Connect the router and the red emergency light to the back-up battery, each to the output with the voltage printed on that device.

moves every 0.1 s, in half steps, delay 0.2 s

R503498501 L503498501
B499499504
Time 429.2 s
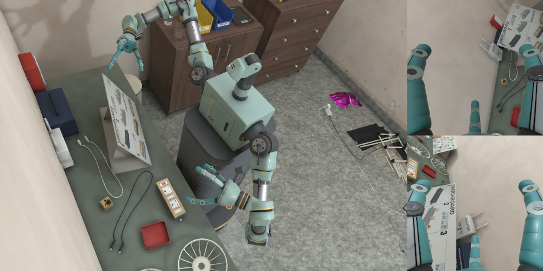C554 R450732503499507400407463499142t500418647i571541647m429541647e514705584 L535728367411507544544538582142t500582647i571459647m429459647e606791341

B497497513
B494494526
R504496503 B491490539
B488487551
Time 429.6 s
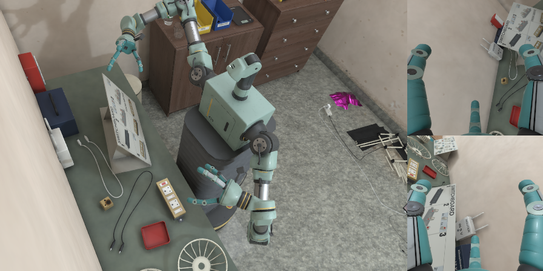C554 R449732501501507400407463496142t500418647i571541647m429541647e512705584 L537729367410507542542538583142t500582647i571459647m429459647e608791342

B486484560
B485482569
B484481575
B483480579
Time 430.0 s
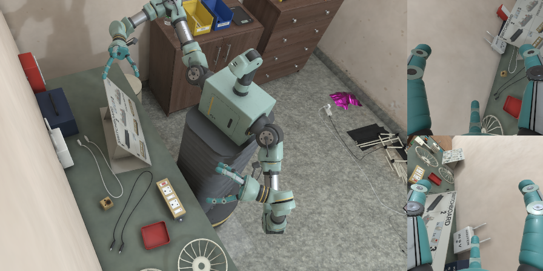C554 R447732490514507401409463485142t500418647i571541647m429541647e497705580 L551729369405507530531538587142t500582647i571459647m429459647e625791354

B482479580
B482479579
B483481575
B485483569
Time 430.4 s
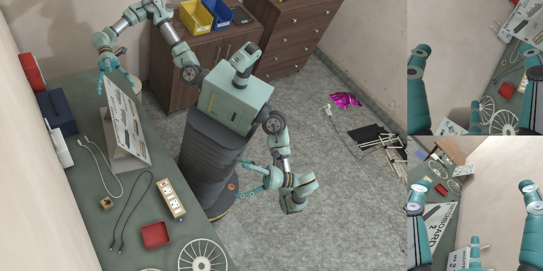C554 R445732468538507408415463462142t500418647i571541647m429541647e474705570 L576729376400507506508538592142t500582647i571459647m429459647e649791377

B487484561
B489487552
B491490540
B493493527
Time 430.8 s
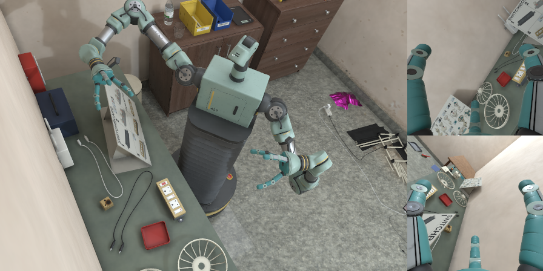C554 R447732452555507417424463447142t500418647i571541647m429541647e456705556 L594728387401507487490538592142t500582647i571459647m429459647e666791403

B496496514
hold
hold
hold
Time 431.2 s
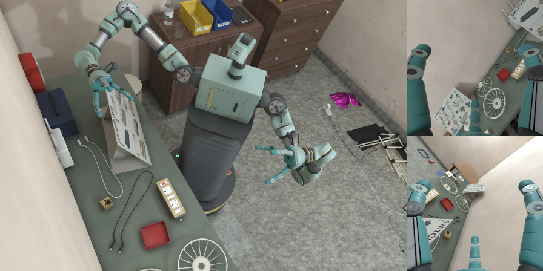C554 R449732446561507421428463442142t500418647i571541647m429541647e449705549 L599728392402507480484538591142t500582647i571459647m429459647e672791415

hold
hold
hold
hold
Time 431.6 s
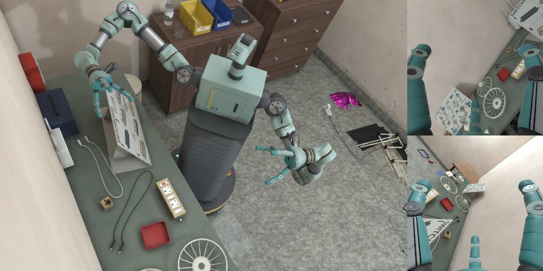C554 R449732446560507421428463442142t500418647i571541647m429541647e449705549 L599729391402507480484538591142t500582647i571459647m429459647e672791415

hold
hold
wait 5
R491502509500504500500t500502500i499499500m501499500
R482504512501508502500t500510500i492495500m508495500
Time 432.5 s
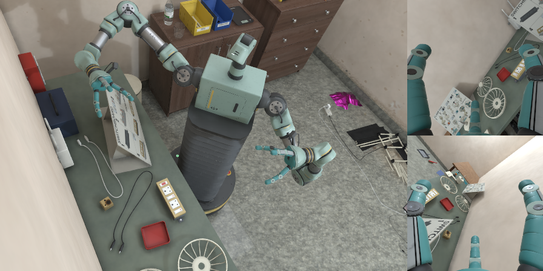C554 R449732446560507421428463442142t500418647i571541647m429541647e449705549 L599728391402507480484538591142t500582647i571459647m429459647e672791415

R471504502501518502500t500512500i490494500m510494500
R467504486503528501500t500511500i491495500m509495500
R462508473504538500500t500507499i491495499m509495499
R459516467508544498500t500506500i491495500m509495500
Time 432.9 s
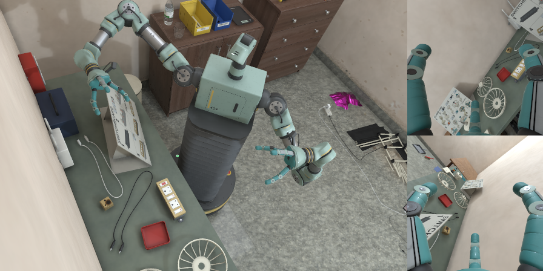C554 R445733447555508417424462446127t500429647i562536647m438536647e450705550 L599728391402507480484538591142t500582647i571459647m429459647e672791415

R457524467509546495500t500505500i491495500m509495500
R456530469510546493500t500506500i490494500m510494500
R455536472510546490500t500507500i490494500m510494500
R454538475511544487500t500508500i490494500m510494500
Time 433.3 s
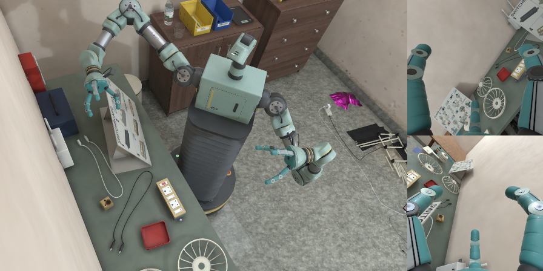C554 R437737440532511406412466466106t500436647i552530647m448530647e451702551 L599729391402507480484538591142t500582647i571459647m429459647e672791415

R456542478514544483500t500508500i490494498m510494498
R456542483515542482500t500508500i490494495m510494495
R459544488517542481500t500508500i490494491m510494491
R463546491517540481500t500508500i488494488m512494488
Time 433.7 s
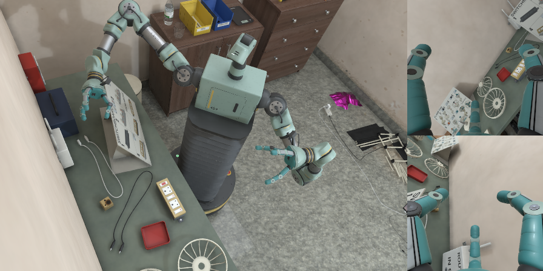C554 R428744436508516402404475488081t500446647i540523646m460523646e451705551 L599729391402507480484538591142t500582647i571459647m429459647e672791415

R465546494519538481500t500511494i490495490m510494490
R466548496521536480500t500512491i491495494m509495494e476600515
R468550499523536479500t500512488i492495498m508495498e476598506
R470550503523536479500t500512491i495497500m505497500
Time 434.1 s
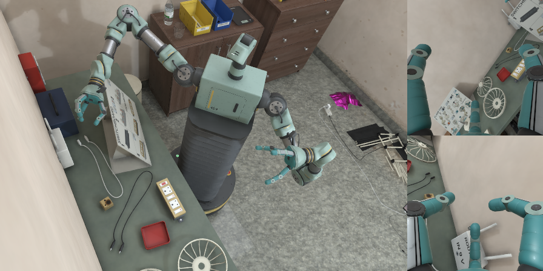C554 R420753434487527404401487510052t500458644i526515633m474515633e448713553 L599729391402507480484538591142t500582647i571459647m429459647e672791415

R469550506523536479500t500509494i496497500m504498500
R473550508524534478500t500507498i496498500m504498500
R476552511526532477500t500505499
R477552512526530477500t500505500
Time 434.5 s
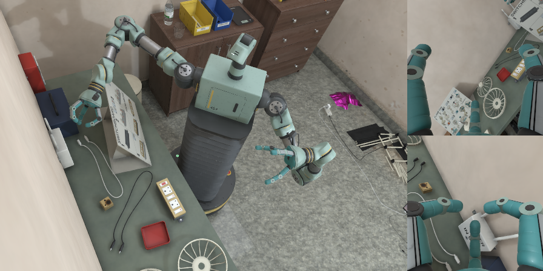C554 R415761434474540412404497527035t500471633i520512633m480512633e445727554 L599728391402507480484538591142t500582647i571459647m429459647e672791415

R479554516528530476500t500505500
R482554517528530476500t500503499i498499499m502499499
R484554520530528475500t500506497i493496496m507496496
R486552521530526475500t500501499i498499499m502499499
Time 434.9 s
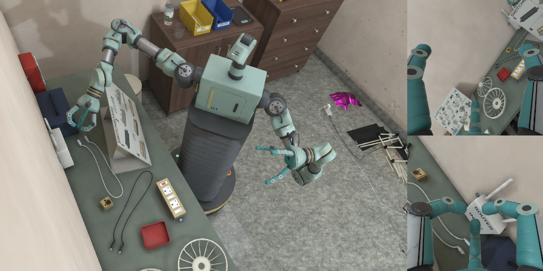C554 R410773436465559427412506547025t500478633i517510633m483510633e441728549 L599729391402507480484538591142t500582647i571459647m429459647e672791415

R488552525531524474500t500504498i495497497m505497497
R491552525531522474500t500499502i504502502m496502502
R493552529533522473500
R496552530533520473500
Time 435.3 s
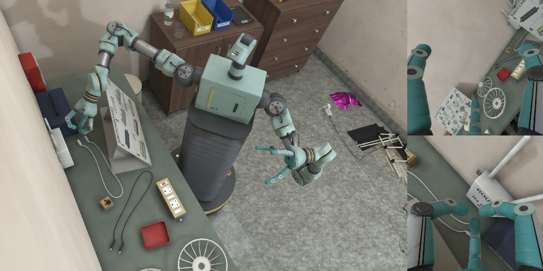C554 R407783441466576445421509561016t500481630i513508630m487507630e438727543 L599729391402507480484538591142t500582647i571459647m429459647e672791415

R498552530533518473500
R501550531533516473500
R505550534535514472500
R507550535537512471500
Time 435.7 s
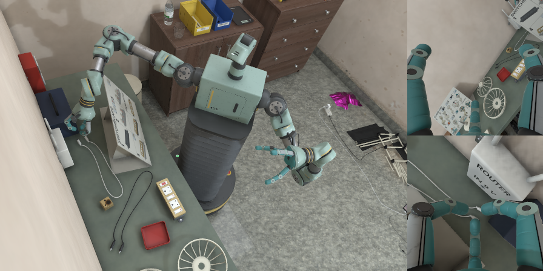C554 R406792445473589463430508571023t500480632i517510632m483510632e435729536 L599729391402507480484538591142t500582647i571459647m429459647e672791415

R508550536535510472500
R509548534533508473500
R510544531529504478500
R512542526524502482500
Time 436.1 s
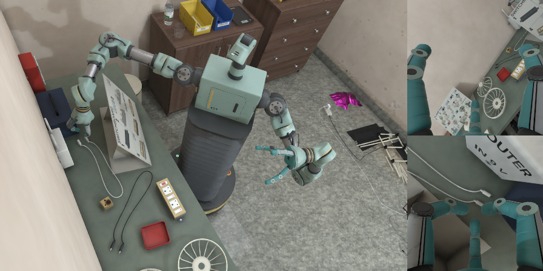C554 R407803452489599486437504578023t500480633i517510632m483510632e432733529 L599729391402507480484538591142t500582647i571459647m429459647e672791415

R507544517515500490500
R502544508
R499530503
R501514502500500500500
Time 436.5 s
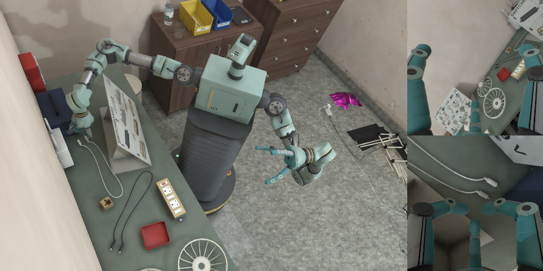C554 R409811457500600500438500579023t500480633i517510632m483510632e430738523 L599729391402507480484538591142t500582647i571459647m429459647e672791415

R501500502
hold
hold
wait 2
R504494503
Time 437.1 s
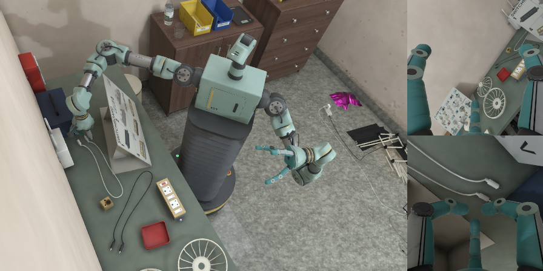C554 R409815457500600500438500579023t500480633i517510632m483510632e430739522 L599728391402507480484538591142t500582647i571459647m429459647e672791415

hold
R504494503
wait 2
R503512501498500505500
R503532501497502511500
R503554501497502515500
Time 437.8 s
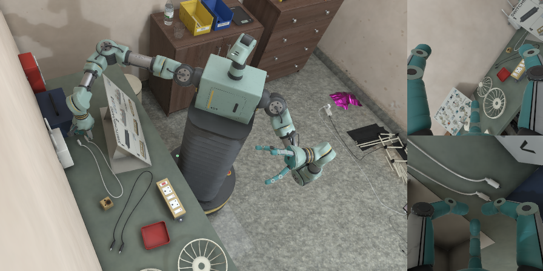C554 R409814457500600500438500579023t500480633i517510632m483510632e430739522 L599728391402507480484538591142t500582647i571459647m429459647e672791415

R503564501497502515500
R503564501496500514500
R503558501497500511500
R503548501498500508500
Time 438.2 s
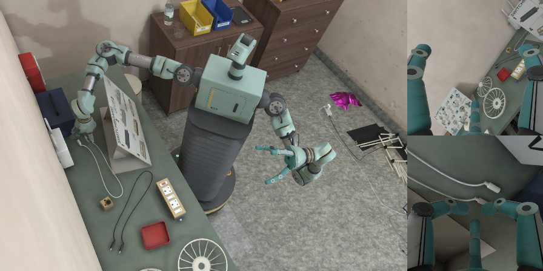C554 R409822457493600499439497579023t500480633i517510632m483510632e430740522 L599728391402507480484538591142t500582647i571459647m429459647e672791415

R503538501
R501530502
R501524502
R501516502
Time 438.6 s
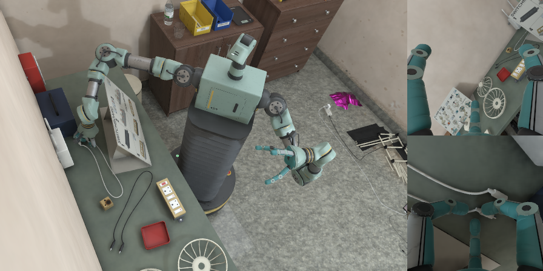C554 R409832457488599497440494580023t500480633i517510632m483510632e429743520 L599729391402507480484538591142t500582647i571459647m429459647e672791415

hold
hold
hold
hold
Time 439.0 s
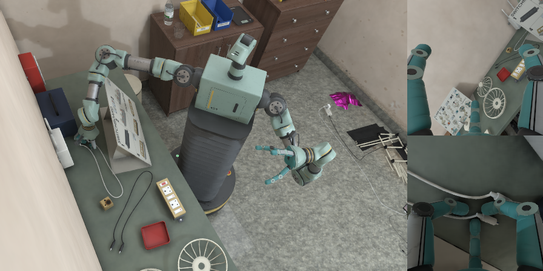C554 R408835456487599497440495580023t500480632i517510632m483510632e429744520 L599728391402507480484538591142t500582647i571459647m429459647e672791415

R501498502500500496500t500505501i496498501m504498501
R501498502502500492500
R501498502503500489500t500505500
R500500500503500489500t500504500i495497500m504497500
Rt500504500i495497499m504497500
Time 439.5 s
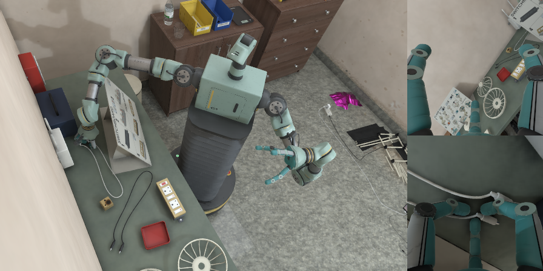C554 R408835457489599497440496580017t500484633i515509633m485509633e429745519 L599729391402507480484538591142t500582647i571459647m429459647e672791415

Rt500504500m504497500
R503498501t500501499i498498498m502499499
Rt500503498i494497496m505497497
Rt500506496i490495493m509495494
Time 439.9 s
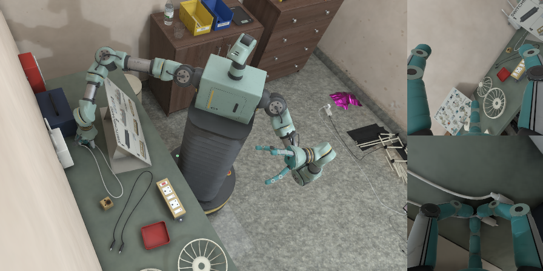C554 R408835457494600499440497580007t500489632i510506633m489506632e429746518 L599729391402507480484538591142t500582647i571459647m429459647e672791415

Rt500504498i493496496m507497496
R501496502t500501499i496498498m504499498
Rt500501500
hold
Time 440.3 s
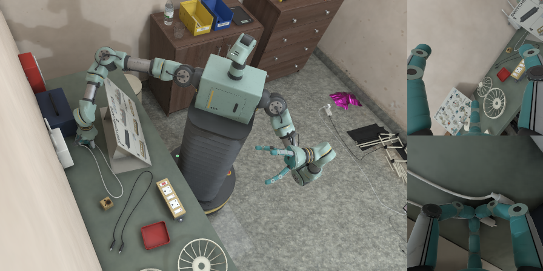C554 R409836456494600499440497580003t500491631i509504632m491504631e429746518 L599729391402507480484538591142t500582647i571459647m429459647e672791415

R501494502
R501482502
R502464504i495498498
R503438505
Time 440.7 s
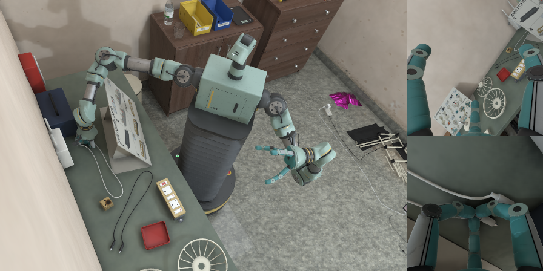C554 R408835457494600499440497580004t500491632i509504632m491504632e429746518 L599728391402507480484538591142t500582647i571459647m429459647e672791415

R503418510500498500500
R502398517497488499500
R503386526496476500500e512450551
R505388538493464499500m504499498
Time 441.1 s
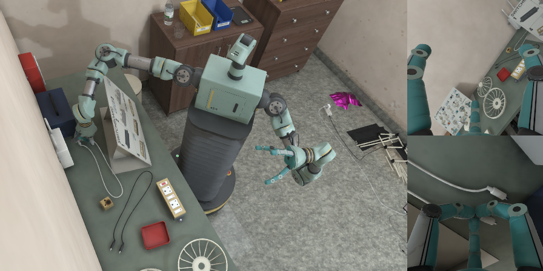C554 R409827457494600499439497579004t500491632i509504633m490504632e429742521 L599728391402507480484538591142t500582647i571459647m429459647e672791415

R506400549493458499500
R503424560493456499500m505499498
R501444565491454500500t500502499i494498497m505498497
R500462566491454500500t500503498i494498496m506498496
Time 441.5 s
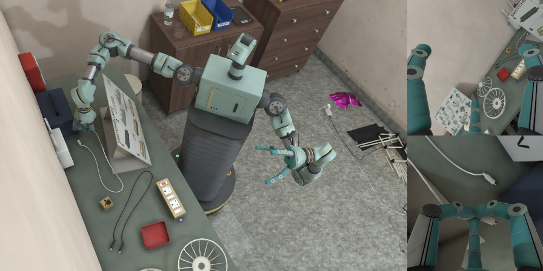C554 R409809463495600494426500567004t500491632i509504633m490504632e433732531 L599728391402507480484538591142t500582647i571459647m429459647e672791415

R498472567491454500500
R494480565492454502500e533488560
R492486564490454503500
R487494560490454503500t500502499i495498497m505499497
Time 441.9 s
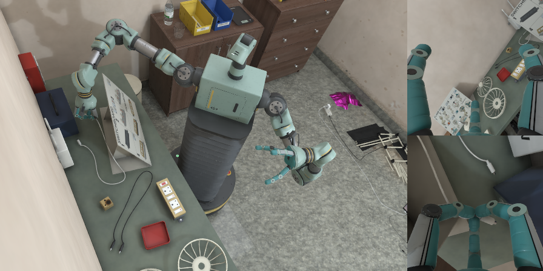C554 R409801473497599488410503544003t500491631i509504633m490504632e439724543 L599728391402507480484538591142t500582647i571459647m429459647e672791415

R482502560490456503500i494498497m506498497
R479508557493456504500i495498497m505499497
R478514555493454504500t500501500i496499498m504500498
R476522552493454504500
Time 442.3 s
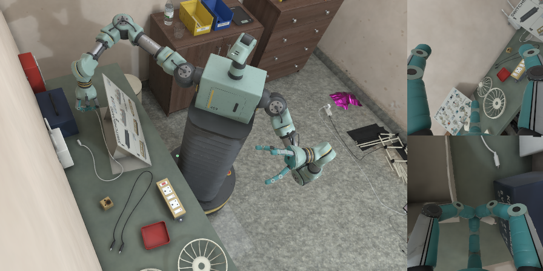C554 R407800484499598481402503518003t500491631i509504633m490504632e444724552 L599728391402507480484538591142t500582647i571459647m429459647e672791415

R473528551491454505500e509536520
R472536545492454507500m504499498e502544512
R473544538492454507500
R477552521495456507500
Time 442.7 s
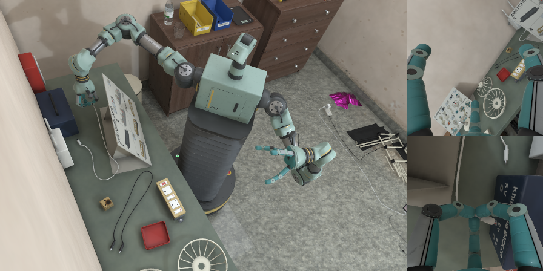C554 R402803493503597477400501491003t500491632i509504633m490504633e446727557 L599729391402507480484538591142t500582647i571459647m429459647e672791415

R482558510495458507500
R488558495495464507500
R493556490496472505500i497499498
R496552484496482502500
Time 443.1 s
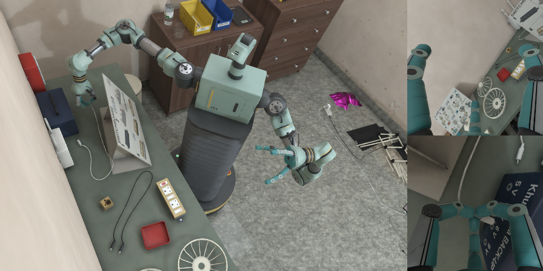C554 R398813497506596474407496464004t500491632i508504633m490504633e445735557 L599728391402507480484538591142t500582647i571459647m429459647e672791415

R499546485m504500498
R500528488
hold
hold
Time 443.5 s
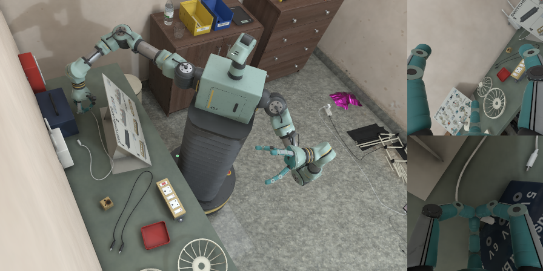C554 R396822495508596473412494453004t500491632i509504633m490504633e442739552 L599728391402507480484538591142t500582647i571459647m429459647e672791415

R503496501
hold
hold
R500496500497496504500
R498496501495492507500
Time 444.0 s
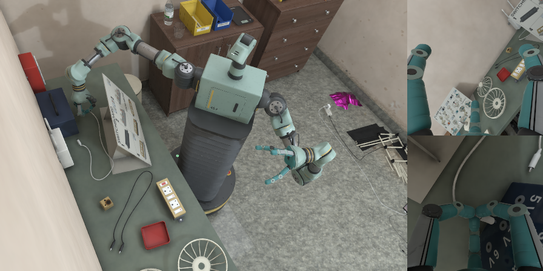C554 R396824494508596473412494452004t500491632i509504633m490504633e442740551 L599728391402507480484538591142t500582647i571459647m429459647e672791415

R498494501495490507500
R496494500495490507500
R494494497
R491496496
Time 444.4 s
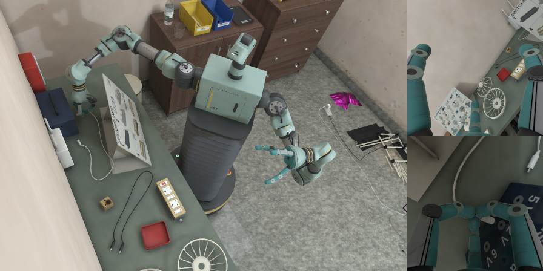C554 R396824494506596471414491450004t500491632i509504633m490504633e442740552 L599729391402507480484538591142t500582647i571459647m429459647e672791415

R490496494
R491496496
R493496495498506505500
R494498494496510509500e507506508
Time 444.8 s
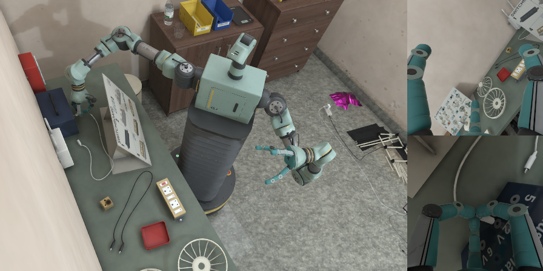C554 R394824493505595470416488447004t500491632i509504633m490504633e442741552 L599728391402507480484538591142t500582647i571459647m429459647e672791415

R494498494493516513500
R493500492492516511500
R491498491495512507500t500501500
R488498491m504500498
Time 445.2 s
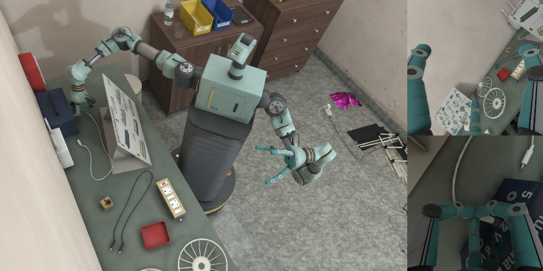C554 R393824492500595468414484452004t500491632i509503633m490504633e443741553 L599728391402507480484538591142t500582647i571459647m429459647e672791415

R487496489t500501499
R487496489
R485496490
R485496490t500504498i494501498m505501498
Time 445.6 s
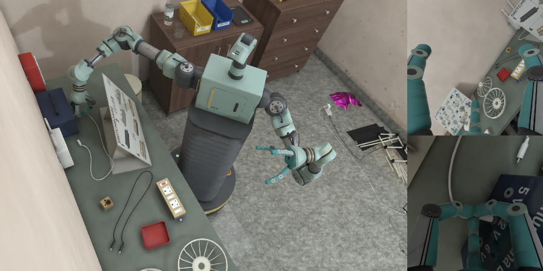C554 R392824492495594467412480456004t500490633i509502632m490502632e443741553 L600728391402507480484538591142t500582647i571459647m429459647e672791415

R485496490t500506497i493500496m507501496
R488496491498500501500t500507497i492500496m508500496
hold
Rt500506497
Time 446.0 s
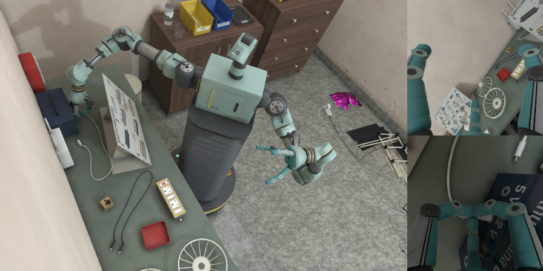C554 R390824491495594467412480457004t500489633i509500632m490501632e442741552 L600729391402507480484538591142t500582647i571459647m429459647e672791415

Ri493501497m507501497
R494496494t500505497i494502497m506501497
R501498497t500505498i494502498
R505498502m505502498
R508498502i495502498
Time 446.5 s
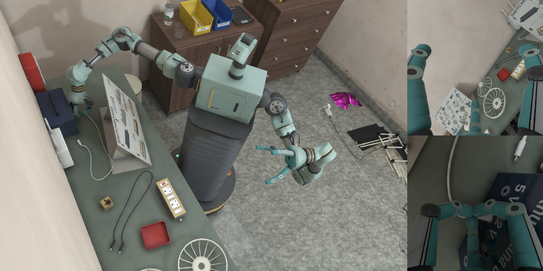C554 R390824491495594467412480457003t500489633i509500632m491500632e442742552 L600728391402507480484538591142t500582647i571459647m429459647e672791415

R509498504t500504498
Rt500503498i496501498m504501498
Rt500502499i497501499m504501499
R504498503t500501499m503501499
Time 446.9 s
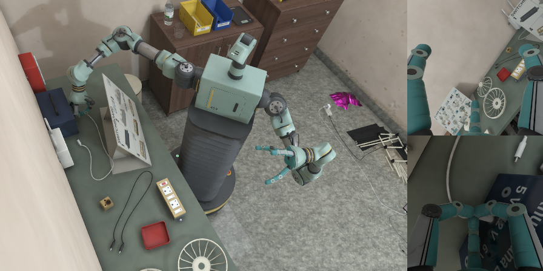C554 R391824491495594466412480457003t500490633i508502632m490503632e443741553 L599729391402507480484538591142t500582647i571459647m429459647e672791415

hold
Ri498500500m502501500
hold
Rt500500499
Rt500499500i499501499m502501499
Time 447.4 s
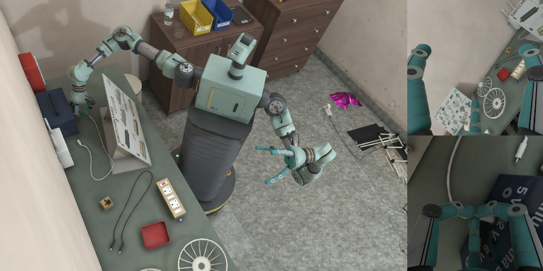C554 R391824491495594466412480457003t500491633i508504633m490504633e443741554 L599728391402507480484538591142t500582647i571459647m429459647e672791415

Rt500495500i503503499m498503499
Rt500491500i507505499m494505499
Rt500491500i508505500m493505500
Ri507504500
Ri503502500
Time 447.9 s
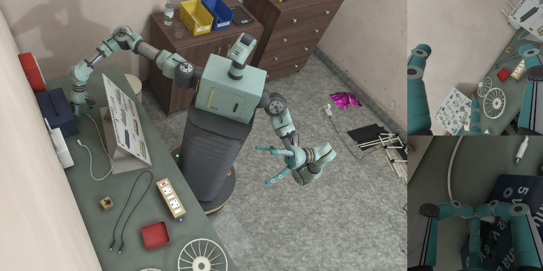C554 R391825491495594466412480457010t500486633i511506632m488506632e443741554 L599729391402507480484538591142t500582647i571459647m429459647e672791415

hold
hold
R501494502
hold
R504484507
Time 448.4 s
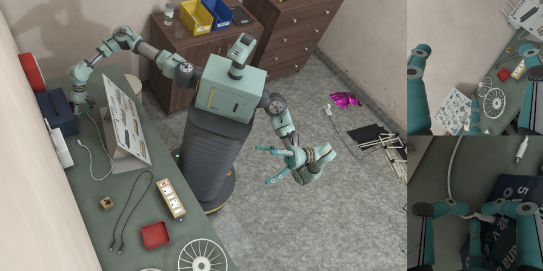C554 R391824491495594466412480457023t500480633i517510632m483510633e443741554 L599728391402507480484538591142t500582647i571459647m429459647e672791415

R508468514
R510444522
R512424530e525482534
R514416534
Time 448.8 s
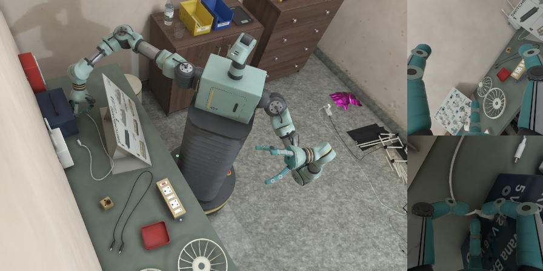C554 R392821492495594466412480457023t500480633i517510632m483510633e444740555 L599729391402507480484538591142t500582647i571459647m429459647e672791415

R514418534
R511436524
R506462515
hold
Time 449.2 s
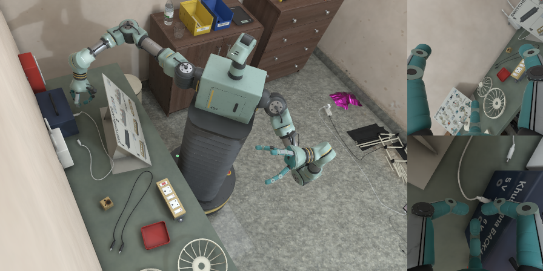C554 R393809497495594466412479457023t500480633i517510632m483510633e449737561 L599728391402507480484538591142t500582647i571459647m429459647e672791415

hold
hold
R503498501
hold
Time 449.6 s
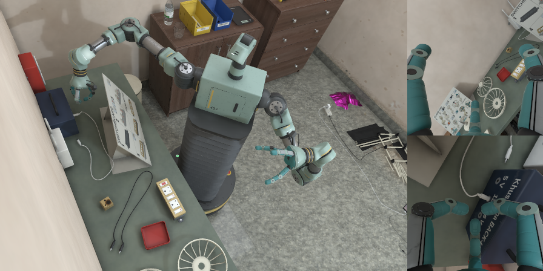C554 R394805499495594466412480457023t500480633i517510632m483510633e450735563 L599729391402507480484538591142t500582647i571459647m429459647e672791415

hold
R504498500
hold
hold
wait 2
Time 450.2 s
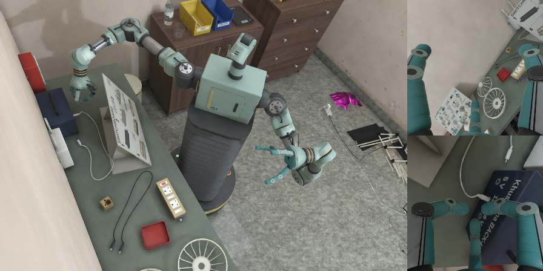C554 R394805499495594466412480457023t500480633i517510632m483510633e450735563 L599728391402507480484538591142t500582647i571459647m429459647e672791415

R501488502e500494500 L503490501e500492500
R501472502e500480500 L503474501e500476500
R501452502e500460500 L503454501e501456497
R503438501e501446502 L504438503e502442495
R504434503e500442500 L504436503e502438495
R503440501e500444500 L504442503e501444497
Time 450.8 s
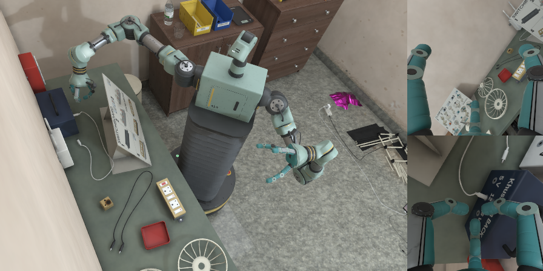C554 R394802499495594466412480457023t500480633i517510632m483510633e450732563 L599725391402507480484538591142t500582647i571459647m429459647e672788415

R503446501e500448500 L503448501e500450500
R503450501e500452500 L503450501e498452501
R503448501e500450500 L503448501e498452501
R501452502e500450500 L504452503e497454504
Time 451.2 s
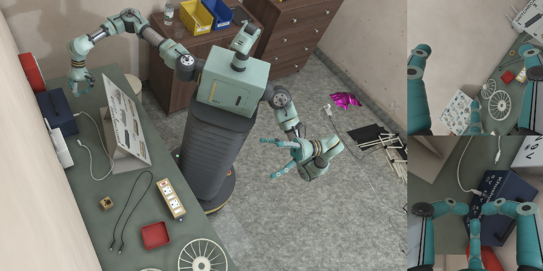C554 R394790499495594466412480457023t500480633i517510632m483510633e451722563 L599713391402507480484538591142t500582647i571459647m429459647e672777414

R501462502e499456498 L504464503e497466511
hold
hold
R503498501
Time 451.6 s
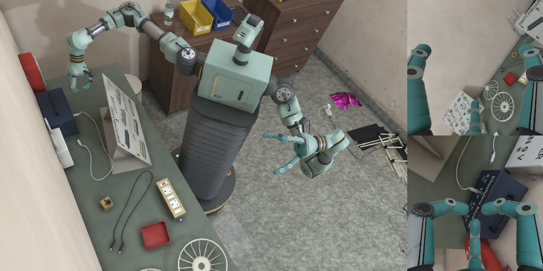C554 R394783499495594466412480457023t500480633i517510632m483510633e450713563 L599706391402507480484538591142t500582647i571459647m429459647e672769414

hold
hold
hold
B498499502
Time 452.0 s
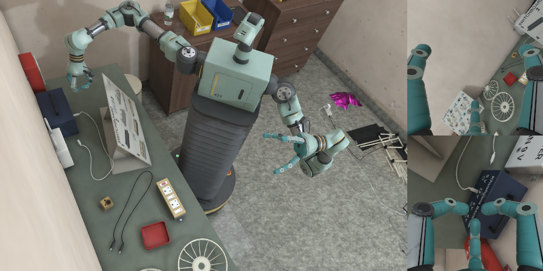C554 R394783499495594466412480457023t500480633i517510632m483510633e450712563 L599706391402507480484538591142t500582647i571459647m429459647e672769415

B491492508
B480481518
B470471527
B463465533
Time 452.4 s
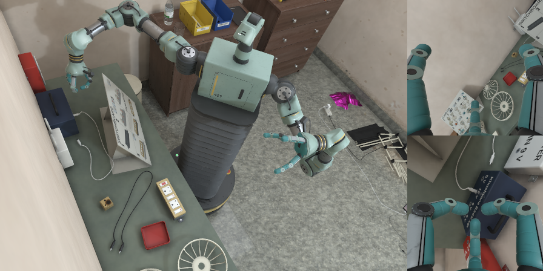C554 R394782498495594467413480455023t500480633i517510632m483510633e449712563 L601706392403507479483537591142t500582647i571459647m429459647e672768418

B462464534
B466467531
B475476523
R508494485501500502500 B487488512
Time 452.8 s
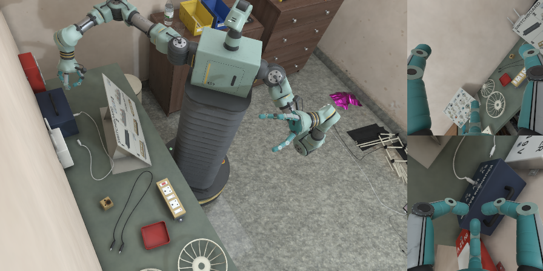C554 R383783502499594465417480448023t500480633i517510632m483510633e435712569 L599705417405507470475539589142t500582647i571459647m429459647e669768443

hold
hold
hold
hold
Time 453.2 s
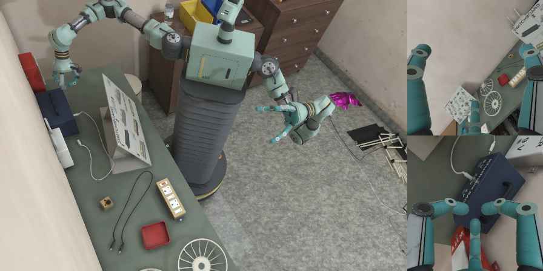C554 R380783500499594465419479445023t500480633i517510632m483510633e427712571 L598706422406507467472538588142t500582647i571459647m429459647e667769456

hold
hold
hold
hold
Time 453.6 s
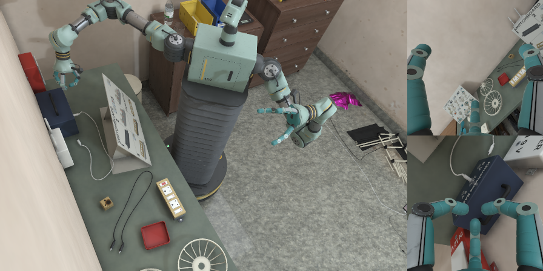C554 R381782500499594466419479445023t500480633i517510632m483510633e428712571 L599706421406507467472538588142t500582647i571459647m429459647e667768455

L507500496
hold
hold
R518492515
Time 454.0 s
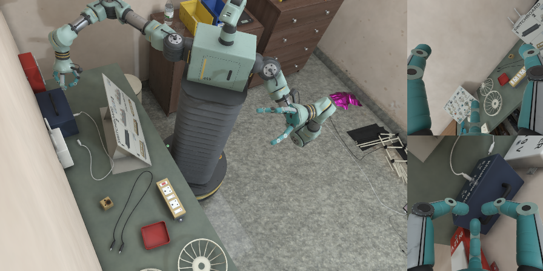C554 R380783500499594466419479445023t500480633i517510632m483510633e427712571 L599706421406507467472538588142t500582647i571459647m429459647e667768455

R537488526500498500500
R553486530501490497500
R557486526502480495500
R554490516502470492500
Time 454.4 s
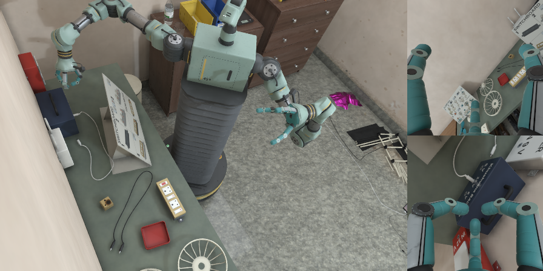C554 R384782502499594466419479445023t500480633i517510632m483510633e429711573 L598706421406507467472538588142t500582647i571459647m429459647e667768455

R545496507502462492500
R538504495502456492500e487514484
R532510487503454494500
R528514476503454494500 L501498502
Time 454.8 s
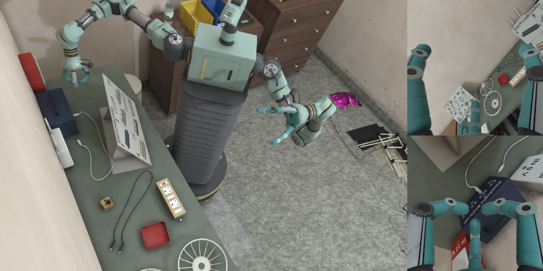C554 R393781504509594468430483431023t500480633i517510632m483510633e432710577 L599706421406507467472538588142t500582647i571459647m429459647e667768455

R526516468504454495500
R524520460504454495500
R523524454505454497500
R521526450504454500500
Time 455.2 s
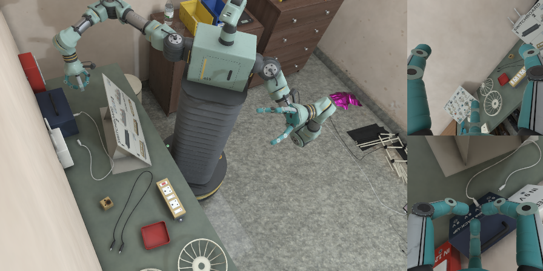C554 R398784500521594474451487414023t500480633i517510632m483510633e428712571 L598706421406507467472538588142t500582647i571459647m429459647e667768455

R517526447505454502500
R517526447505456504500
R518526445506456506500e470518432
R519526442505456509500
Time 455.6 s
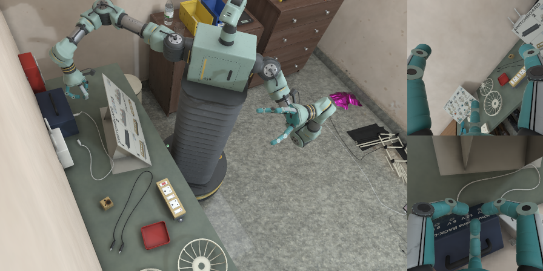C554 R401789491527595484478490403023t500480633i517510632m483510633e421714560 L598706421406507467472538588142t500582647i571459647m429459647e667768455

R517526439506456511500
R517528439509456513500
R516528437510458515500
R515526435511460519500
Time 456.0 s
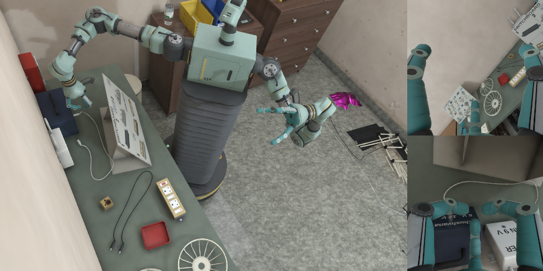C554 R404794481526596495504493400023t500480633i517510632m483510633e416717548 L598706421406507467472538588142t500582647i571459647m429459647e667768455

R514526433512462523500
R511526432516464525500
R511526432517468527500
R509524433520472528500
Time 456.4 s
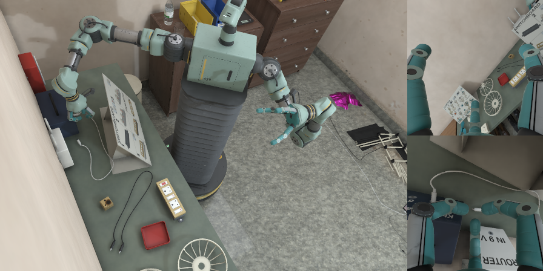C554 R405799470514599507529503404023t500480633i517510632m483510633e413719533 L598706421406507467472538588142t500582647i571459647m429459647e667768455

R509524433522474529500
R506522435525476530500
R503524439528478530500
R503528446530480529500e528520380
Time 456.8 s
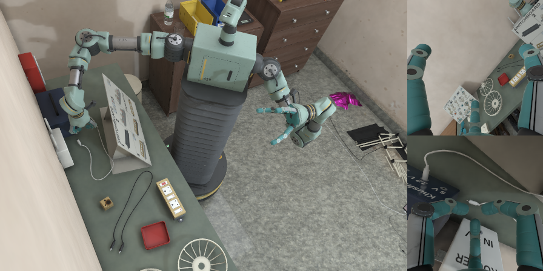C554 R406804458496598521543521412023t500480633i517510632m483510633e412722515 L598706421406507467472538588142t500582647i571459647m429459647e667768455

R501534456531480528500
R500536466530482527500
R500538475531484524500
R499538485529486520500
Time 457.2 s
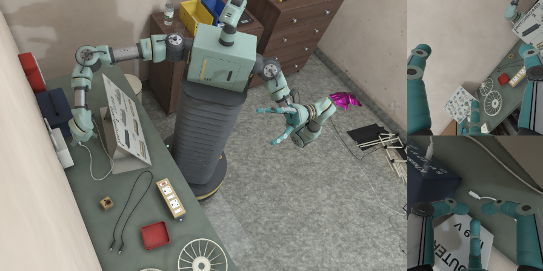C554 R405810449476590537548544424023t500480633i517510632m483510633e417726494 L598706421406507467472538588142t500582647i571459647m429459647e667768455

R498538492525490516500
R496540497515494510500
R496540502507496505500
R497530504
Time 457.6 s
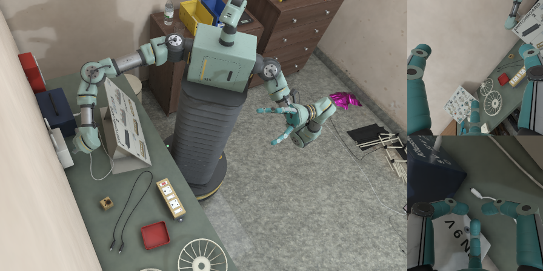C554 R404817446463579549548561437023t500480633i517510632m483510633e423732479 L599706421406507467472538588142t500582647i571459647m429459647e667768455

hold
hold
hold
hold
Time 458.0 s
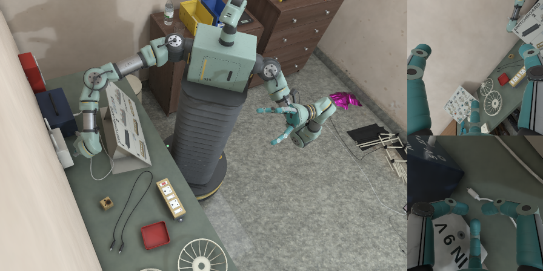C554 R404822446461578550548563439023t500480633i517510632m483510633e426736476 L599706421406507467472538588142t500582647i571459647m429459647e667768455

hold
hold
R500496504
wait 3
R490506515500494500500
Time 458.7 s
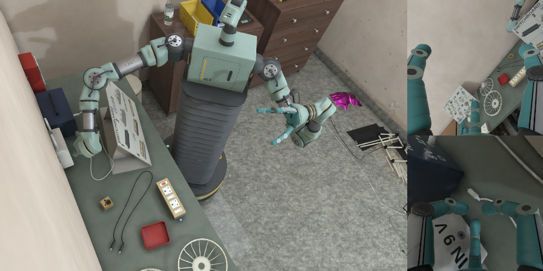C554 R404822447461578550548563439023t500480633i517510632m483510633e426736476 L599706421406507467472538588142t500582647i571459647m429459647e667768455

R479518528500488500500
R469530540500484500500
R469536540498486501500
R478538530498490501500
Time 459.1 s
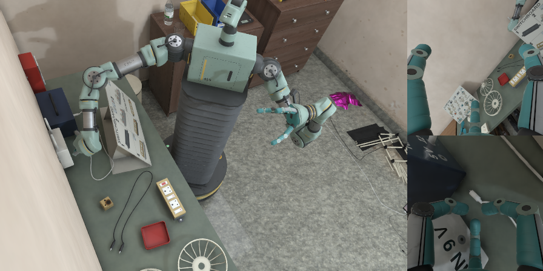C554 R401824449459578548550563441023t500480633i517510632m483510633e425736478 L599706421406507467472538588142t500582647i571459647m429459647e667768455

R485534519
R496528509500498500500
R500522504t500505500i497498500m504498500
R501514502t500506500i496498500m505497500
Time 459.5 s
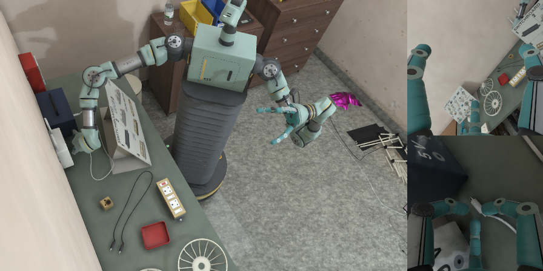C554 R397831454457578546553563443023t500480633i517510632m483510633e424739482 L598706421406507467472538588142t500582647i571459647m429459647e667768455

R501508502i496498500
R502506504t500504500i496498500m505498500
Rt500504500i495499500m505498500
Rt500504500i495499500m505498500
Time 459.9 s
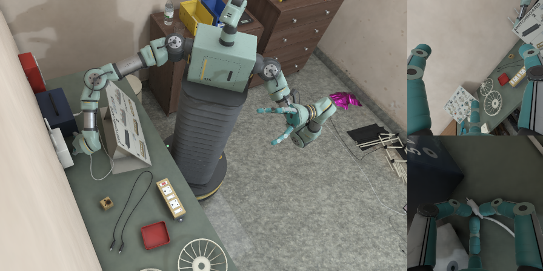C554 R397833454457578546553563444014t500486632i514507632m486507633e425742481 L599706421406507467472538588142t500582647i571459647m429459647e667768455

Rt500504500i495499500m505499500
Rt500500499i499501500m502501499
Rt500502498i496499497m505499496
Rt500502498i495499496m506498495
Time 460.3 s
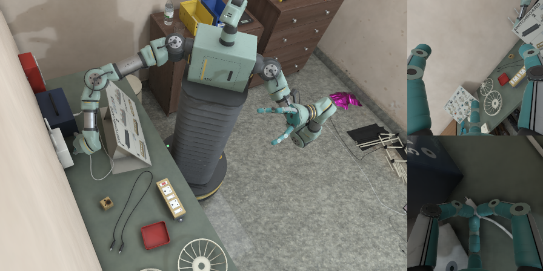C554 R398833454457578545554563444007t500489633i512505633m490504634e425742481 L599706421406507467472538588142t500582647i571459647m429459647e667768455

Rt500503498i494499496
Rt500503499
Ri493499497m507498496
Ri493498496m508497495
R499500503t500503499i492498495
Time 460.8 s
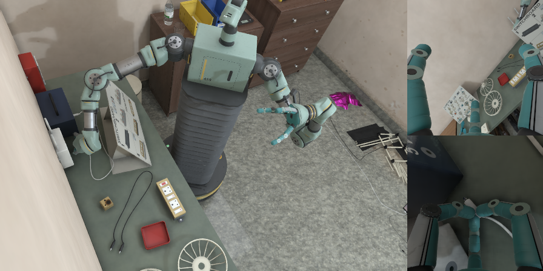C554 R398834454457578545554563444005t500491630i511504632m490504632e425742481 L599706421406507467472538588142t500582647i571459647m429459647e667768455

R498486501i491497494m509496493
R497468499
R498442496i490497494m510496493
R498420496500498500500t500504498
R498396501502492499500
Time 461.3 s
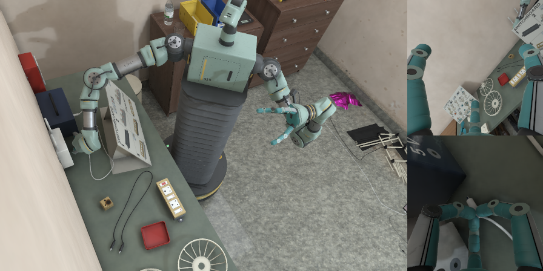C554 R397831453457578546553563444004t500492630i510504632m490503632e424741481 L598706421406507467472538588142t500582647i571459647m429459647e667768455

R498380508505484497500i491497495
R494372519510476497500e471432548
R493372533511470496500m510496493
R489378551513466495500t500503498i491496494
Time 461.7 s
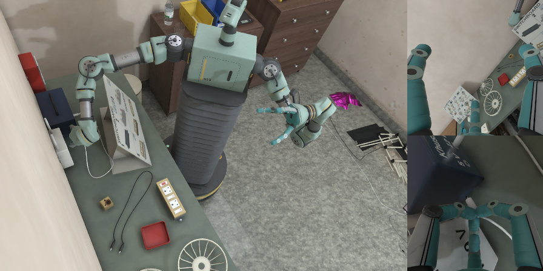C554 R397813453455578544558563448002t500493630i510504632m490503632e420732487 L599706421406507467472538588142t500582647i571459647m429459647e667768455

R488386566513464495500
R486396583513464495500
R481406595513462495500
R476420606513460495500
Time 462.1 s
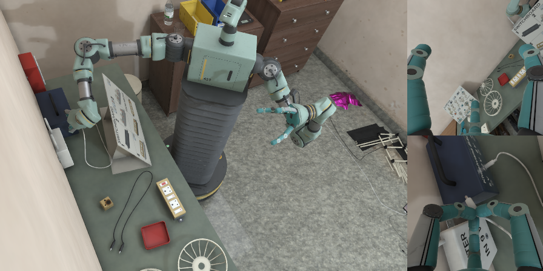C554 R394792462448576539568564465002t500493630i510504632m490503633e414721501 L598706421406507467472538588142t500582647i571459647m429459647e667768455

R473432613513458495500
R468452620511458496500
R460470624510458497500e531522665
R456494624508458498500e546538668
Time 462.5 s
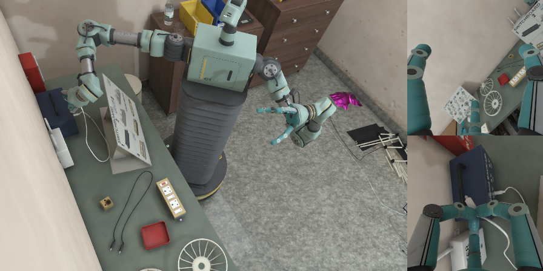C554 R390779480442576531576563488002t500493630i510504632m490503632e412719526 L598706421406507467472538588142t500582647i571459647m429459647e667768455

R453512623508458498500e562552664
R450532618507460501500e574558653
R450546614505462502500e584558637
R451560606504464503500e586556617
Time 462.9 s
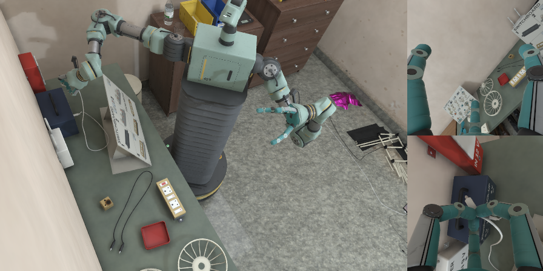C554 R382778501437576519578562511002t500493630i509504632m490503632e420724556 L598706421406507467472538588142t500582647i571459647m429459647e667769455

R450568600503468501500e583548598
R451578595502470504500e578542580
R451582590502470504500e567536561
R448588585502470504500e557532546
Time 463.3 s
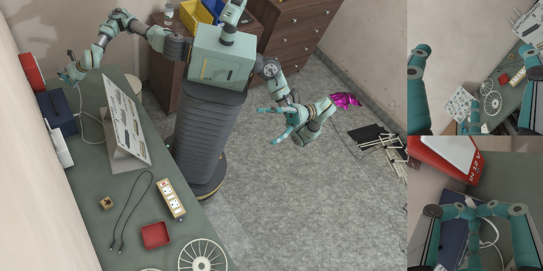C554 R373789519434575508574562527002t500493630i509504632m491503632e434734578 L599706421406507467472538588142t500582647i571459647m429459647e667768455

R446590580502470504500e541526530
R442592568500470504500e523522513
R441588555500468504500e504516498
R441578534501468506500
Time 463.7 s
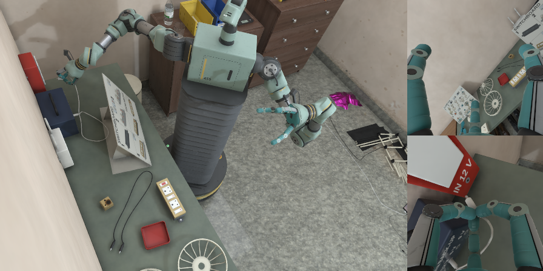C554 R364805533433574497567563541002t500493630i509504632m491503632e445740587 L599706421406507467472538588142t500582647i571459647m429459647e667768455

R445566516501472506500
R453550498500482504500
R462534489
R475516488
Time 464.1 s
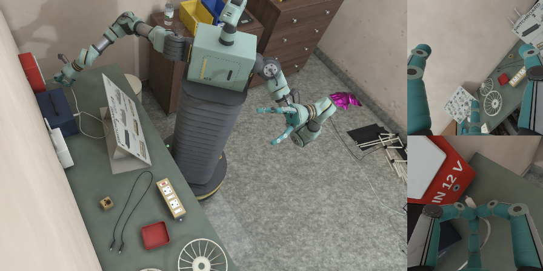C554 R354819538432572485556564552002t500493630i509504632m490503632e444743585 L598706421406507467472538588142t500582647i571459647m429459647e667769455

Rt500503499i492497495m509497494
R498498501500500500500t500502500i494498496m508498495
hold
hold
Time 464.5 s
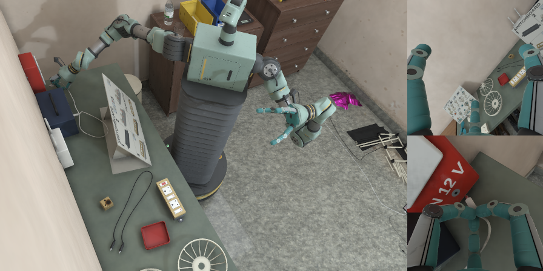C554 R349823536432571484555564553002t500493630i509504632m490503633e439744580 L598706421406507467472538588142t500582647i571459647m429459647e667768455

R503498501499496503500
R500498500497490504500
R499498498495484507500
R496498497493482508500
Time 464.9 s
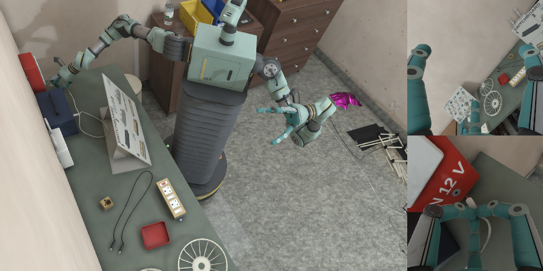C554 R349823536432571483554565554002t500494630i509504632m491504633e439744580 L598706421406507467472538588142t500582647i571459647m429459647e667768455

R495498496493482508500
R495498496495482507500
R494496497497484506500
R495496498496488505500
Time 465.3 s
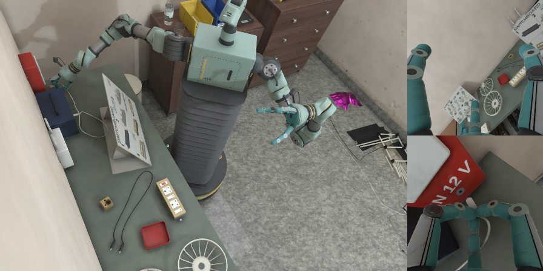C554 R349823535431568474546568556002t500494630i509504632m491504633e440744580 L598706421406507467472538588142t500582647i571459647m429459647e667768455

hold
R500496500
hold
hold
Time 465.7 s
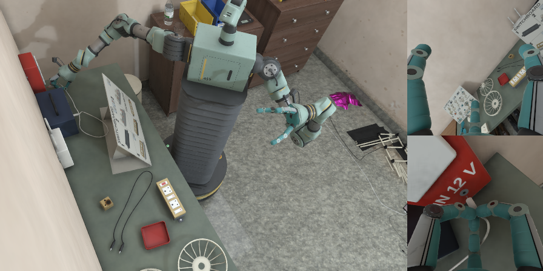C554 R347823534431565467539571558002t500494630i509504632m491504633e439743580 L598706421406507467472538588142t500582647i571459647m429459647e667768455

R500498500499500503500
R499498498
R497498499497502504500
R496496497
R494496497499500503500
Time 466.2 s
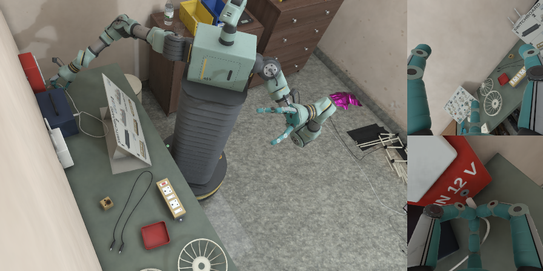C554 R347823534431564467539572558002t500494630i509504632m491504633e439744580 L598706421406507467472538588142t500582647i571459647m429459647e667768455

R493496495
R493496495
R493498495497500504500
R492496493496498505500
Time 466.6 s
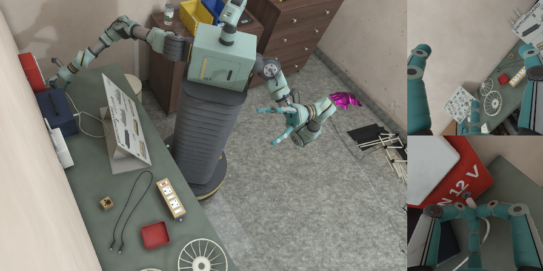C554 R346823533430563467538573557002t500494630i509504632m491504633e439745579 L598706421406507467472538588142t500582647i571459647m429459647e667768455

R492498493497498506500t500502499i492496495m509496494
R490496490496498505500t500503498i491496494m510496493
R489496488i491495493m511495492
R485494485
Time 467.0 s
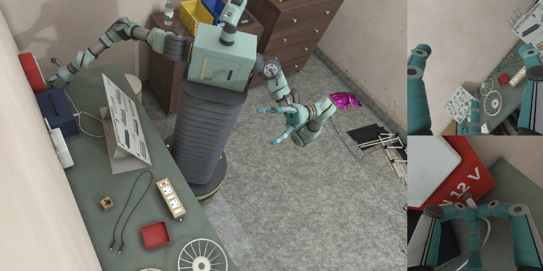C554 R345823533428561466536574557002t500494630i509505632m491504633e439747578 L599706421406507467472538588142t500582647i571459647m429459647e667768455

R481494483i491495494
R481496483
R483496482
hold
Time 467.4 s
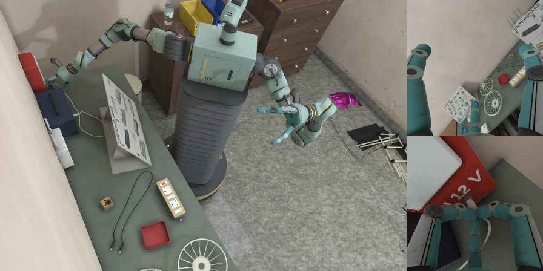C554 R344823532428560465535575556002t500495629i509506632m490505633e439748577 L599706421406507467472538588142t500582647i571459647m429459647e667768455

hold
R494498494
R499498498
R503500501
R505500502
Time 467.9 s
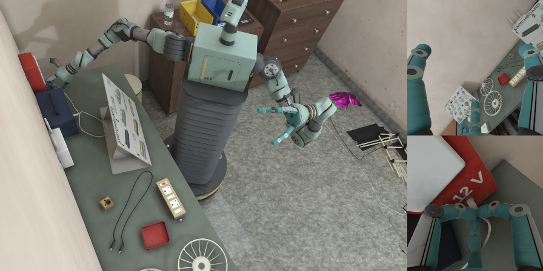C554 R343823532428560465535575556002t500495629i509506631m490505633e438748576 L599706421406507467472538588142t500582647i571459647m429459647e667768455

R505498502
hold
R503498501
hold
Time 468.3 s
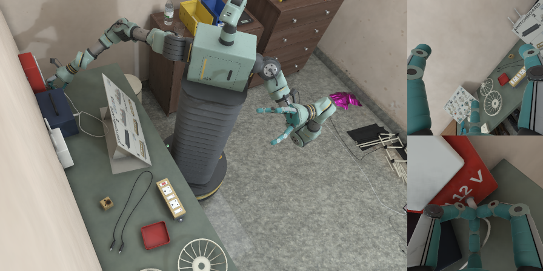C554 R344823532428560465535575556002t500494630i509505632m491504633e439748577 L598706421406507467472538588142t500582647i571459647m429459647e667768455

hold
Rt500502499i492496495m509496494
Rt500496501i498500498m503500497
Rt500489503i505504500m495505499
Rt500487503i508505501m492507500
R501496502t500488502i508506501m491507500
Rt500495500i507505501m494504501
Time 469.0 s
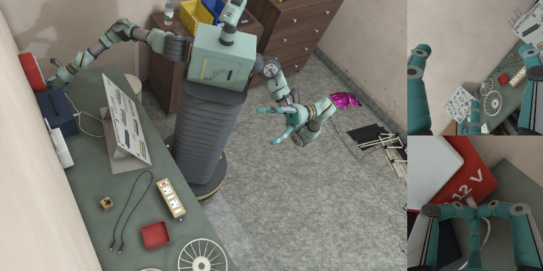C554 R344823532428560465535575556008t500488632i511506632m489505632e439748577 L598706421406507467472538588142t500582647i571459647m429459647e667768455

Ri502502500m498501500
hold
Ri499499500
R503494501
R509488504
R522480511
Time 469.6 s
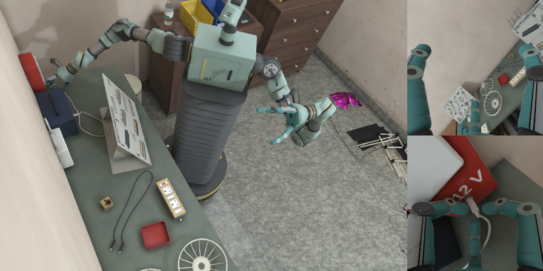C554 R344823532428560465535575556025t500480632i518511633m482510632e439748577 L598706421406507467472538588142t500582647i571459647m429459647e667768455

R537470518
R551458527
R558446527e556478561
R560438522e558472560
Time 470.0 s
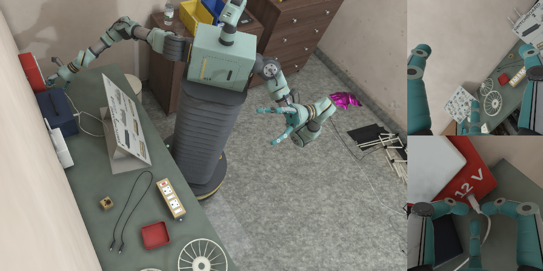C554 R347820533428560465535575556024t500480632i518510633m482510632e441747581 L598706421406507467472538588142t500582647i571459647m429459647e667768455

R556430506
R544426485
R533422468
R524424457
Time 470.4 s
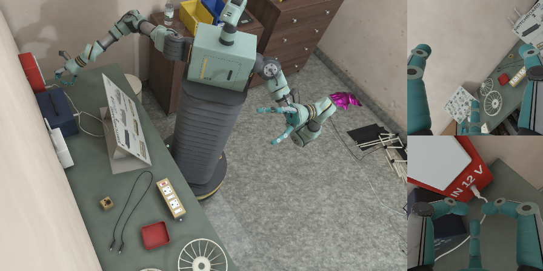C554 R357811537428560465535575556024t500480632i518510633m483510632e451742591 L599706421406507467472538588142t500582647i571459647m429459647e667768455

R520424453
R519424451e492468502
R519422451e491470500
R522422452
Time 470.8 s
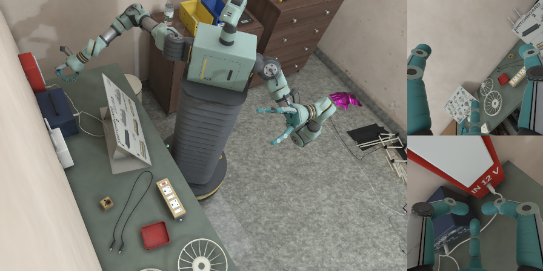C554 R361798530428560465535575556024t500480632i518510633m483510632e452735594 L598706421406507467472538588142t500582647i571459647m429459647e667768455

R522424452
R520424453
R519428455e485466492
R516434459
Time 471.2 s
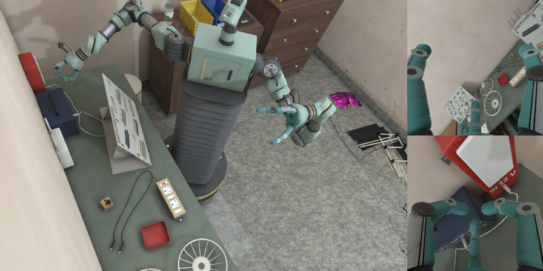C554 R365785521428560465535575556024t500480632i518510633m483510632e450729594 L598706421406507467472538588142t500582647i571459647m429459647e667768455

R513450470
hold
R504488495
hold
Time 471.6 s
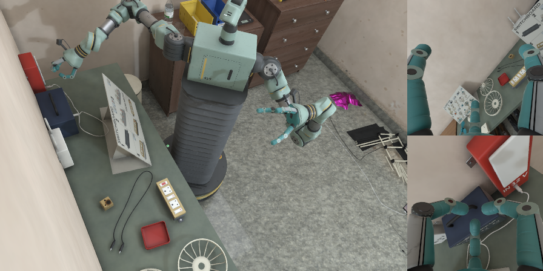C554 R368773514428560465535575556024t500480632i518510633m483510632e447723592 L599706421406507467472538588142t500582647i571459647m429459647e667768455

hold
hold
B502501500
B508506501
B518513502
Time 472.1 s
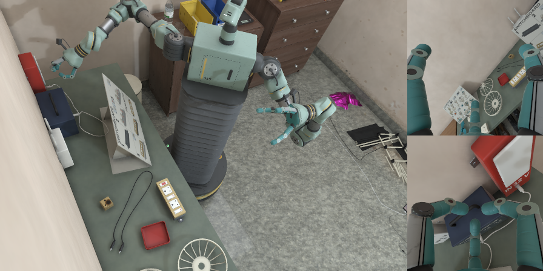C554 R368772513428560465535575556024t500480632i518510633m483510632e447722592 L598706421406507467472538588142t500582647i571459647m429459647e667768455

B527520503
B536527504
B543532505
B549537505
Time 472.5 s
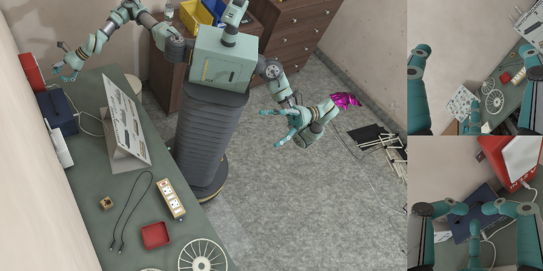C554 R371773507428560464535575556024t500480632i518510633m483510632e450722585 L602705417406507466471539588142t500582647i571459647m429459647e671768449

B553539505
R499500503 B555541506
B556541506
B554541506
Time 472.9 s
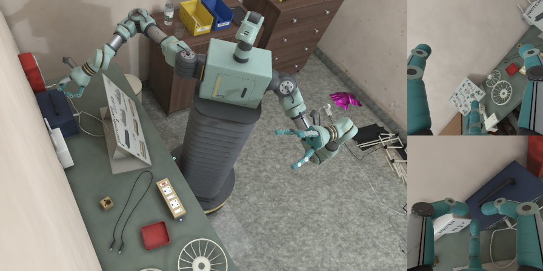C554 R382772485429560463534575557024t500480632i518510633m483510632e461722562 L615706397407507465470538588142t500582647i571459647m429459647e684768430

B552538505
B547535505
B541530504
B532525504
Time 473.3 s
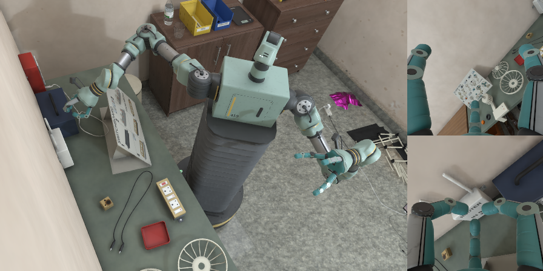C554 R399772453429560462533575557024t500480632i518510633m483510632e474722536 L632706370407507463469538587142t500582647i571459647m429459647e699768407

B524518503
B515511502
hold
hold
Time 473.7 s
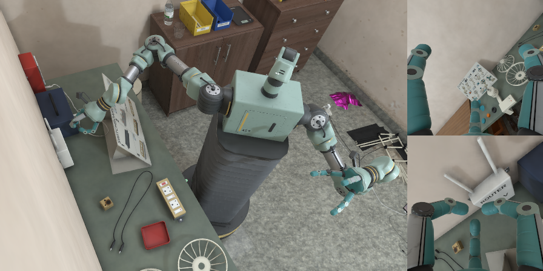C554 R408772437430560462532575558024t500480632i518510633m483510632e484722520 L643706356408507463468537587142t500582647i571459647m429459647e709768393

hold
hold
hold
hold
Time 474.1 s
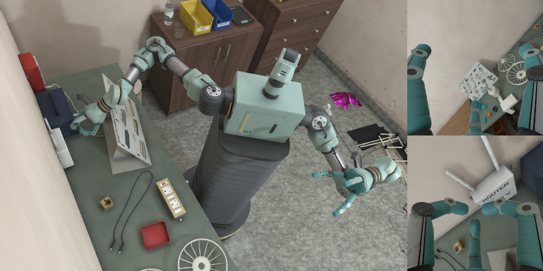C554 R409772436430560461532575557024t500480632i518510633m483510632e484722518 L644705355408507462468538587142t500582647i571459647m429459647e710768392

hold
hold
hold
hold
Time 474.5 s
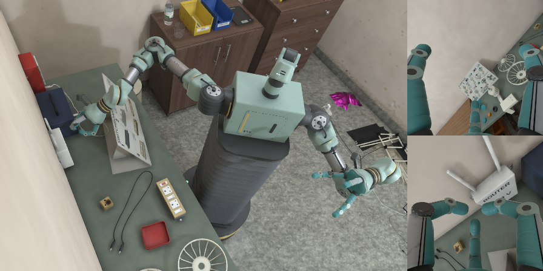C554 R409772434430560461532575558024t500480632i518510633m483510632e484722518 L644706354408507462468538587142t500582647i571459647m429459647e710768392

hold
hold
R507490496499504498500
R515482490495508496500
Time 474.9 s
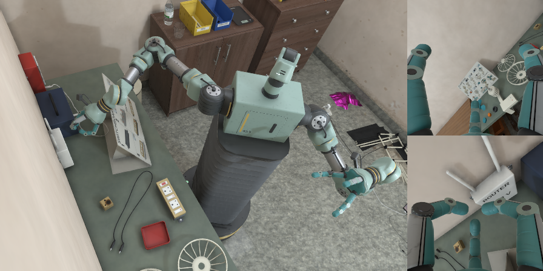C554 R409772435430560461532575558024t500480632i518510633m483510632e484722518 L644706355408507462468538587142t500582647i571459647m429459647e710768392

R522484477492518493500
R525490462490526490500
R531500435486532487500e448532442
R535508415484536484500e431530419
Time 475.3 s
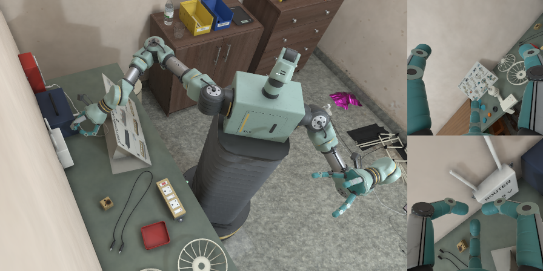C554 R411771433429561463536576554024t500480632i518510633m483510632e483722517 L644706354408507462468538587142t500582647i571459647m429459647e710768392

R540514398484540484500e418526395
R541518391484540484500e412508372
R541518391484540484500e417498361
R541518396484542484500e425484354
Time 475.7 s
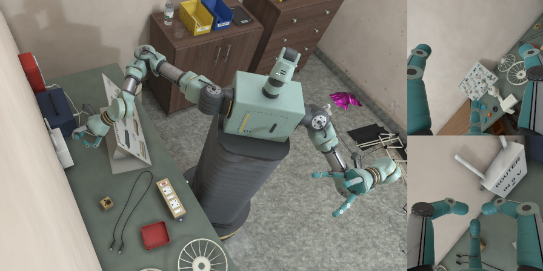C554 R416772420428564472553576538024t500480632i518510633m483510632e472727505 L644706354408507462468538587142t500582647i571459647m429459647e710768392

R541518405485542485500e437474350
R542520409485542485500e449472352
R543520415485542485500
R542518418484542484500
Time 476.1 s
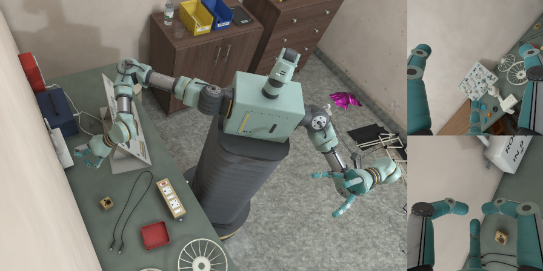C554 R423776401429569484567572516024t500480632i518510633m483510632e459725480 L644706354408507462468538587142t500582647i571459647m429459647e710768392

R540518423484542484500
R539520426486542483500
R540520431487540484500
R539518433485540485500
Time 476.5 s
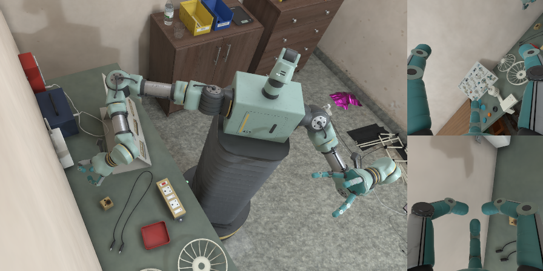C554 R430780386433574495574566492024t500480632i518510633m483510632e453720456 L644706354408507462468538587142t500582647i571459647m429459647e710768392

R538518436485540485500
R538518440485542485500
R537518443485542485500
R538516445485542485500
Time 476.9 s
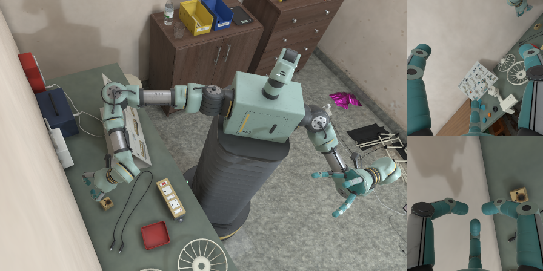C554 R437784374440580504575558468024t500480632i518510633m483510632e454717437 L644706354408507462468538587142t500582647i571459647m429459647e710768392

R537516446485540485500e522488424
R536518449485540485500e523492429
R535518451485540485500e524494432
R536518453485542485500
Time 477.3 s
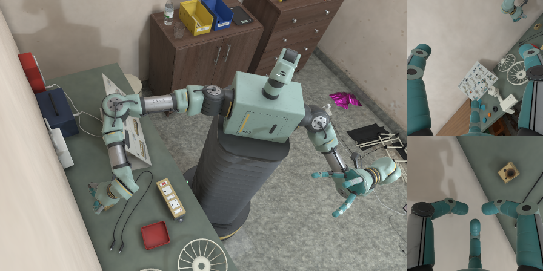C554 R442788365448585510570549448024t500480632i518510633m483510632e457715423 L644706354408507462468538587142t500582647i571459647m429459647e710768392

R535518456485542485500
R535516456485542485500
R534518459485540485500
R534518461486540487500
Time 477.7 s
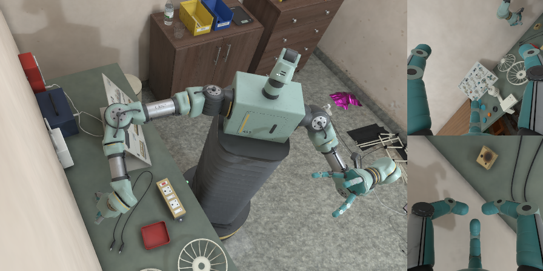C554 R449792357459590514558538428024t500480632i518510633m483510632e460714412 L644706354408507462468538587142t500582647i571459647m429459647e710768392

R531518465486540487500
R528518469484542488500
R523520471483542486500
R521522475483542486500
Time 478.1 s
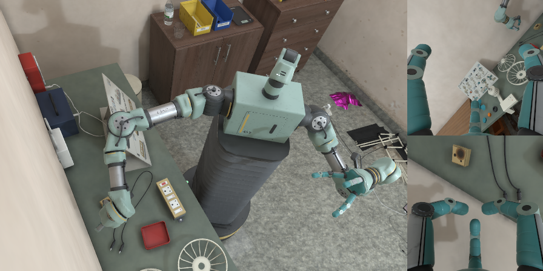C554 R455796349470594516540527413024t500480632i518510633m483510632e464715405 L644706354408507462468538587142t500582647i571459647m429459647e710768392

R517524477485540485500
R516522480485540485500
R511524483486540487500
R508524486484542488500
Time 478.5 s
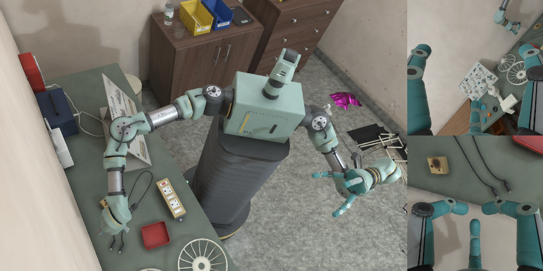C554 R459800343483598512515515402024t500480632i518510633m483510632e466718402 L644706354408507462468538587142t500582647i571459647m429459647e710768392

R506524490484540488500
R502524492484538488500
R502522495487534489500
R500524496490528490500
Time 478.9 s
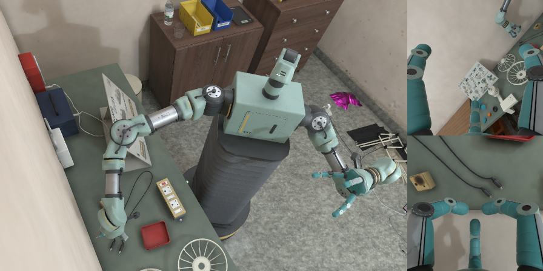C554 R461805339493600506491506401024t500480632i518510633m483510632e466721402 L644706354408507462468538587142t500582647i571459647m429459647e710768392

R498530496493518495500
R495536498
R497528499
hold
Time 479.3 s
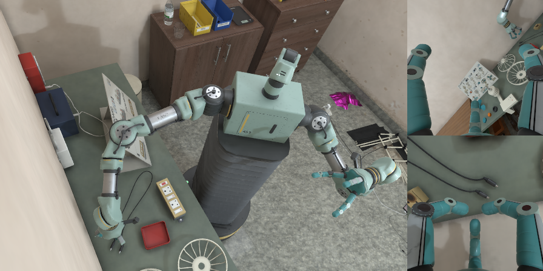C554 R461810338500600501474501404024t500480632i518510633m483510632e465724403 L644706354408507462468538587142t500582647i571459647m429459647e710768392

hold
hold
R501512506495500496500e502506495
R499532507493500490500
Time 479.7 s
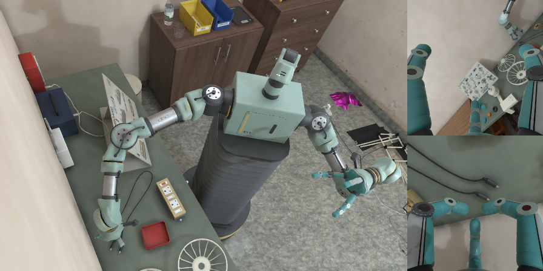C554 R461814338500600500473500404024t500480632i518510633m483510632e466726402 L644706354408507462468538587142t500582647i571459647m429459647e710768392

R499554510491502487500
R500564509489500488500
R502564508490500490500
R503558505491500491500
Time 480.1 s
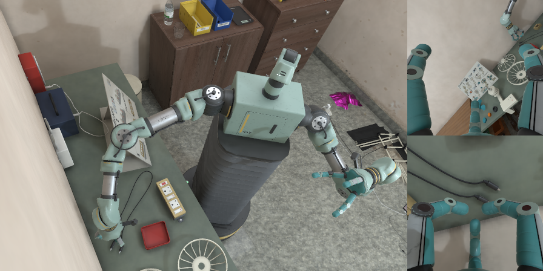C554 R461819338504600497473498404024t500480632i518510633m483510632e466728403 L644706354408507462468538587142t500582647i571459647m429459647e710768392

R502546504
R504536503
R503526501499500498500
R504520503500500500500t500504500i496498500m503498500
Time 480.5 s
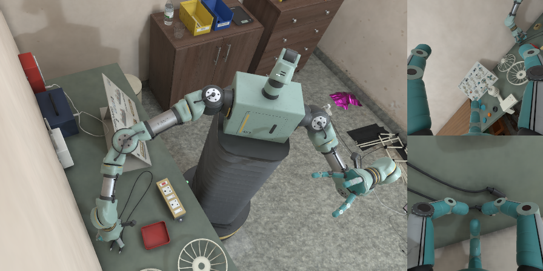C554 R461829339510599492472495404024t500480632i518510633m483510632e467735403 L644706354408507462468538587142t500582647i571459647m429459647e710768392

R501512502502500504500t500505500m504498500
R502506504505500509500i495498500m504498500
R501502502507500510500t500504500i495497500m504498500
R503500501507500508500t500504500i496497500m504498500
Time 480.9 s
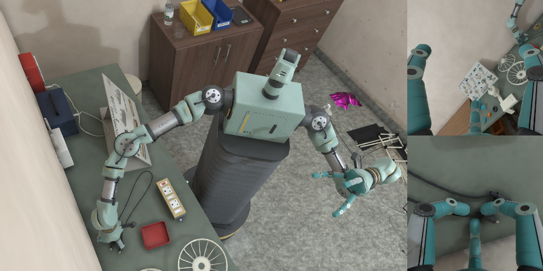C554 R461835339510599492472495404019t500483632i515509633m484509633e469738402 L644706354408507462468538587142t500582647i571459647m429459647e710768392

Ri496497500m504498500
Rt500504500m504498500
R501498502501500502500t500501499i496498498m503498499
Rt500504497i493497495m506497496
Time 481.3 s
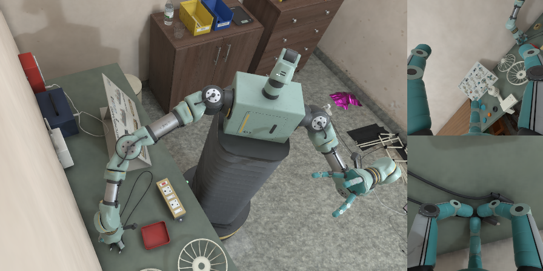C554 R461835339505600496472497404009t500488632i510506633m489507632e470738400 L644706354408507462468538587142t500582647i571459647m429459647e710768392

Rt500505496i490495493m508495494
Rt500505497
R502496504m508496495
Rt500504498
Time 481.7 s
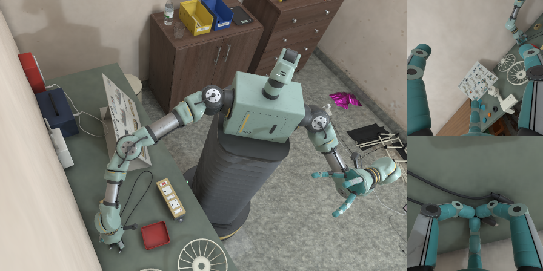C554 R461836339505600496473498404003t500491631i509504632m490504631e470738400 L644706354408507462468538587142t500582647i571459647m429459647e710768392

hold
Ri491496494m509496494
R502486504t500505497
R502470504
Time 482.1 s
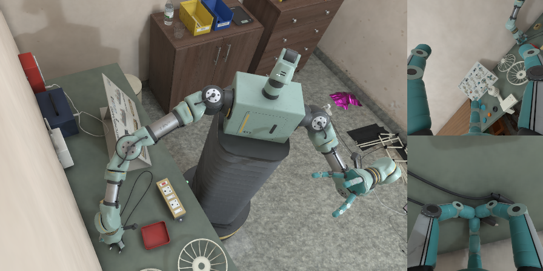C554 R461836339505600496472498404002t500491631i508503632m491504632e470738400 L644706354408507462468538587142t500582647i571459647m429459647e710768392

R501446506
R500426509t500504498m508496495
R496408518500502500500e471440527
R494392526499508503500i491497495
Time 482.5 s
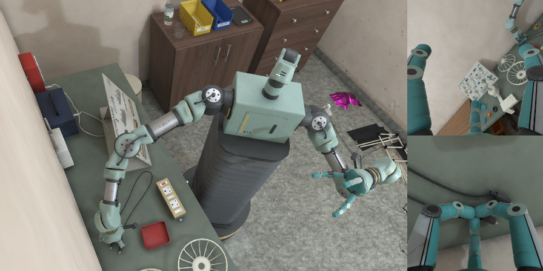C554 R461832339505600496472497404002t500491631i508503632m491504632e469736401 L644706354408507462468538587142t500582647i571459647m429459647e710768392

R485388544497516504500m508497495
R480392563498522505500t500503498i492498496m507497496
R467414586499526507500i493498496m506497496
R460436602499526507500t500502499m506498497
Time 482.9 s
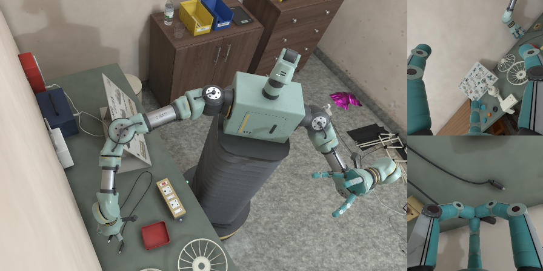C554 R460815343503600495469496405002t500491631i508503632m491504632e462724409 L644706354408507462468538587142t500582647i571459647m429459647e710768392

R452458613497526506500i494499497m505498497
R449472616496526505500
R449484619497526504500t500501499i495499497
R448490617499526503500i495499498m504499498
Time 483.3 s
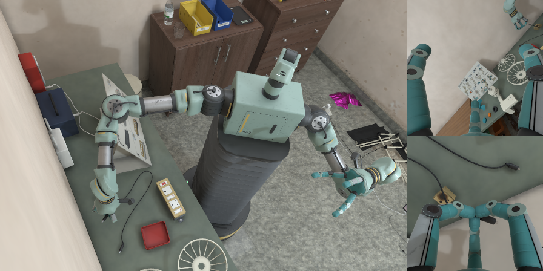C554 R453802359498600493454493411002t500491632i508503632m491504633e455718429 L644706354408507462468538587142t500582647i571459647m429459647e710768392

R446498618499526503500t500501500i496499498
R446504618499526503500
R446512618499524503500e510512597
R445518616501524502500m503499498e512514589
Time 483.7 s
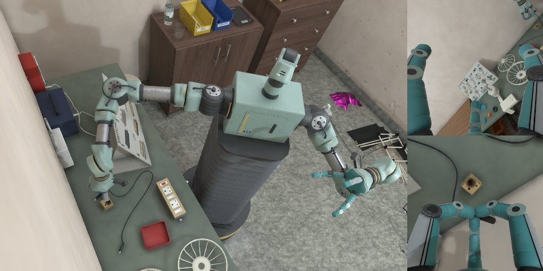C554 R445800377495600492443491419003t500491632i508503633m490504633e453719451 L644706354408507462468538587142t500582647i571459647m429459647e710768392

R445526612500524500500i497500499
R445532612502524499500t500501500m503500498
R444538610502522499500t500499500
R441540609502522499500
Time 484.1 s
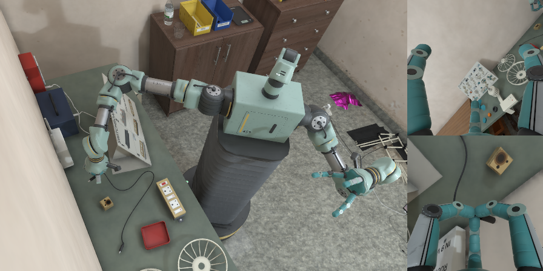C554 R435803397493599493431490428003t500491632i508503633m490505633e455721468 L644706354408507462468538587142t500582647i571459647m429459647e710768392

R438544604501520497500m503499498e513512541
R436546603501520497500t500501500e513516532
R434546597501518497500i496499498m504499497e507522517
R435542590502516499500t500502499m505499497e502520504
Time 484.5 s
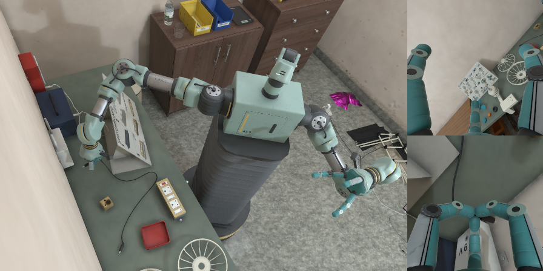C554 R423811418493600495421491439004t500490632i508503633m490505634e457722477 L644706354408507462468538587142t500582647i571459647m429459647e710768392

R438540579502512499500m504499497
R444534569m504499498
R453524555501504502500i497500499m503499498
R461520546t500501500
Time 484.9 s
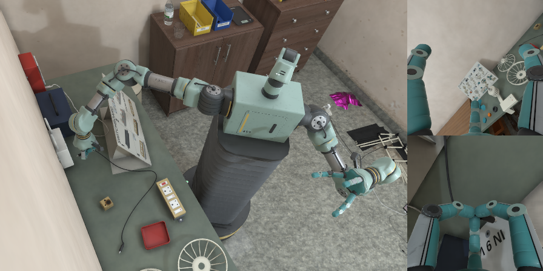C554 R412820435495600496415494447003t500491632i508503633m490505633e458726479 L644706354408507462468538587142t500582647i571459647m429459647e710769392

R473512530t500500501
Ri498500499
Rm503499499
hold
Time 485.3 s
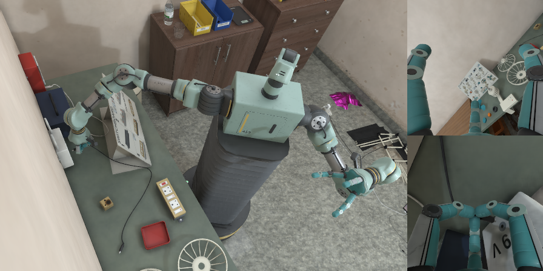C554 R404824443494600497414494449004t500491632i508504633m490505633e458729477 L644706354408507462468538587142t500582647i571459647m429459647e710768392

hold
Rt500500499
hold
R504498503
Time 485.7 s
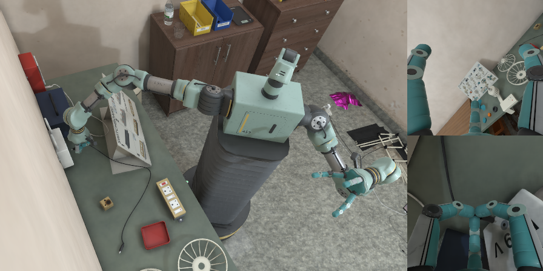C554 R403825444494600497414493449004t500491633i508504633m490505634e458729477 L644706354408507462468538587142t500582647i571459647m429459647e710768392

hold
Rt500501500
R503496501
hold
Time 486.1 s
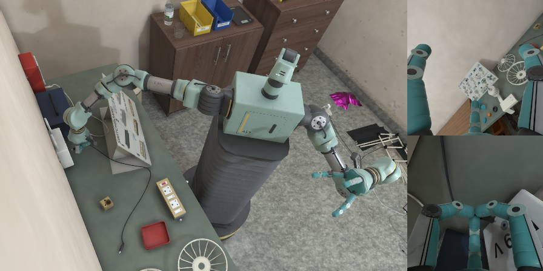C554 R404825444494600497414493449004t500490632i508504633m490505634e458729477 L644706354408507462468538587142t500582647i571459647m429459647e710768392

hold
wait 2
R503496501496498502500
R503494501496496505500
R500492500493494508500
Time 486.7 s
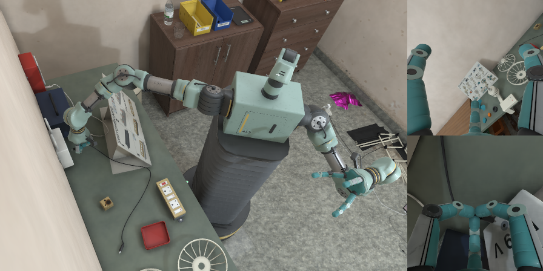C554 R404825443494600497414493449004t500491633i508504633m490505634e458729477 L644706354408507462468538587142t500582647i571459647m429459647e710768392

R500490500493492508500
R499490498493492508500
R496492497494494506500
R494494497
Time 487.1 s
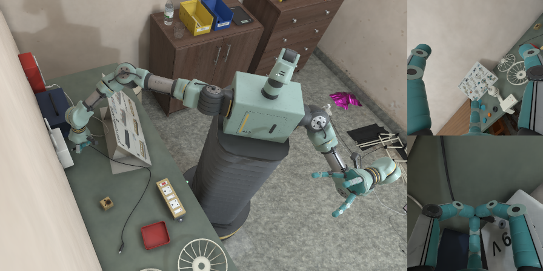C554 R403824443491599494416489446004t500491633i508504633m490505634e459729480 L644706354408507462468538587142t500582647i571459647m429459647e710768392

R491496496
R492498493
R493498495
R493498495498502505500
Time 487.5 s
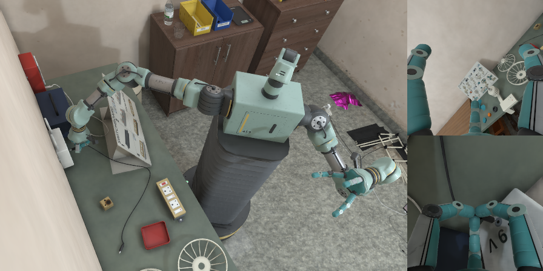C554 R402824442489599491418485445004t500491633i508504633m490505634e460729481 L644706354408507462468538587142t500582647i571459647m429459647e710768392

R493498495497506506500
R494498494496510509500
R493498492495510507500
R491498491
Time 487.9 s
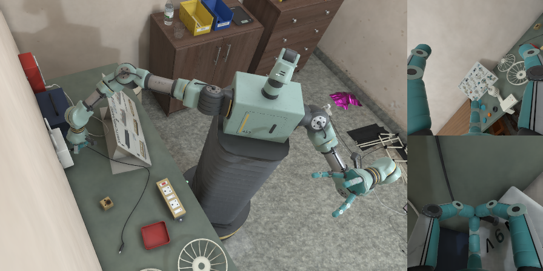C554 R401824441487599490418483446004t500490633i509503633m490504634e459730480 L644706354408507462468538587142t500582647i571459647m429459647e710768392

R488496491497504504500
R487496489m502501499
R486494487
R486494487
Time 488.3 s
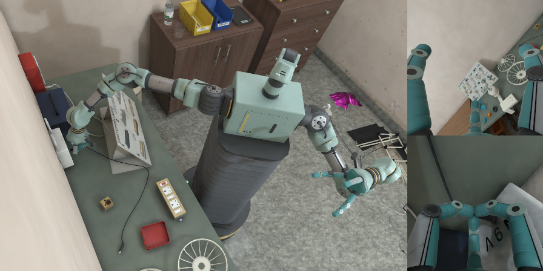C554 R399824440483598489416480450004t500489634i509502633m491503633e459730480 L644706354408507462468538587142t500582647i571459647m429459647e710768392

R485494485
hold
hold
hold
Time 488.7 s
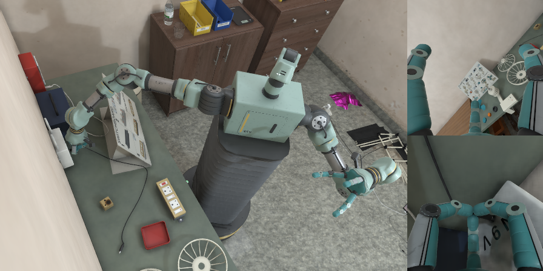C554 R398824440483598490416480450005t500488634i510500633m490501632e459730478 L644706355408507462468538587142t500582647i571459647m429459647e710768392

hold
hold
R501498497
R505498502
R509500504
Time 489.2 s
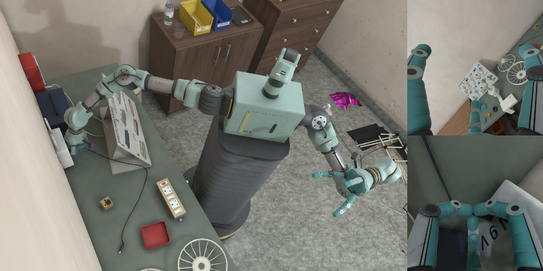C554 R398824439482598490416480450005t500487634i510500633m490501632e458730478 L644706354408507462468538587142t500582647i571459647m429459647e710768392

R507498505
R507498505t500502499i499503500m502502500
hold
Rm502502499
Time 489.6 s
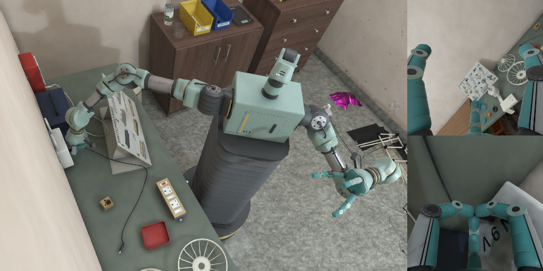C554 R399824440482598489416479450004t500490633i509504633m490504633e459729479 L644706354408507462468538587142t500582647i571459647m429459647e710768392

Rt500501499i499501499m503501499
hold
Rt500495499i504504499m498503499
R501496502t500490500i509506499m492506499
Rt500490500i510507498m491507498
Ri507504500m493505500
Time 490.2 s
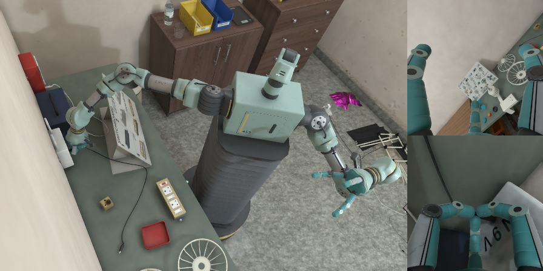C554 R399824440482598489416479450005t500490632i510506633m490506633e459729480 L644706354408507462468538587142t500582647i571459647m429459647e710768392

Ri502500501m497501501
Rm500499501
hold
R503494501i499499500
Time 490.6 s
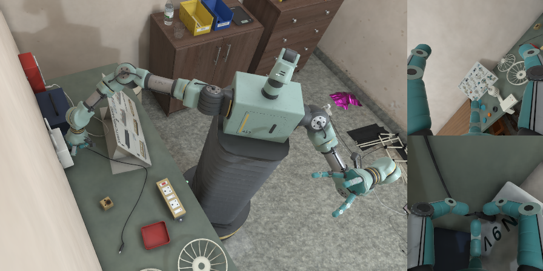C554 R399824440482598489416479450026t500480632i519511632m482512632e459729480 L644706354408507462468538587142t500582647i571459647m429459647e710768392

R504488503m500499500
R510470506
R515452510
R521428514
R525416516
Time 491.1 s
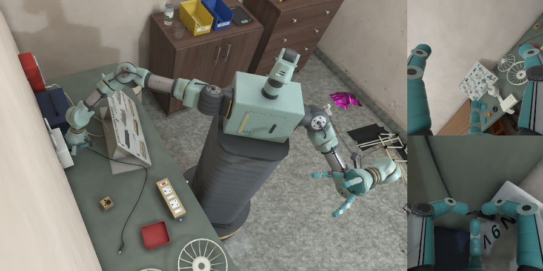C554 R399823440482598489416479450024t500480632i517510633m483510632e459728481 L644706354408507462468538587142t500582647i571459647m429459647e710768392

R525412516
R521426514e517474539
R514452508
hold
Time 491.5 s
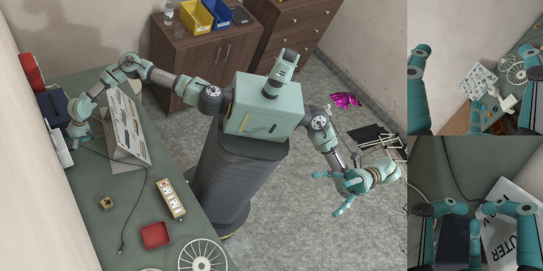C554 R403810442482598489416479450024t500480632i517510633m483510632e462722490 L644706354408507462468538587142t500582647i571459647m429459647e710768392

hold
hold
hold
R503474501
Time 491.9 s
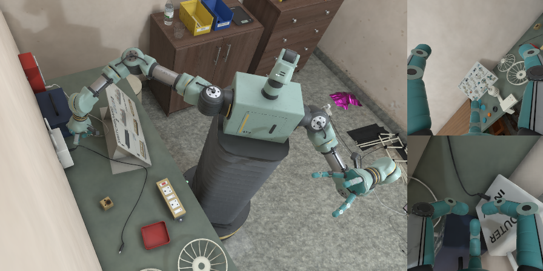C554 R404804443482598489416479450024t500480632i517510633m483510632e464720493 L644706354408507462468538587142t500582647i571459647m429459647e711768391

R503448501
R504420500
R505402497501498502500
R509390491504484507500e511460517
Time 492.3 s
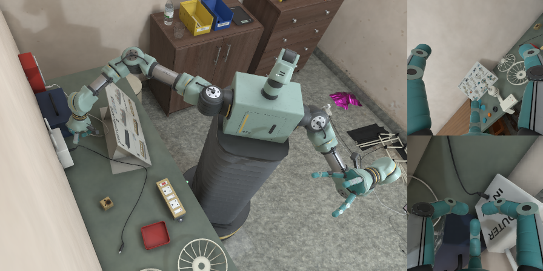C554 R404801443482598489416479450024t500480632i517510633m483510632e464718494 L643706354408507462468538587142t500582647i571459647m429459647e711768391

R511388487509470513500e510466515
R514396479516452521500e509474513
R515408478521442525500
R516422471522434529500
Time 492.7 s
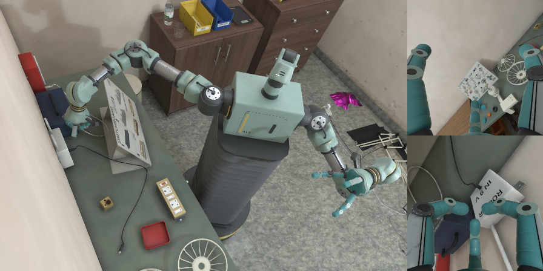C554 R405783442480597490421477443024t500480632i517510633m483510632e466712496 L644706354408507462468538587142t500582647i571459647m429459647e711768391

R519434467522432529500
R522448461522432529500e500498500
R526458456522432529500e499502498
R527472449522432529500e496506493
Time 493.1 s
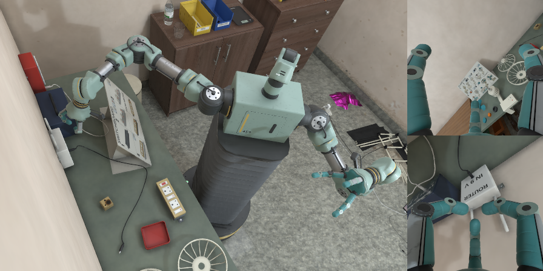C554 R407769437468594492451476416024t500480632i517510633m483510632e468708498 L644706354408507462468538587142t500582647i571459647m429459647e710768392

R529484445524432528500e493512492
R533492439523434526500
R534496436522434527500
R536504433522432527500
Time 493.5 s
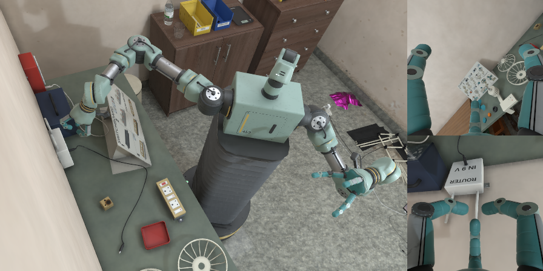C554 R411764428455589489493485401024t500480632i517510633m483510632e467708498 L644706354408507462468538587142t500582647i571459647m429459647e710769391

R539506433522432527500e488518482
R541508432522432527500
R541510430522432527500
R543514429523432526500
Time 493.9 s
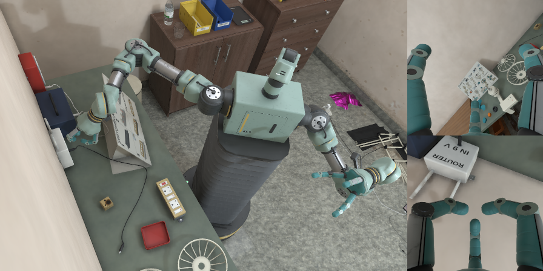C554 R417764416447583481535501406024t500480632i517510633m483510632e465710495 L644706354408507462468538587142t500582647i571459647m429459647e710768392

R547518427523432526500e481512465
R550520425523432526500
R551524422521432525500
R554528420521432525500
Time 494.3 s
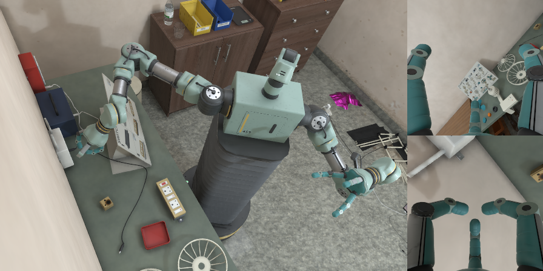C554 R424766403445578470568521430024t500480632i517510633m483510632e463712490 L644706354408507462468538587142t500582647i571459647m429459647e710768392

R558532418521430525500
R562536416521430525500e477514437
R562542414521430525500
R568546411521432525500
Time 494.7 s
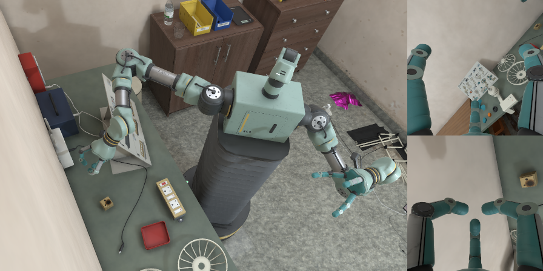C554 R433771388448574458585540466024t500480632i517510633m483510632e459713482 L644706354408507462468538587142t500582647i571459647m429459647e710768392

R569550410519432526500
R572554411518434524500
R572556411517436523500
R573560412517440523500
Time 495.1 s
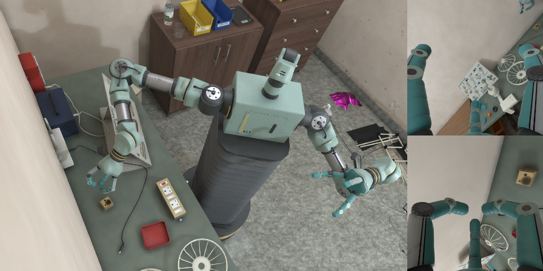C554 R444780372457573447583555509024t500480632i517510633m483510632e455716469 L644706354408507462468538587142t500582647i571459647m429459647e710768392

R572564415517442523500
R570570419517440523500
R566578425517440523500
R560586438515438524500
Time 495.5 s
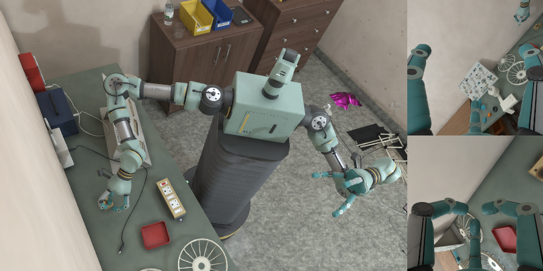C554 R457791355468574441564563543024t500480632i517510633m483510632e453720451 L644706354408507462468538587142t500582647i571459647m429459647e710768392

R553592451514440522500
R539590467512450518500
R526584481508464514500
R517570493504480507500
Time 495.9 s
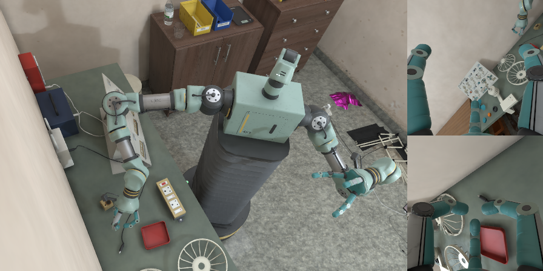C554 R468806343480576439534564569024t500480632i517510633m483510632e454726435 L644706354408507462468538587142t500582647i571459647m429459647e710768392

R510556501
R506532503
R503514505
hold
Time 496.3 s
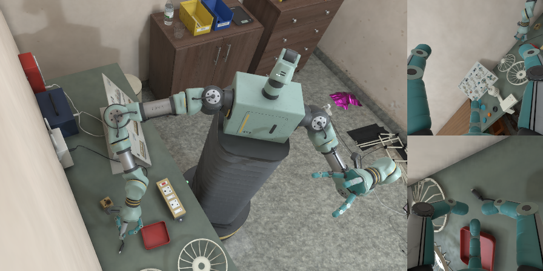C554 R471820340485578439518563576024t500480632i517510633m483510632e456732428 L644706354408507462468538587142t500582647i571459647m429459647e710768392

hold
hold
R498508483500502500500
R493518465501504502500e515512456
R490530453
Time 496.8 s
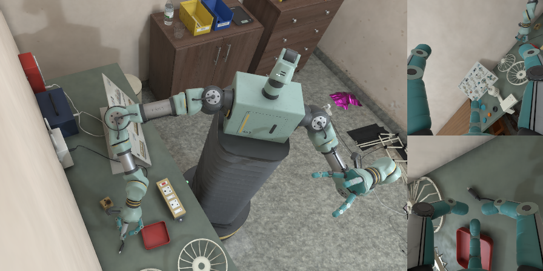C554 R472822341485578439518563575024t500480632i517510633m483510632e457733428 L644706354408507462468538587142t500582647i571459647m429459647e710768392

R489534456
R493536470500502500500
R495532482
R499526494
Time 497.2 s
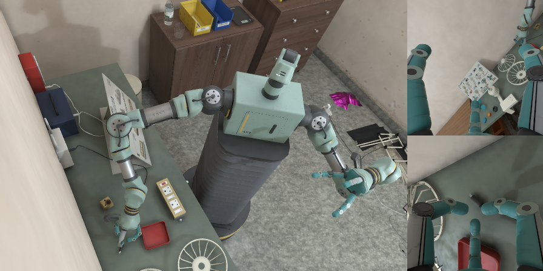C554 R470826335484578439519563575024t500480632i517510633m483510632e459736420 L644706354408507462468538587142t500582647i571459647m429459647e710768392

R500520500t500504500i496498500m503498500
R501514502t500505500m504498500
R501510502i496498500m504498500
Rt500504500i495498500m504498500
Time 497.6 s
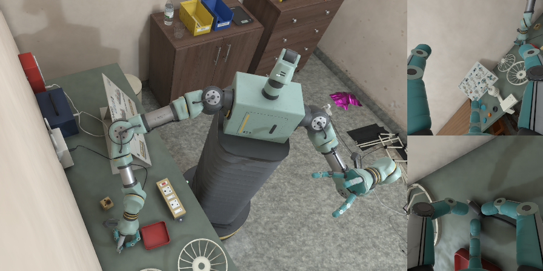C554 R469832331484578439520563575024t500480632i517510633m483510632e462739417 L644706354408507462468538587142t500582647i571459647m429459647e711768392

R501504502t500504500i495498500m504498500
Rt500504500i495498500m504498500
Rt500504500i495498500m504499500
Rt500504500i495498500m505499500
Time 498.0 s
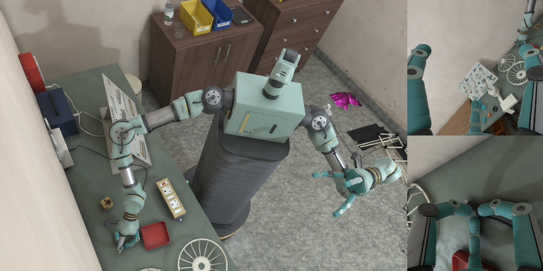C554 R469833331484578439520563575013t500486632i513506633m487507632e462740416 L644706354408507462468538587142t500582647i571459647m429459647e710768392

Rt500499500i499501500m501501500
Rt500502498i495499496m505499497
Rt500504498i493497496m506498496
Ri493497496m507498496
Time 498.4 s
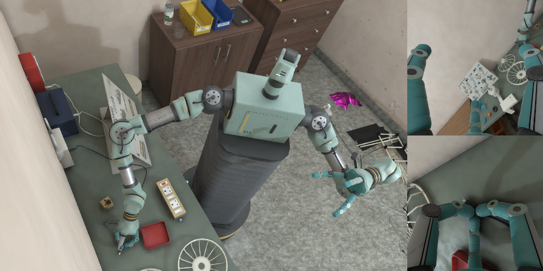C554 R469833331484578439520563575006t500489633i510504634m489505633e462740417 L644706354408507462468538587142t500582647i571459647m429459647e710768392

Rt500504498i493497495
Rt500504498i492497494m508497495
Rt500504498i491496494m509496494
R500490500i491496493
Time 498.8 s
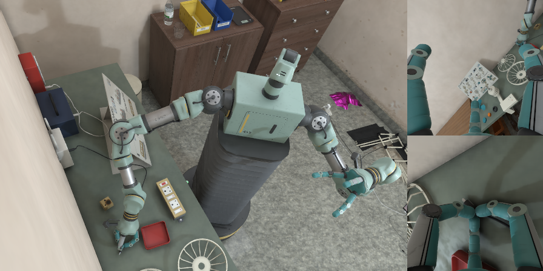C554 R469833331484578439520563575004t500491631i509504633m489505633e462740417 L644706354408507462468538587142t500582647i571459647m429459647e710768392

R500474500t500504499i490495493m510496493
R500448500t500503499i490496493m510496493
R502428504
R502406504
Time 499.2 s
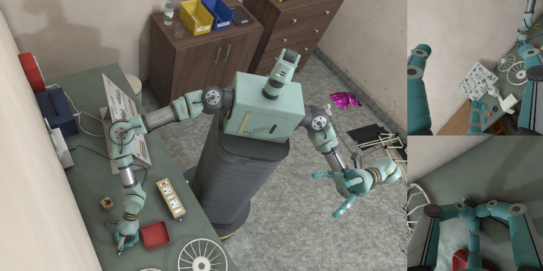C554 R469832331484578439520563575002t500493630i509503633m490504633e462739417 L644706354408507462468538587142t500582647i571459647m429459647e710768392

R502390504t500504498
R501378502
R501376502
R503378501i489495492
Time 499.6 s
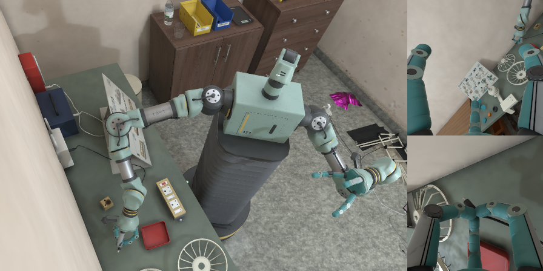C554 R469818331484578439520563575002t500494630i509503633m490504633e458731421 L644706354408507462468538587142t500582647i571459647m429459647e711768392

R503384501
R502396504m511496492
R501410502
R501428502
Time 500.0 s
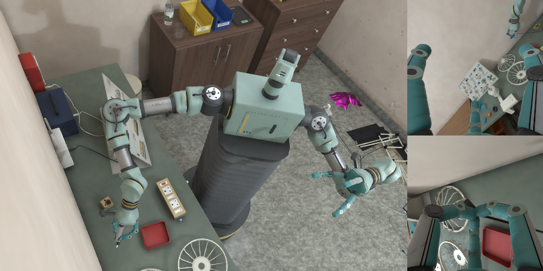C554 R469797331484578439520563575001t500494630i509504633m490504633e456723427 L644706354408507462468538587142t500582647i571459647m429459647e710768392

R503442501
R501462502
hold
hold
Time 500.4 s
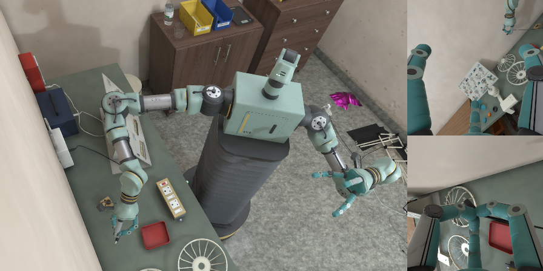C554 R470784331484578439520563575001t500494630i509504633m490504633e455719431 L644706354408507462468538587142t500582647i571459647m429459647e710768392

hold
hold
B496496491
B489489476
B480481459
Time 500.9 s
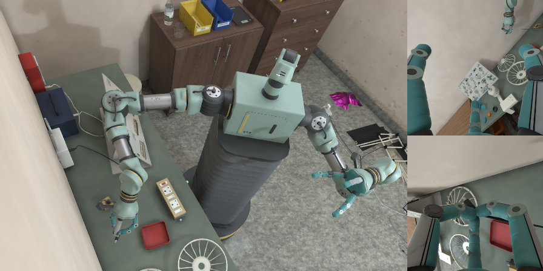C554 R469782331484578439520563575001t500494630i509504633m490504633e455719431 L644706354408507462468538587142t500582647i571459647m429459647e710768392

B473475445
B468471434
B466469429
B466469430
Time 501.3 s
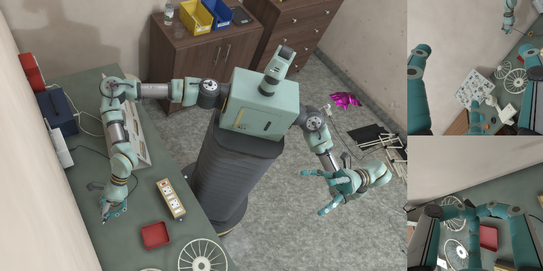C554 R452781352477578442528562573001t500494630i509504633m490504633e447719455 L628706357404507472477537590142t500582647i571459647m429459647e697768388

B469472436
B474477446
B481483460
B489490477
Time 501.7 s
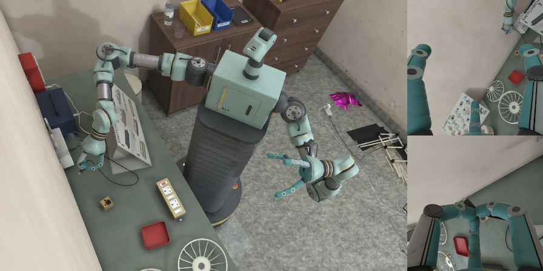C554 R422782400467578447542563566001t500494630i509504633m490504633e439719499 L596705371401508491495538592142t500582647i571459647m429459647e672768385

B496494488
B496491484
B492481469
B487472452
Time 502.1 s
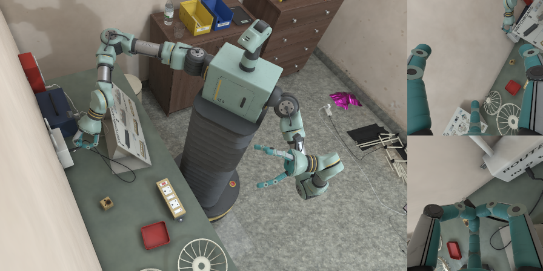C554 R415781420462578450547563562001t500494630i509504633m490504633e438719517 L585706376400507500502538592142t500582647i571459647m429459647e661769386

B483464440
B480459432
B479458429
B481460431
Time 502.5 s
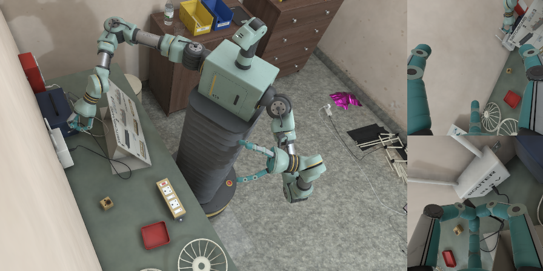C554 R402781449456578456554563556001t500494630i509504633m490504633e437719545 L565706384401507512514537592142t500582647i571459647m429459647e641768385

B483465439
R509492488501500502500 B487472452
B491482467
B496491484
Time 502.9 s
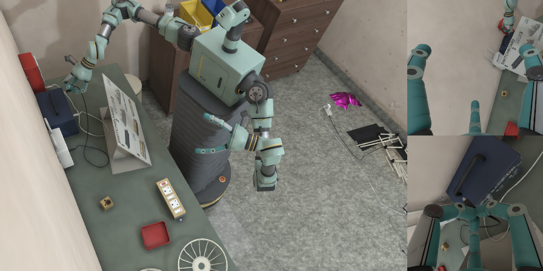C554 R386782501449578464564563544001t500494630i509504633m490504633e440719586 L534705407405508531531538587142t500582647i571459647m429459647e610768391

hold
hold
hold
hold
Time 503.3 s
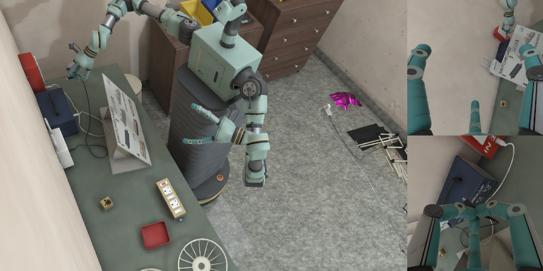C554 R385782517446578467566563540001t500494630i509504633m490504633e443719598 L527706413407507537536538585142t500582647i571459647m429459647e601769394

hold
hold
hold
hold
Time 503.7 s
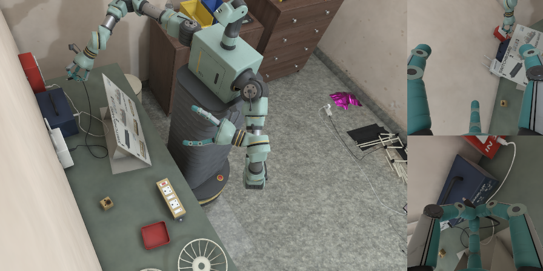C554 R385782516446578468566563541001t500494630i509504633m490504633e443719599 L527706412407507536536538585142t500582647i571459647m429459647e601768393

hold
hold
hold
hold
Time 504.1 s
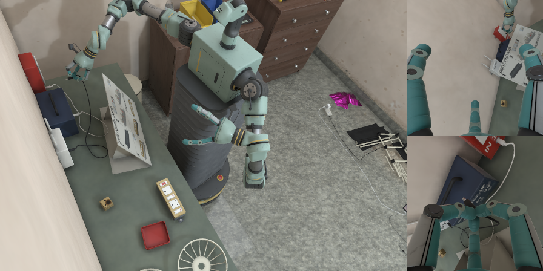C554 R385782516446578467566563541001t500494630i509504633m490504633e443719599 L527706412407507536536538585142t500582647i571459647m429459647e601768393

R507494510500502500500
R511496512499504498500
R508520507
R503554496497504499500
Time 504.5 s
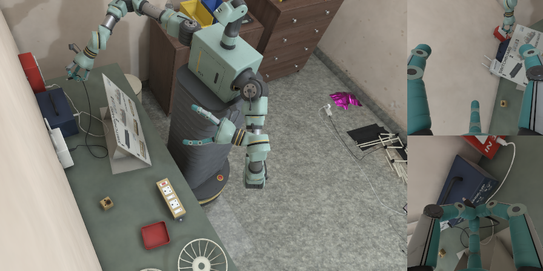C554 R385782516446578468566563540001t500494630i509504633m490504633e443719599 L527706412407507536536538585142t500582647i571459647m429459647e601768393

R502592495496504502500
R504614500496502505500
R507624510497500506500
R507622512498500508500
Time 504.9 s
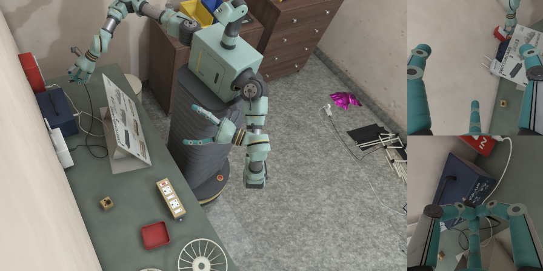C554 R385789516446578468568563538001t500494630i509504633m490504633e442721597 L527706412407507536536538585142t500582647i571459647m429459647e601768393

R499610507499500507500
R490594499
R482574492499498503500
R481554490
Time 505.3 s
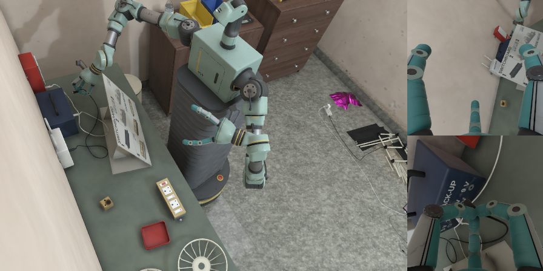C554 R386811518443575467565566537001t500494630i509504633m490504633e441729593 L527706412407507536536538585142t500582647i571459647m429459647e601768393

R487530493 L503498501
R496512497
hold
hold
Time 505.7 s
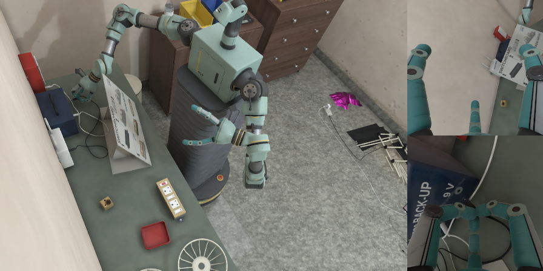C554 R382822516442574466564567537001t500494630i509504633m490504633e439735587 L526706412407507536536538585142t500582647i571459647m429459647e601768393

hold
hold
hold
hold
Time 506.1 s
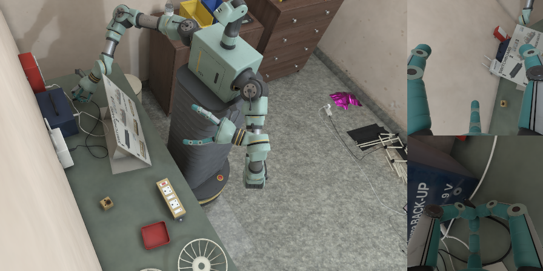C554 R382823516442574466564567537001t500494630i509504633m490504633e439736587 L527706412407507536536538585142t500582647i571459647m429459647e601768393

R501496502
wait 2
R499498503499500503500
R496498500498500505500
R492498498498500505500
R491496496497500506500
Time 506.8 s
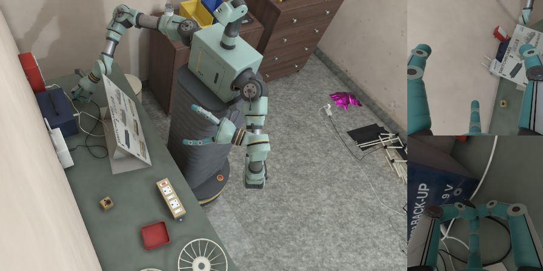C554 R382823516442574466564567537001t500494630i509504633m490504633e439736587 L527706412407507536536538585142t500582647i571459647m429459647e601768393

R488496495
R490496494
R490496494
R490496494
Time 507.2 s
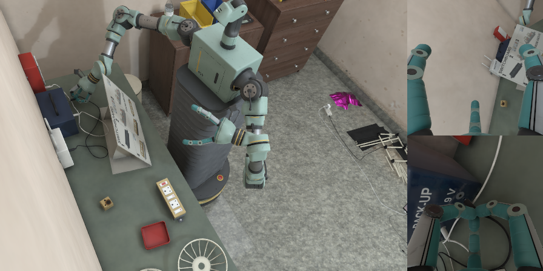C554 R380823516439572465562570536001t500494630i509504633m490504633e439737587 L527706412407507536536538585142t500582647i571459647m429459647e601768393

R493498495497500504500
R494496494494500510500
R494496497491500516500
R493496495488500520500
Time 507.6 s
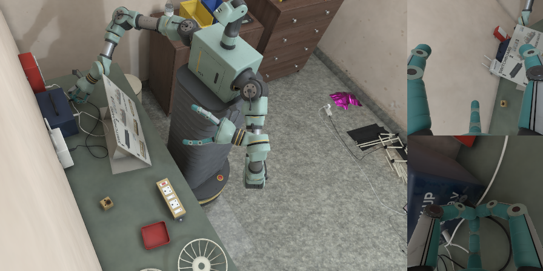C554 R378823515439571465562570536001t500494630i509504633m490504633e438737585 L527706412407507536536538585142t500582647i571459647m429459647e601768393

R490496494488500520500
R486494492
R483492489
R480490488
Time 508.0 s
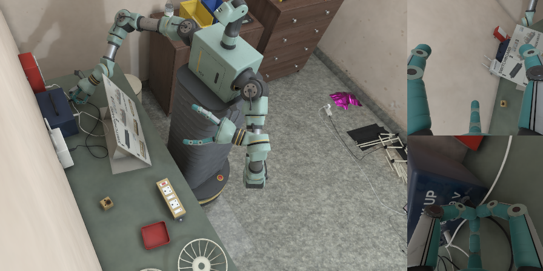C554 R377823514432562461553579531001t500494630i509504633m490505633e440742587 L527706413407507536536538585142t500582647i571459647m429459647e601768393

R482490487m511494493
R482492487
hold
hold
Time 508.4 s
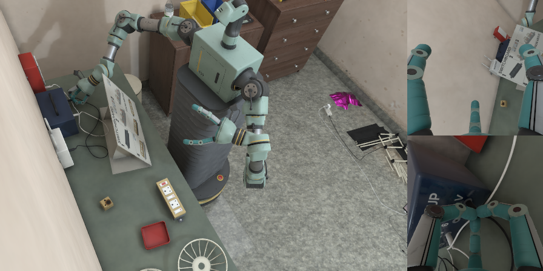C554 R376823513431561460552579531002t500495630i509505633m490506632e440743586 L527706413407507536536538585142t500582647i571459647m429459647e601768393

R494496497
R500496500
R504496503
R505498504
hold
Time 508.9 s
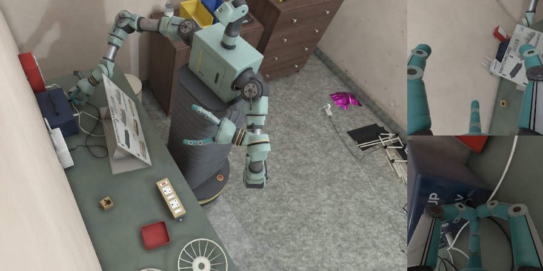C554 R376823513431561460552580531001t500495630i509505633m490505633e440743586 L527706412407507536536538585142t500582647i571459647m429459647e601768393

R504496503
hold
hold
hold
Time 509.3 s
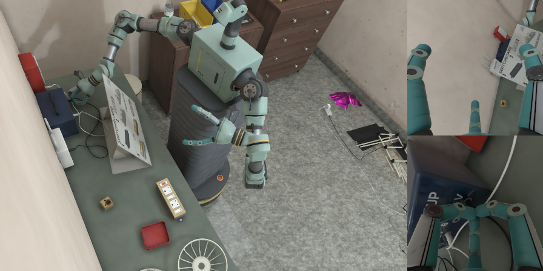C554 R376823513431560460552580531001t500494630i509504633m490504633e441743587 L527706412407507536536538585142t500582647i571459647m429459647e601768393

hold
hold
R505496504
hold
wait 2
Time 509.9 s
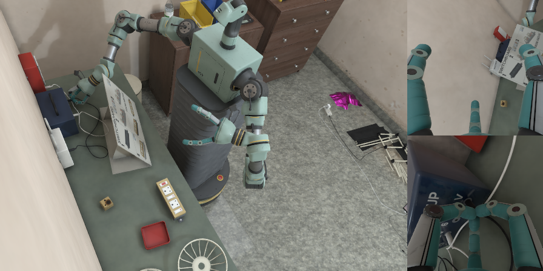C554 R376823514431560460552580530001t500494630i509503633m490504633e441743587 L527706412407507536536538585142t500582647i571459647m429459647e601768393

R504496503t500503498i490496493m509496493
Rt500496500i497500496m503500496
Rt500489502i506505499m495505499
Rt500487502i508507499m493506499
R504496503i509508500m492506500
Ri508506501
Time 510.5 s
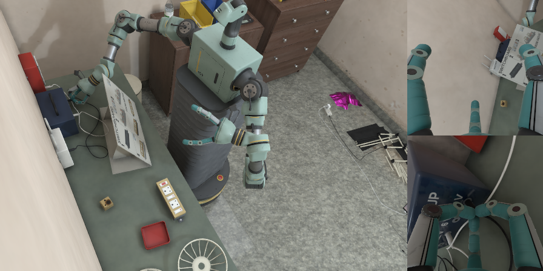C554 R376823514431560460552580530005t500490631i509503632m490505632e441743587 L527706412407507536536538585142t500582647i571459647m429459647e601768393

Rm498501500
Ri501500500
Ri498499500
R503494501
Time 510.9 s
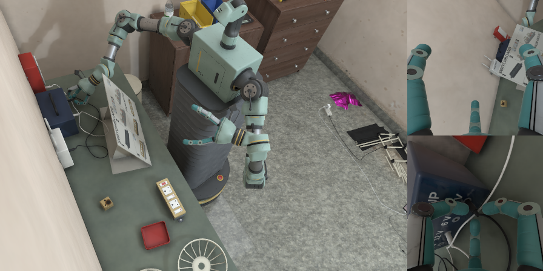C554 R376822514431560460552580530024t500480632i518511632m482510632e441743588 L527706412407507536536538585142t500582647i571459647m429459647e601768393

R510488506
R523478513
R537466523
R552454533
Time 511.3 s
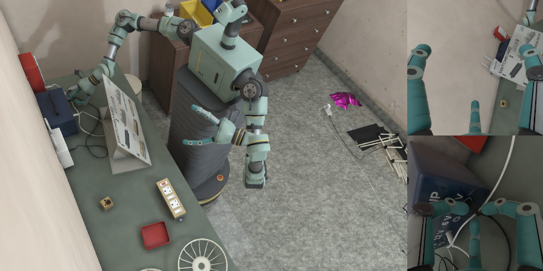C554 R377822514431560460552580530024t500480633i517510633m483510632e441742588 L527706412407507536536538585142t500582647i571459647m429459647e601768393

R558440535
R554428532501496502500
R540416524501492502500t500491500i508504500m493504500
R524408514498490501500t500488501i511506500m490506500
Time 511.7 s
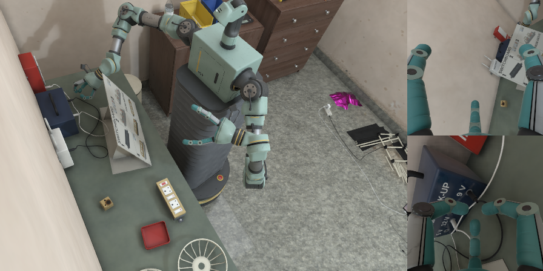C554 R385814520431560460552580530024t500480633i517510633m483510632e444737596 L527706412407507536536538585142t500582647i571459647m429459647e601768393

R510404506498488501500
R502400499498488501500t500495500
R496398497498488501500i502501500
R495398496498490501500
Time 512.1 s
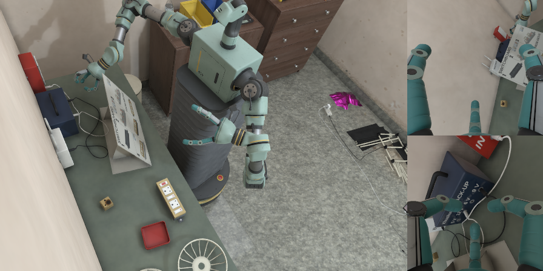C554 R389798522433560456549580533045t500469633i527515633m474515632e448728605 L527706412407507536536538585142t500582647i571459647m429459647e601768393

R496400497498490501500
R496398497500490500500
R496398497500488500500
R496398497498488501500
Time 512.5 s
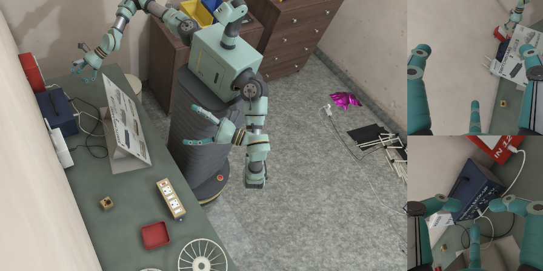C554 R388781521435559452547581536047t500468633i528516633m473516632e452722610 L527706412407507536536538585142t500582647i571459647m429459647e601768393

R496400497498488501500
R496400497498490501500
R496398497499490503500
R496400497499490503500
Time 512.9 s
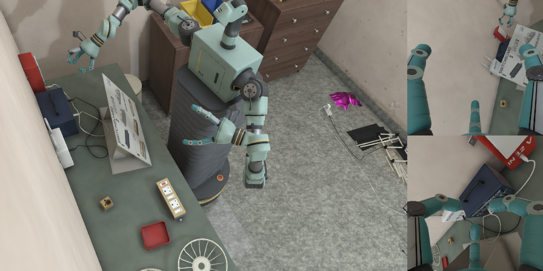C554 R387764520439558447544581538047t500468633i528516633m473516632e455718614 L527706412407507536536538585142t500582647i571459647m429459647e601768393

R498408496498486501500
R496420497498484501500
R499442498500486500500
R500466500
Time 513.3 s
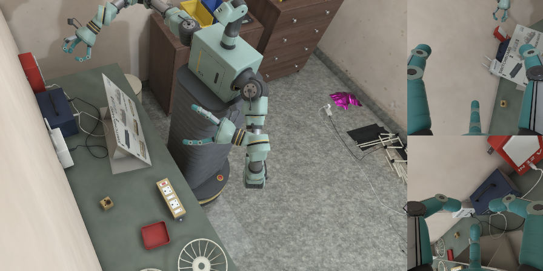C554 R386747520442558442541582541047t500468633i528516633m473516632e456716615 L527706412407507536536538585142t500582647i571459647m429459647e601768393

R502486499500496500500
hold
hold
hold
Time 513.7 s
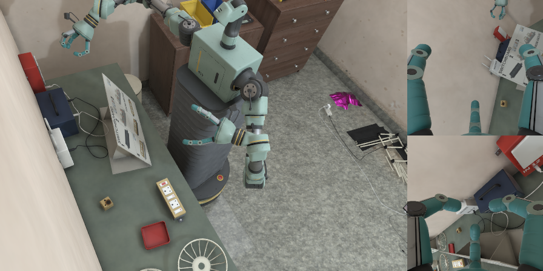C554 R386742520445558440538582543047t500468633i528516633m473516632e456715615 L527706412407507536536538585142t500582647i571459647m429459647e601768393

hold
hold
hold
hold
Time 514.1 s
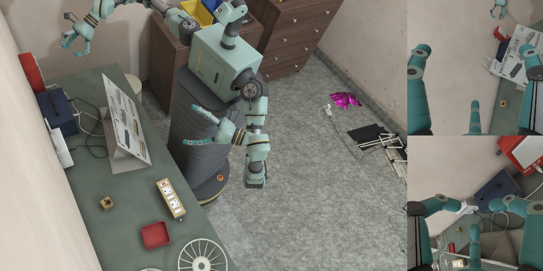C554 R386742520445558439538582543047t500468633i528516633m473516632e456715615 L527706412407507536536538585142t500582647i571459647m429459647e601768393

hold
hold
hold
hold
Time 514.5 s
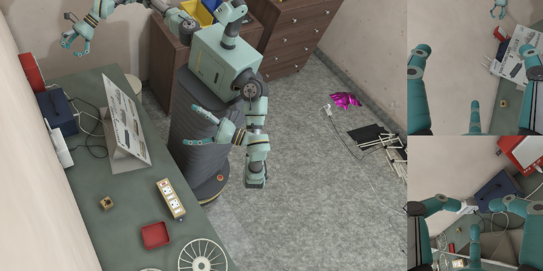C554 R386742520445558439538582543047t500468633i528516633m473516632e456715615 L527706412407507536536538585142t500582647i571459647m429459647e601768393

done
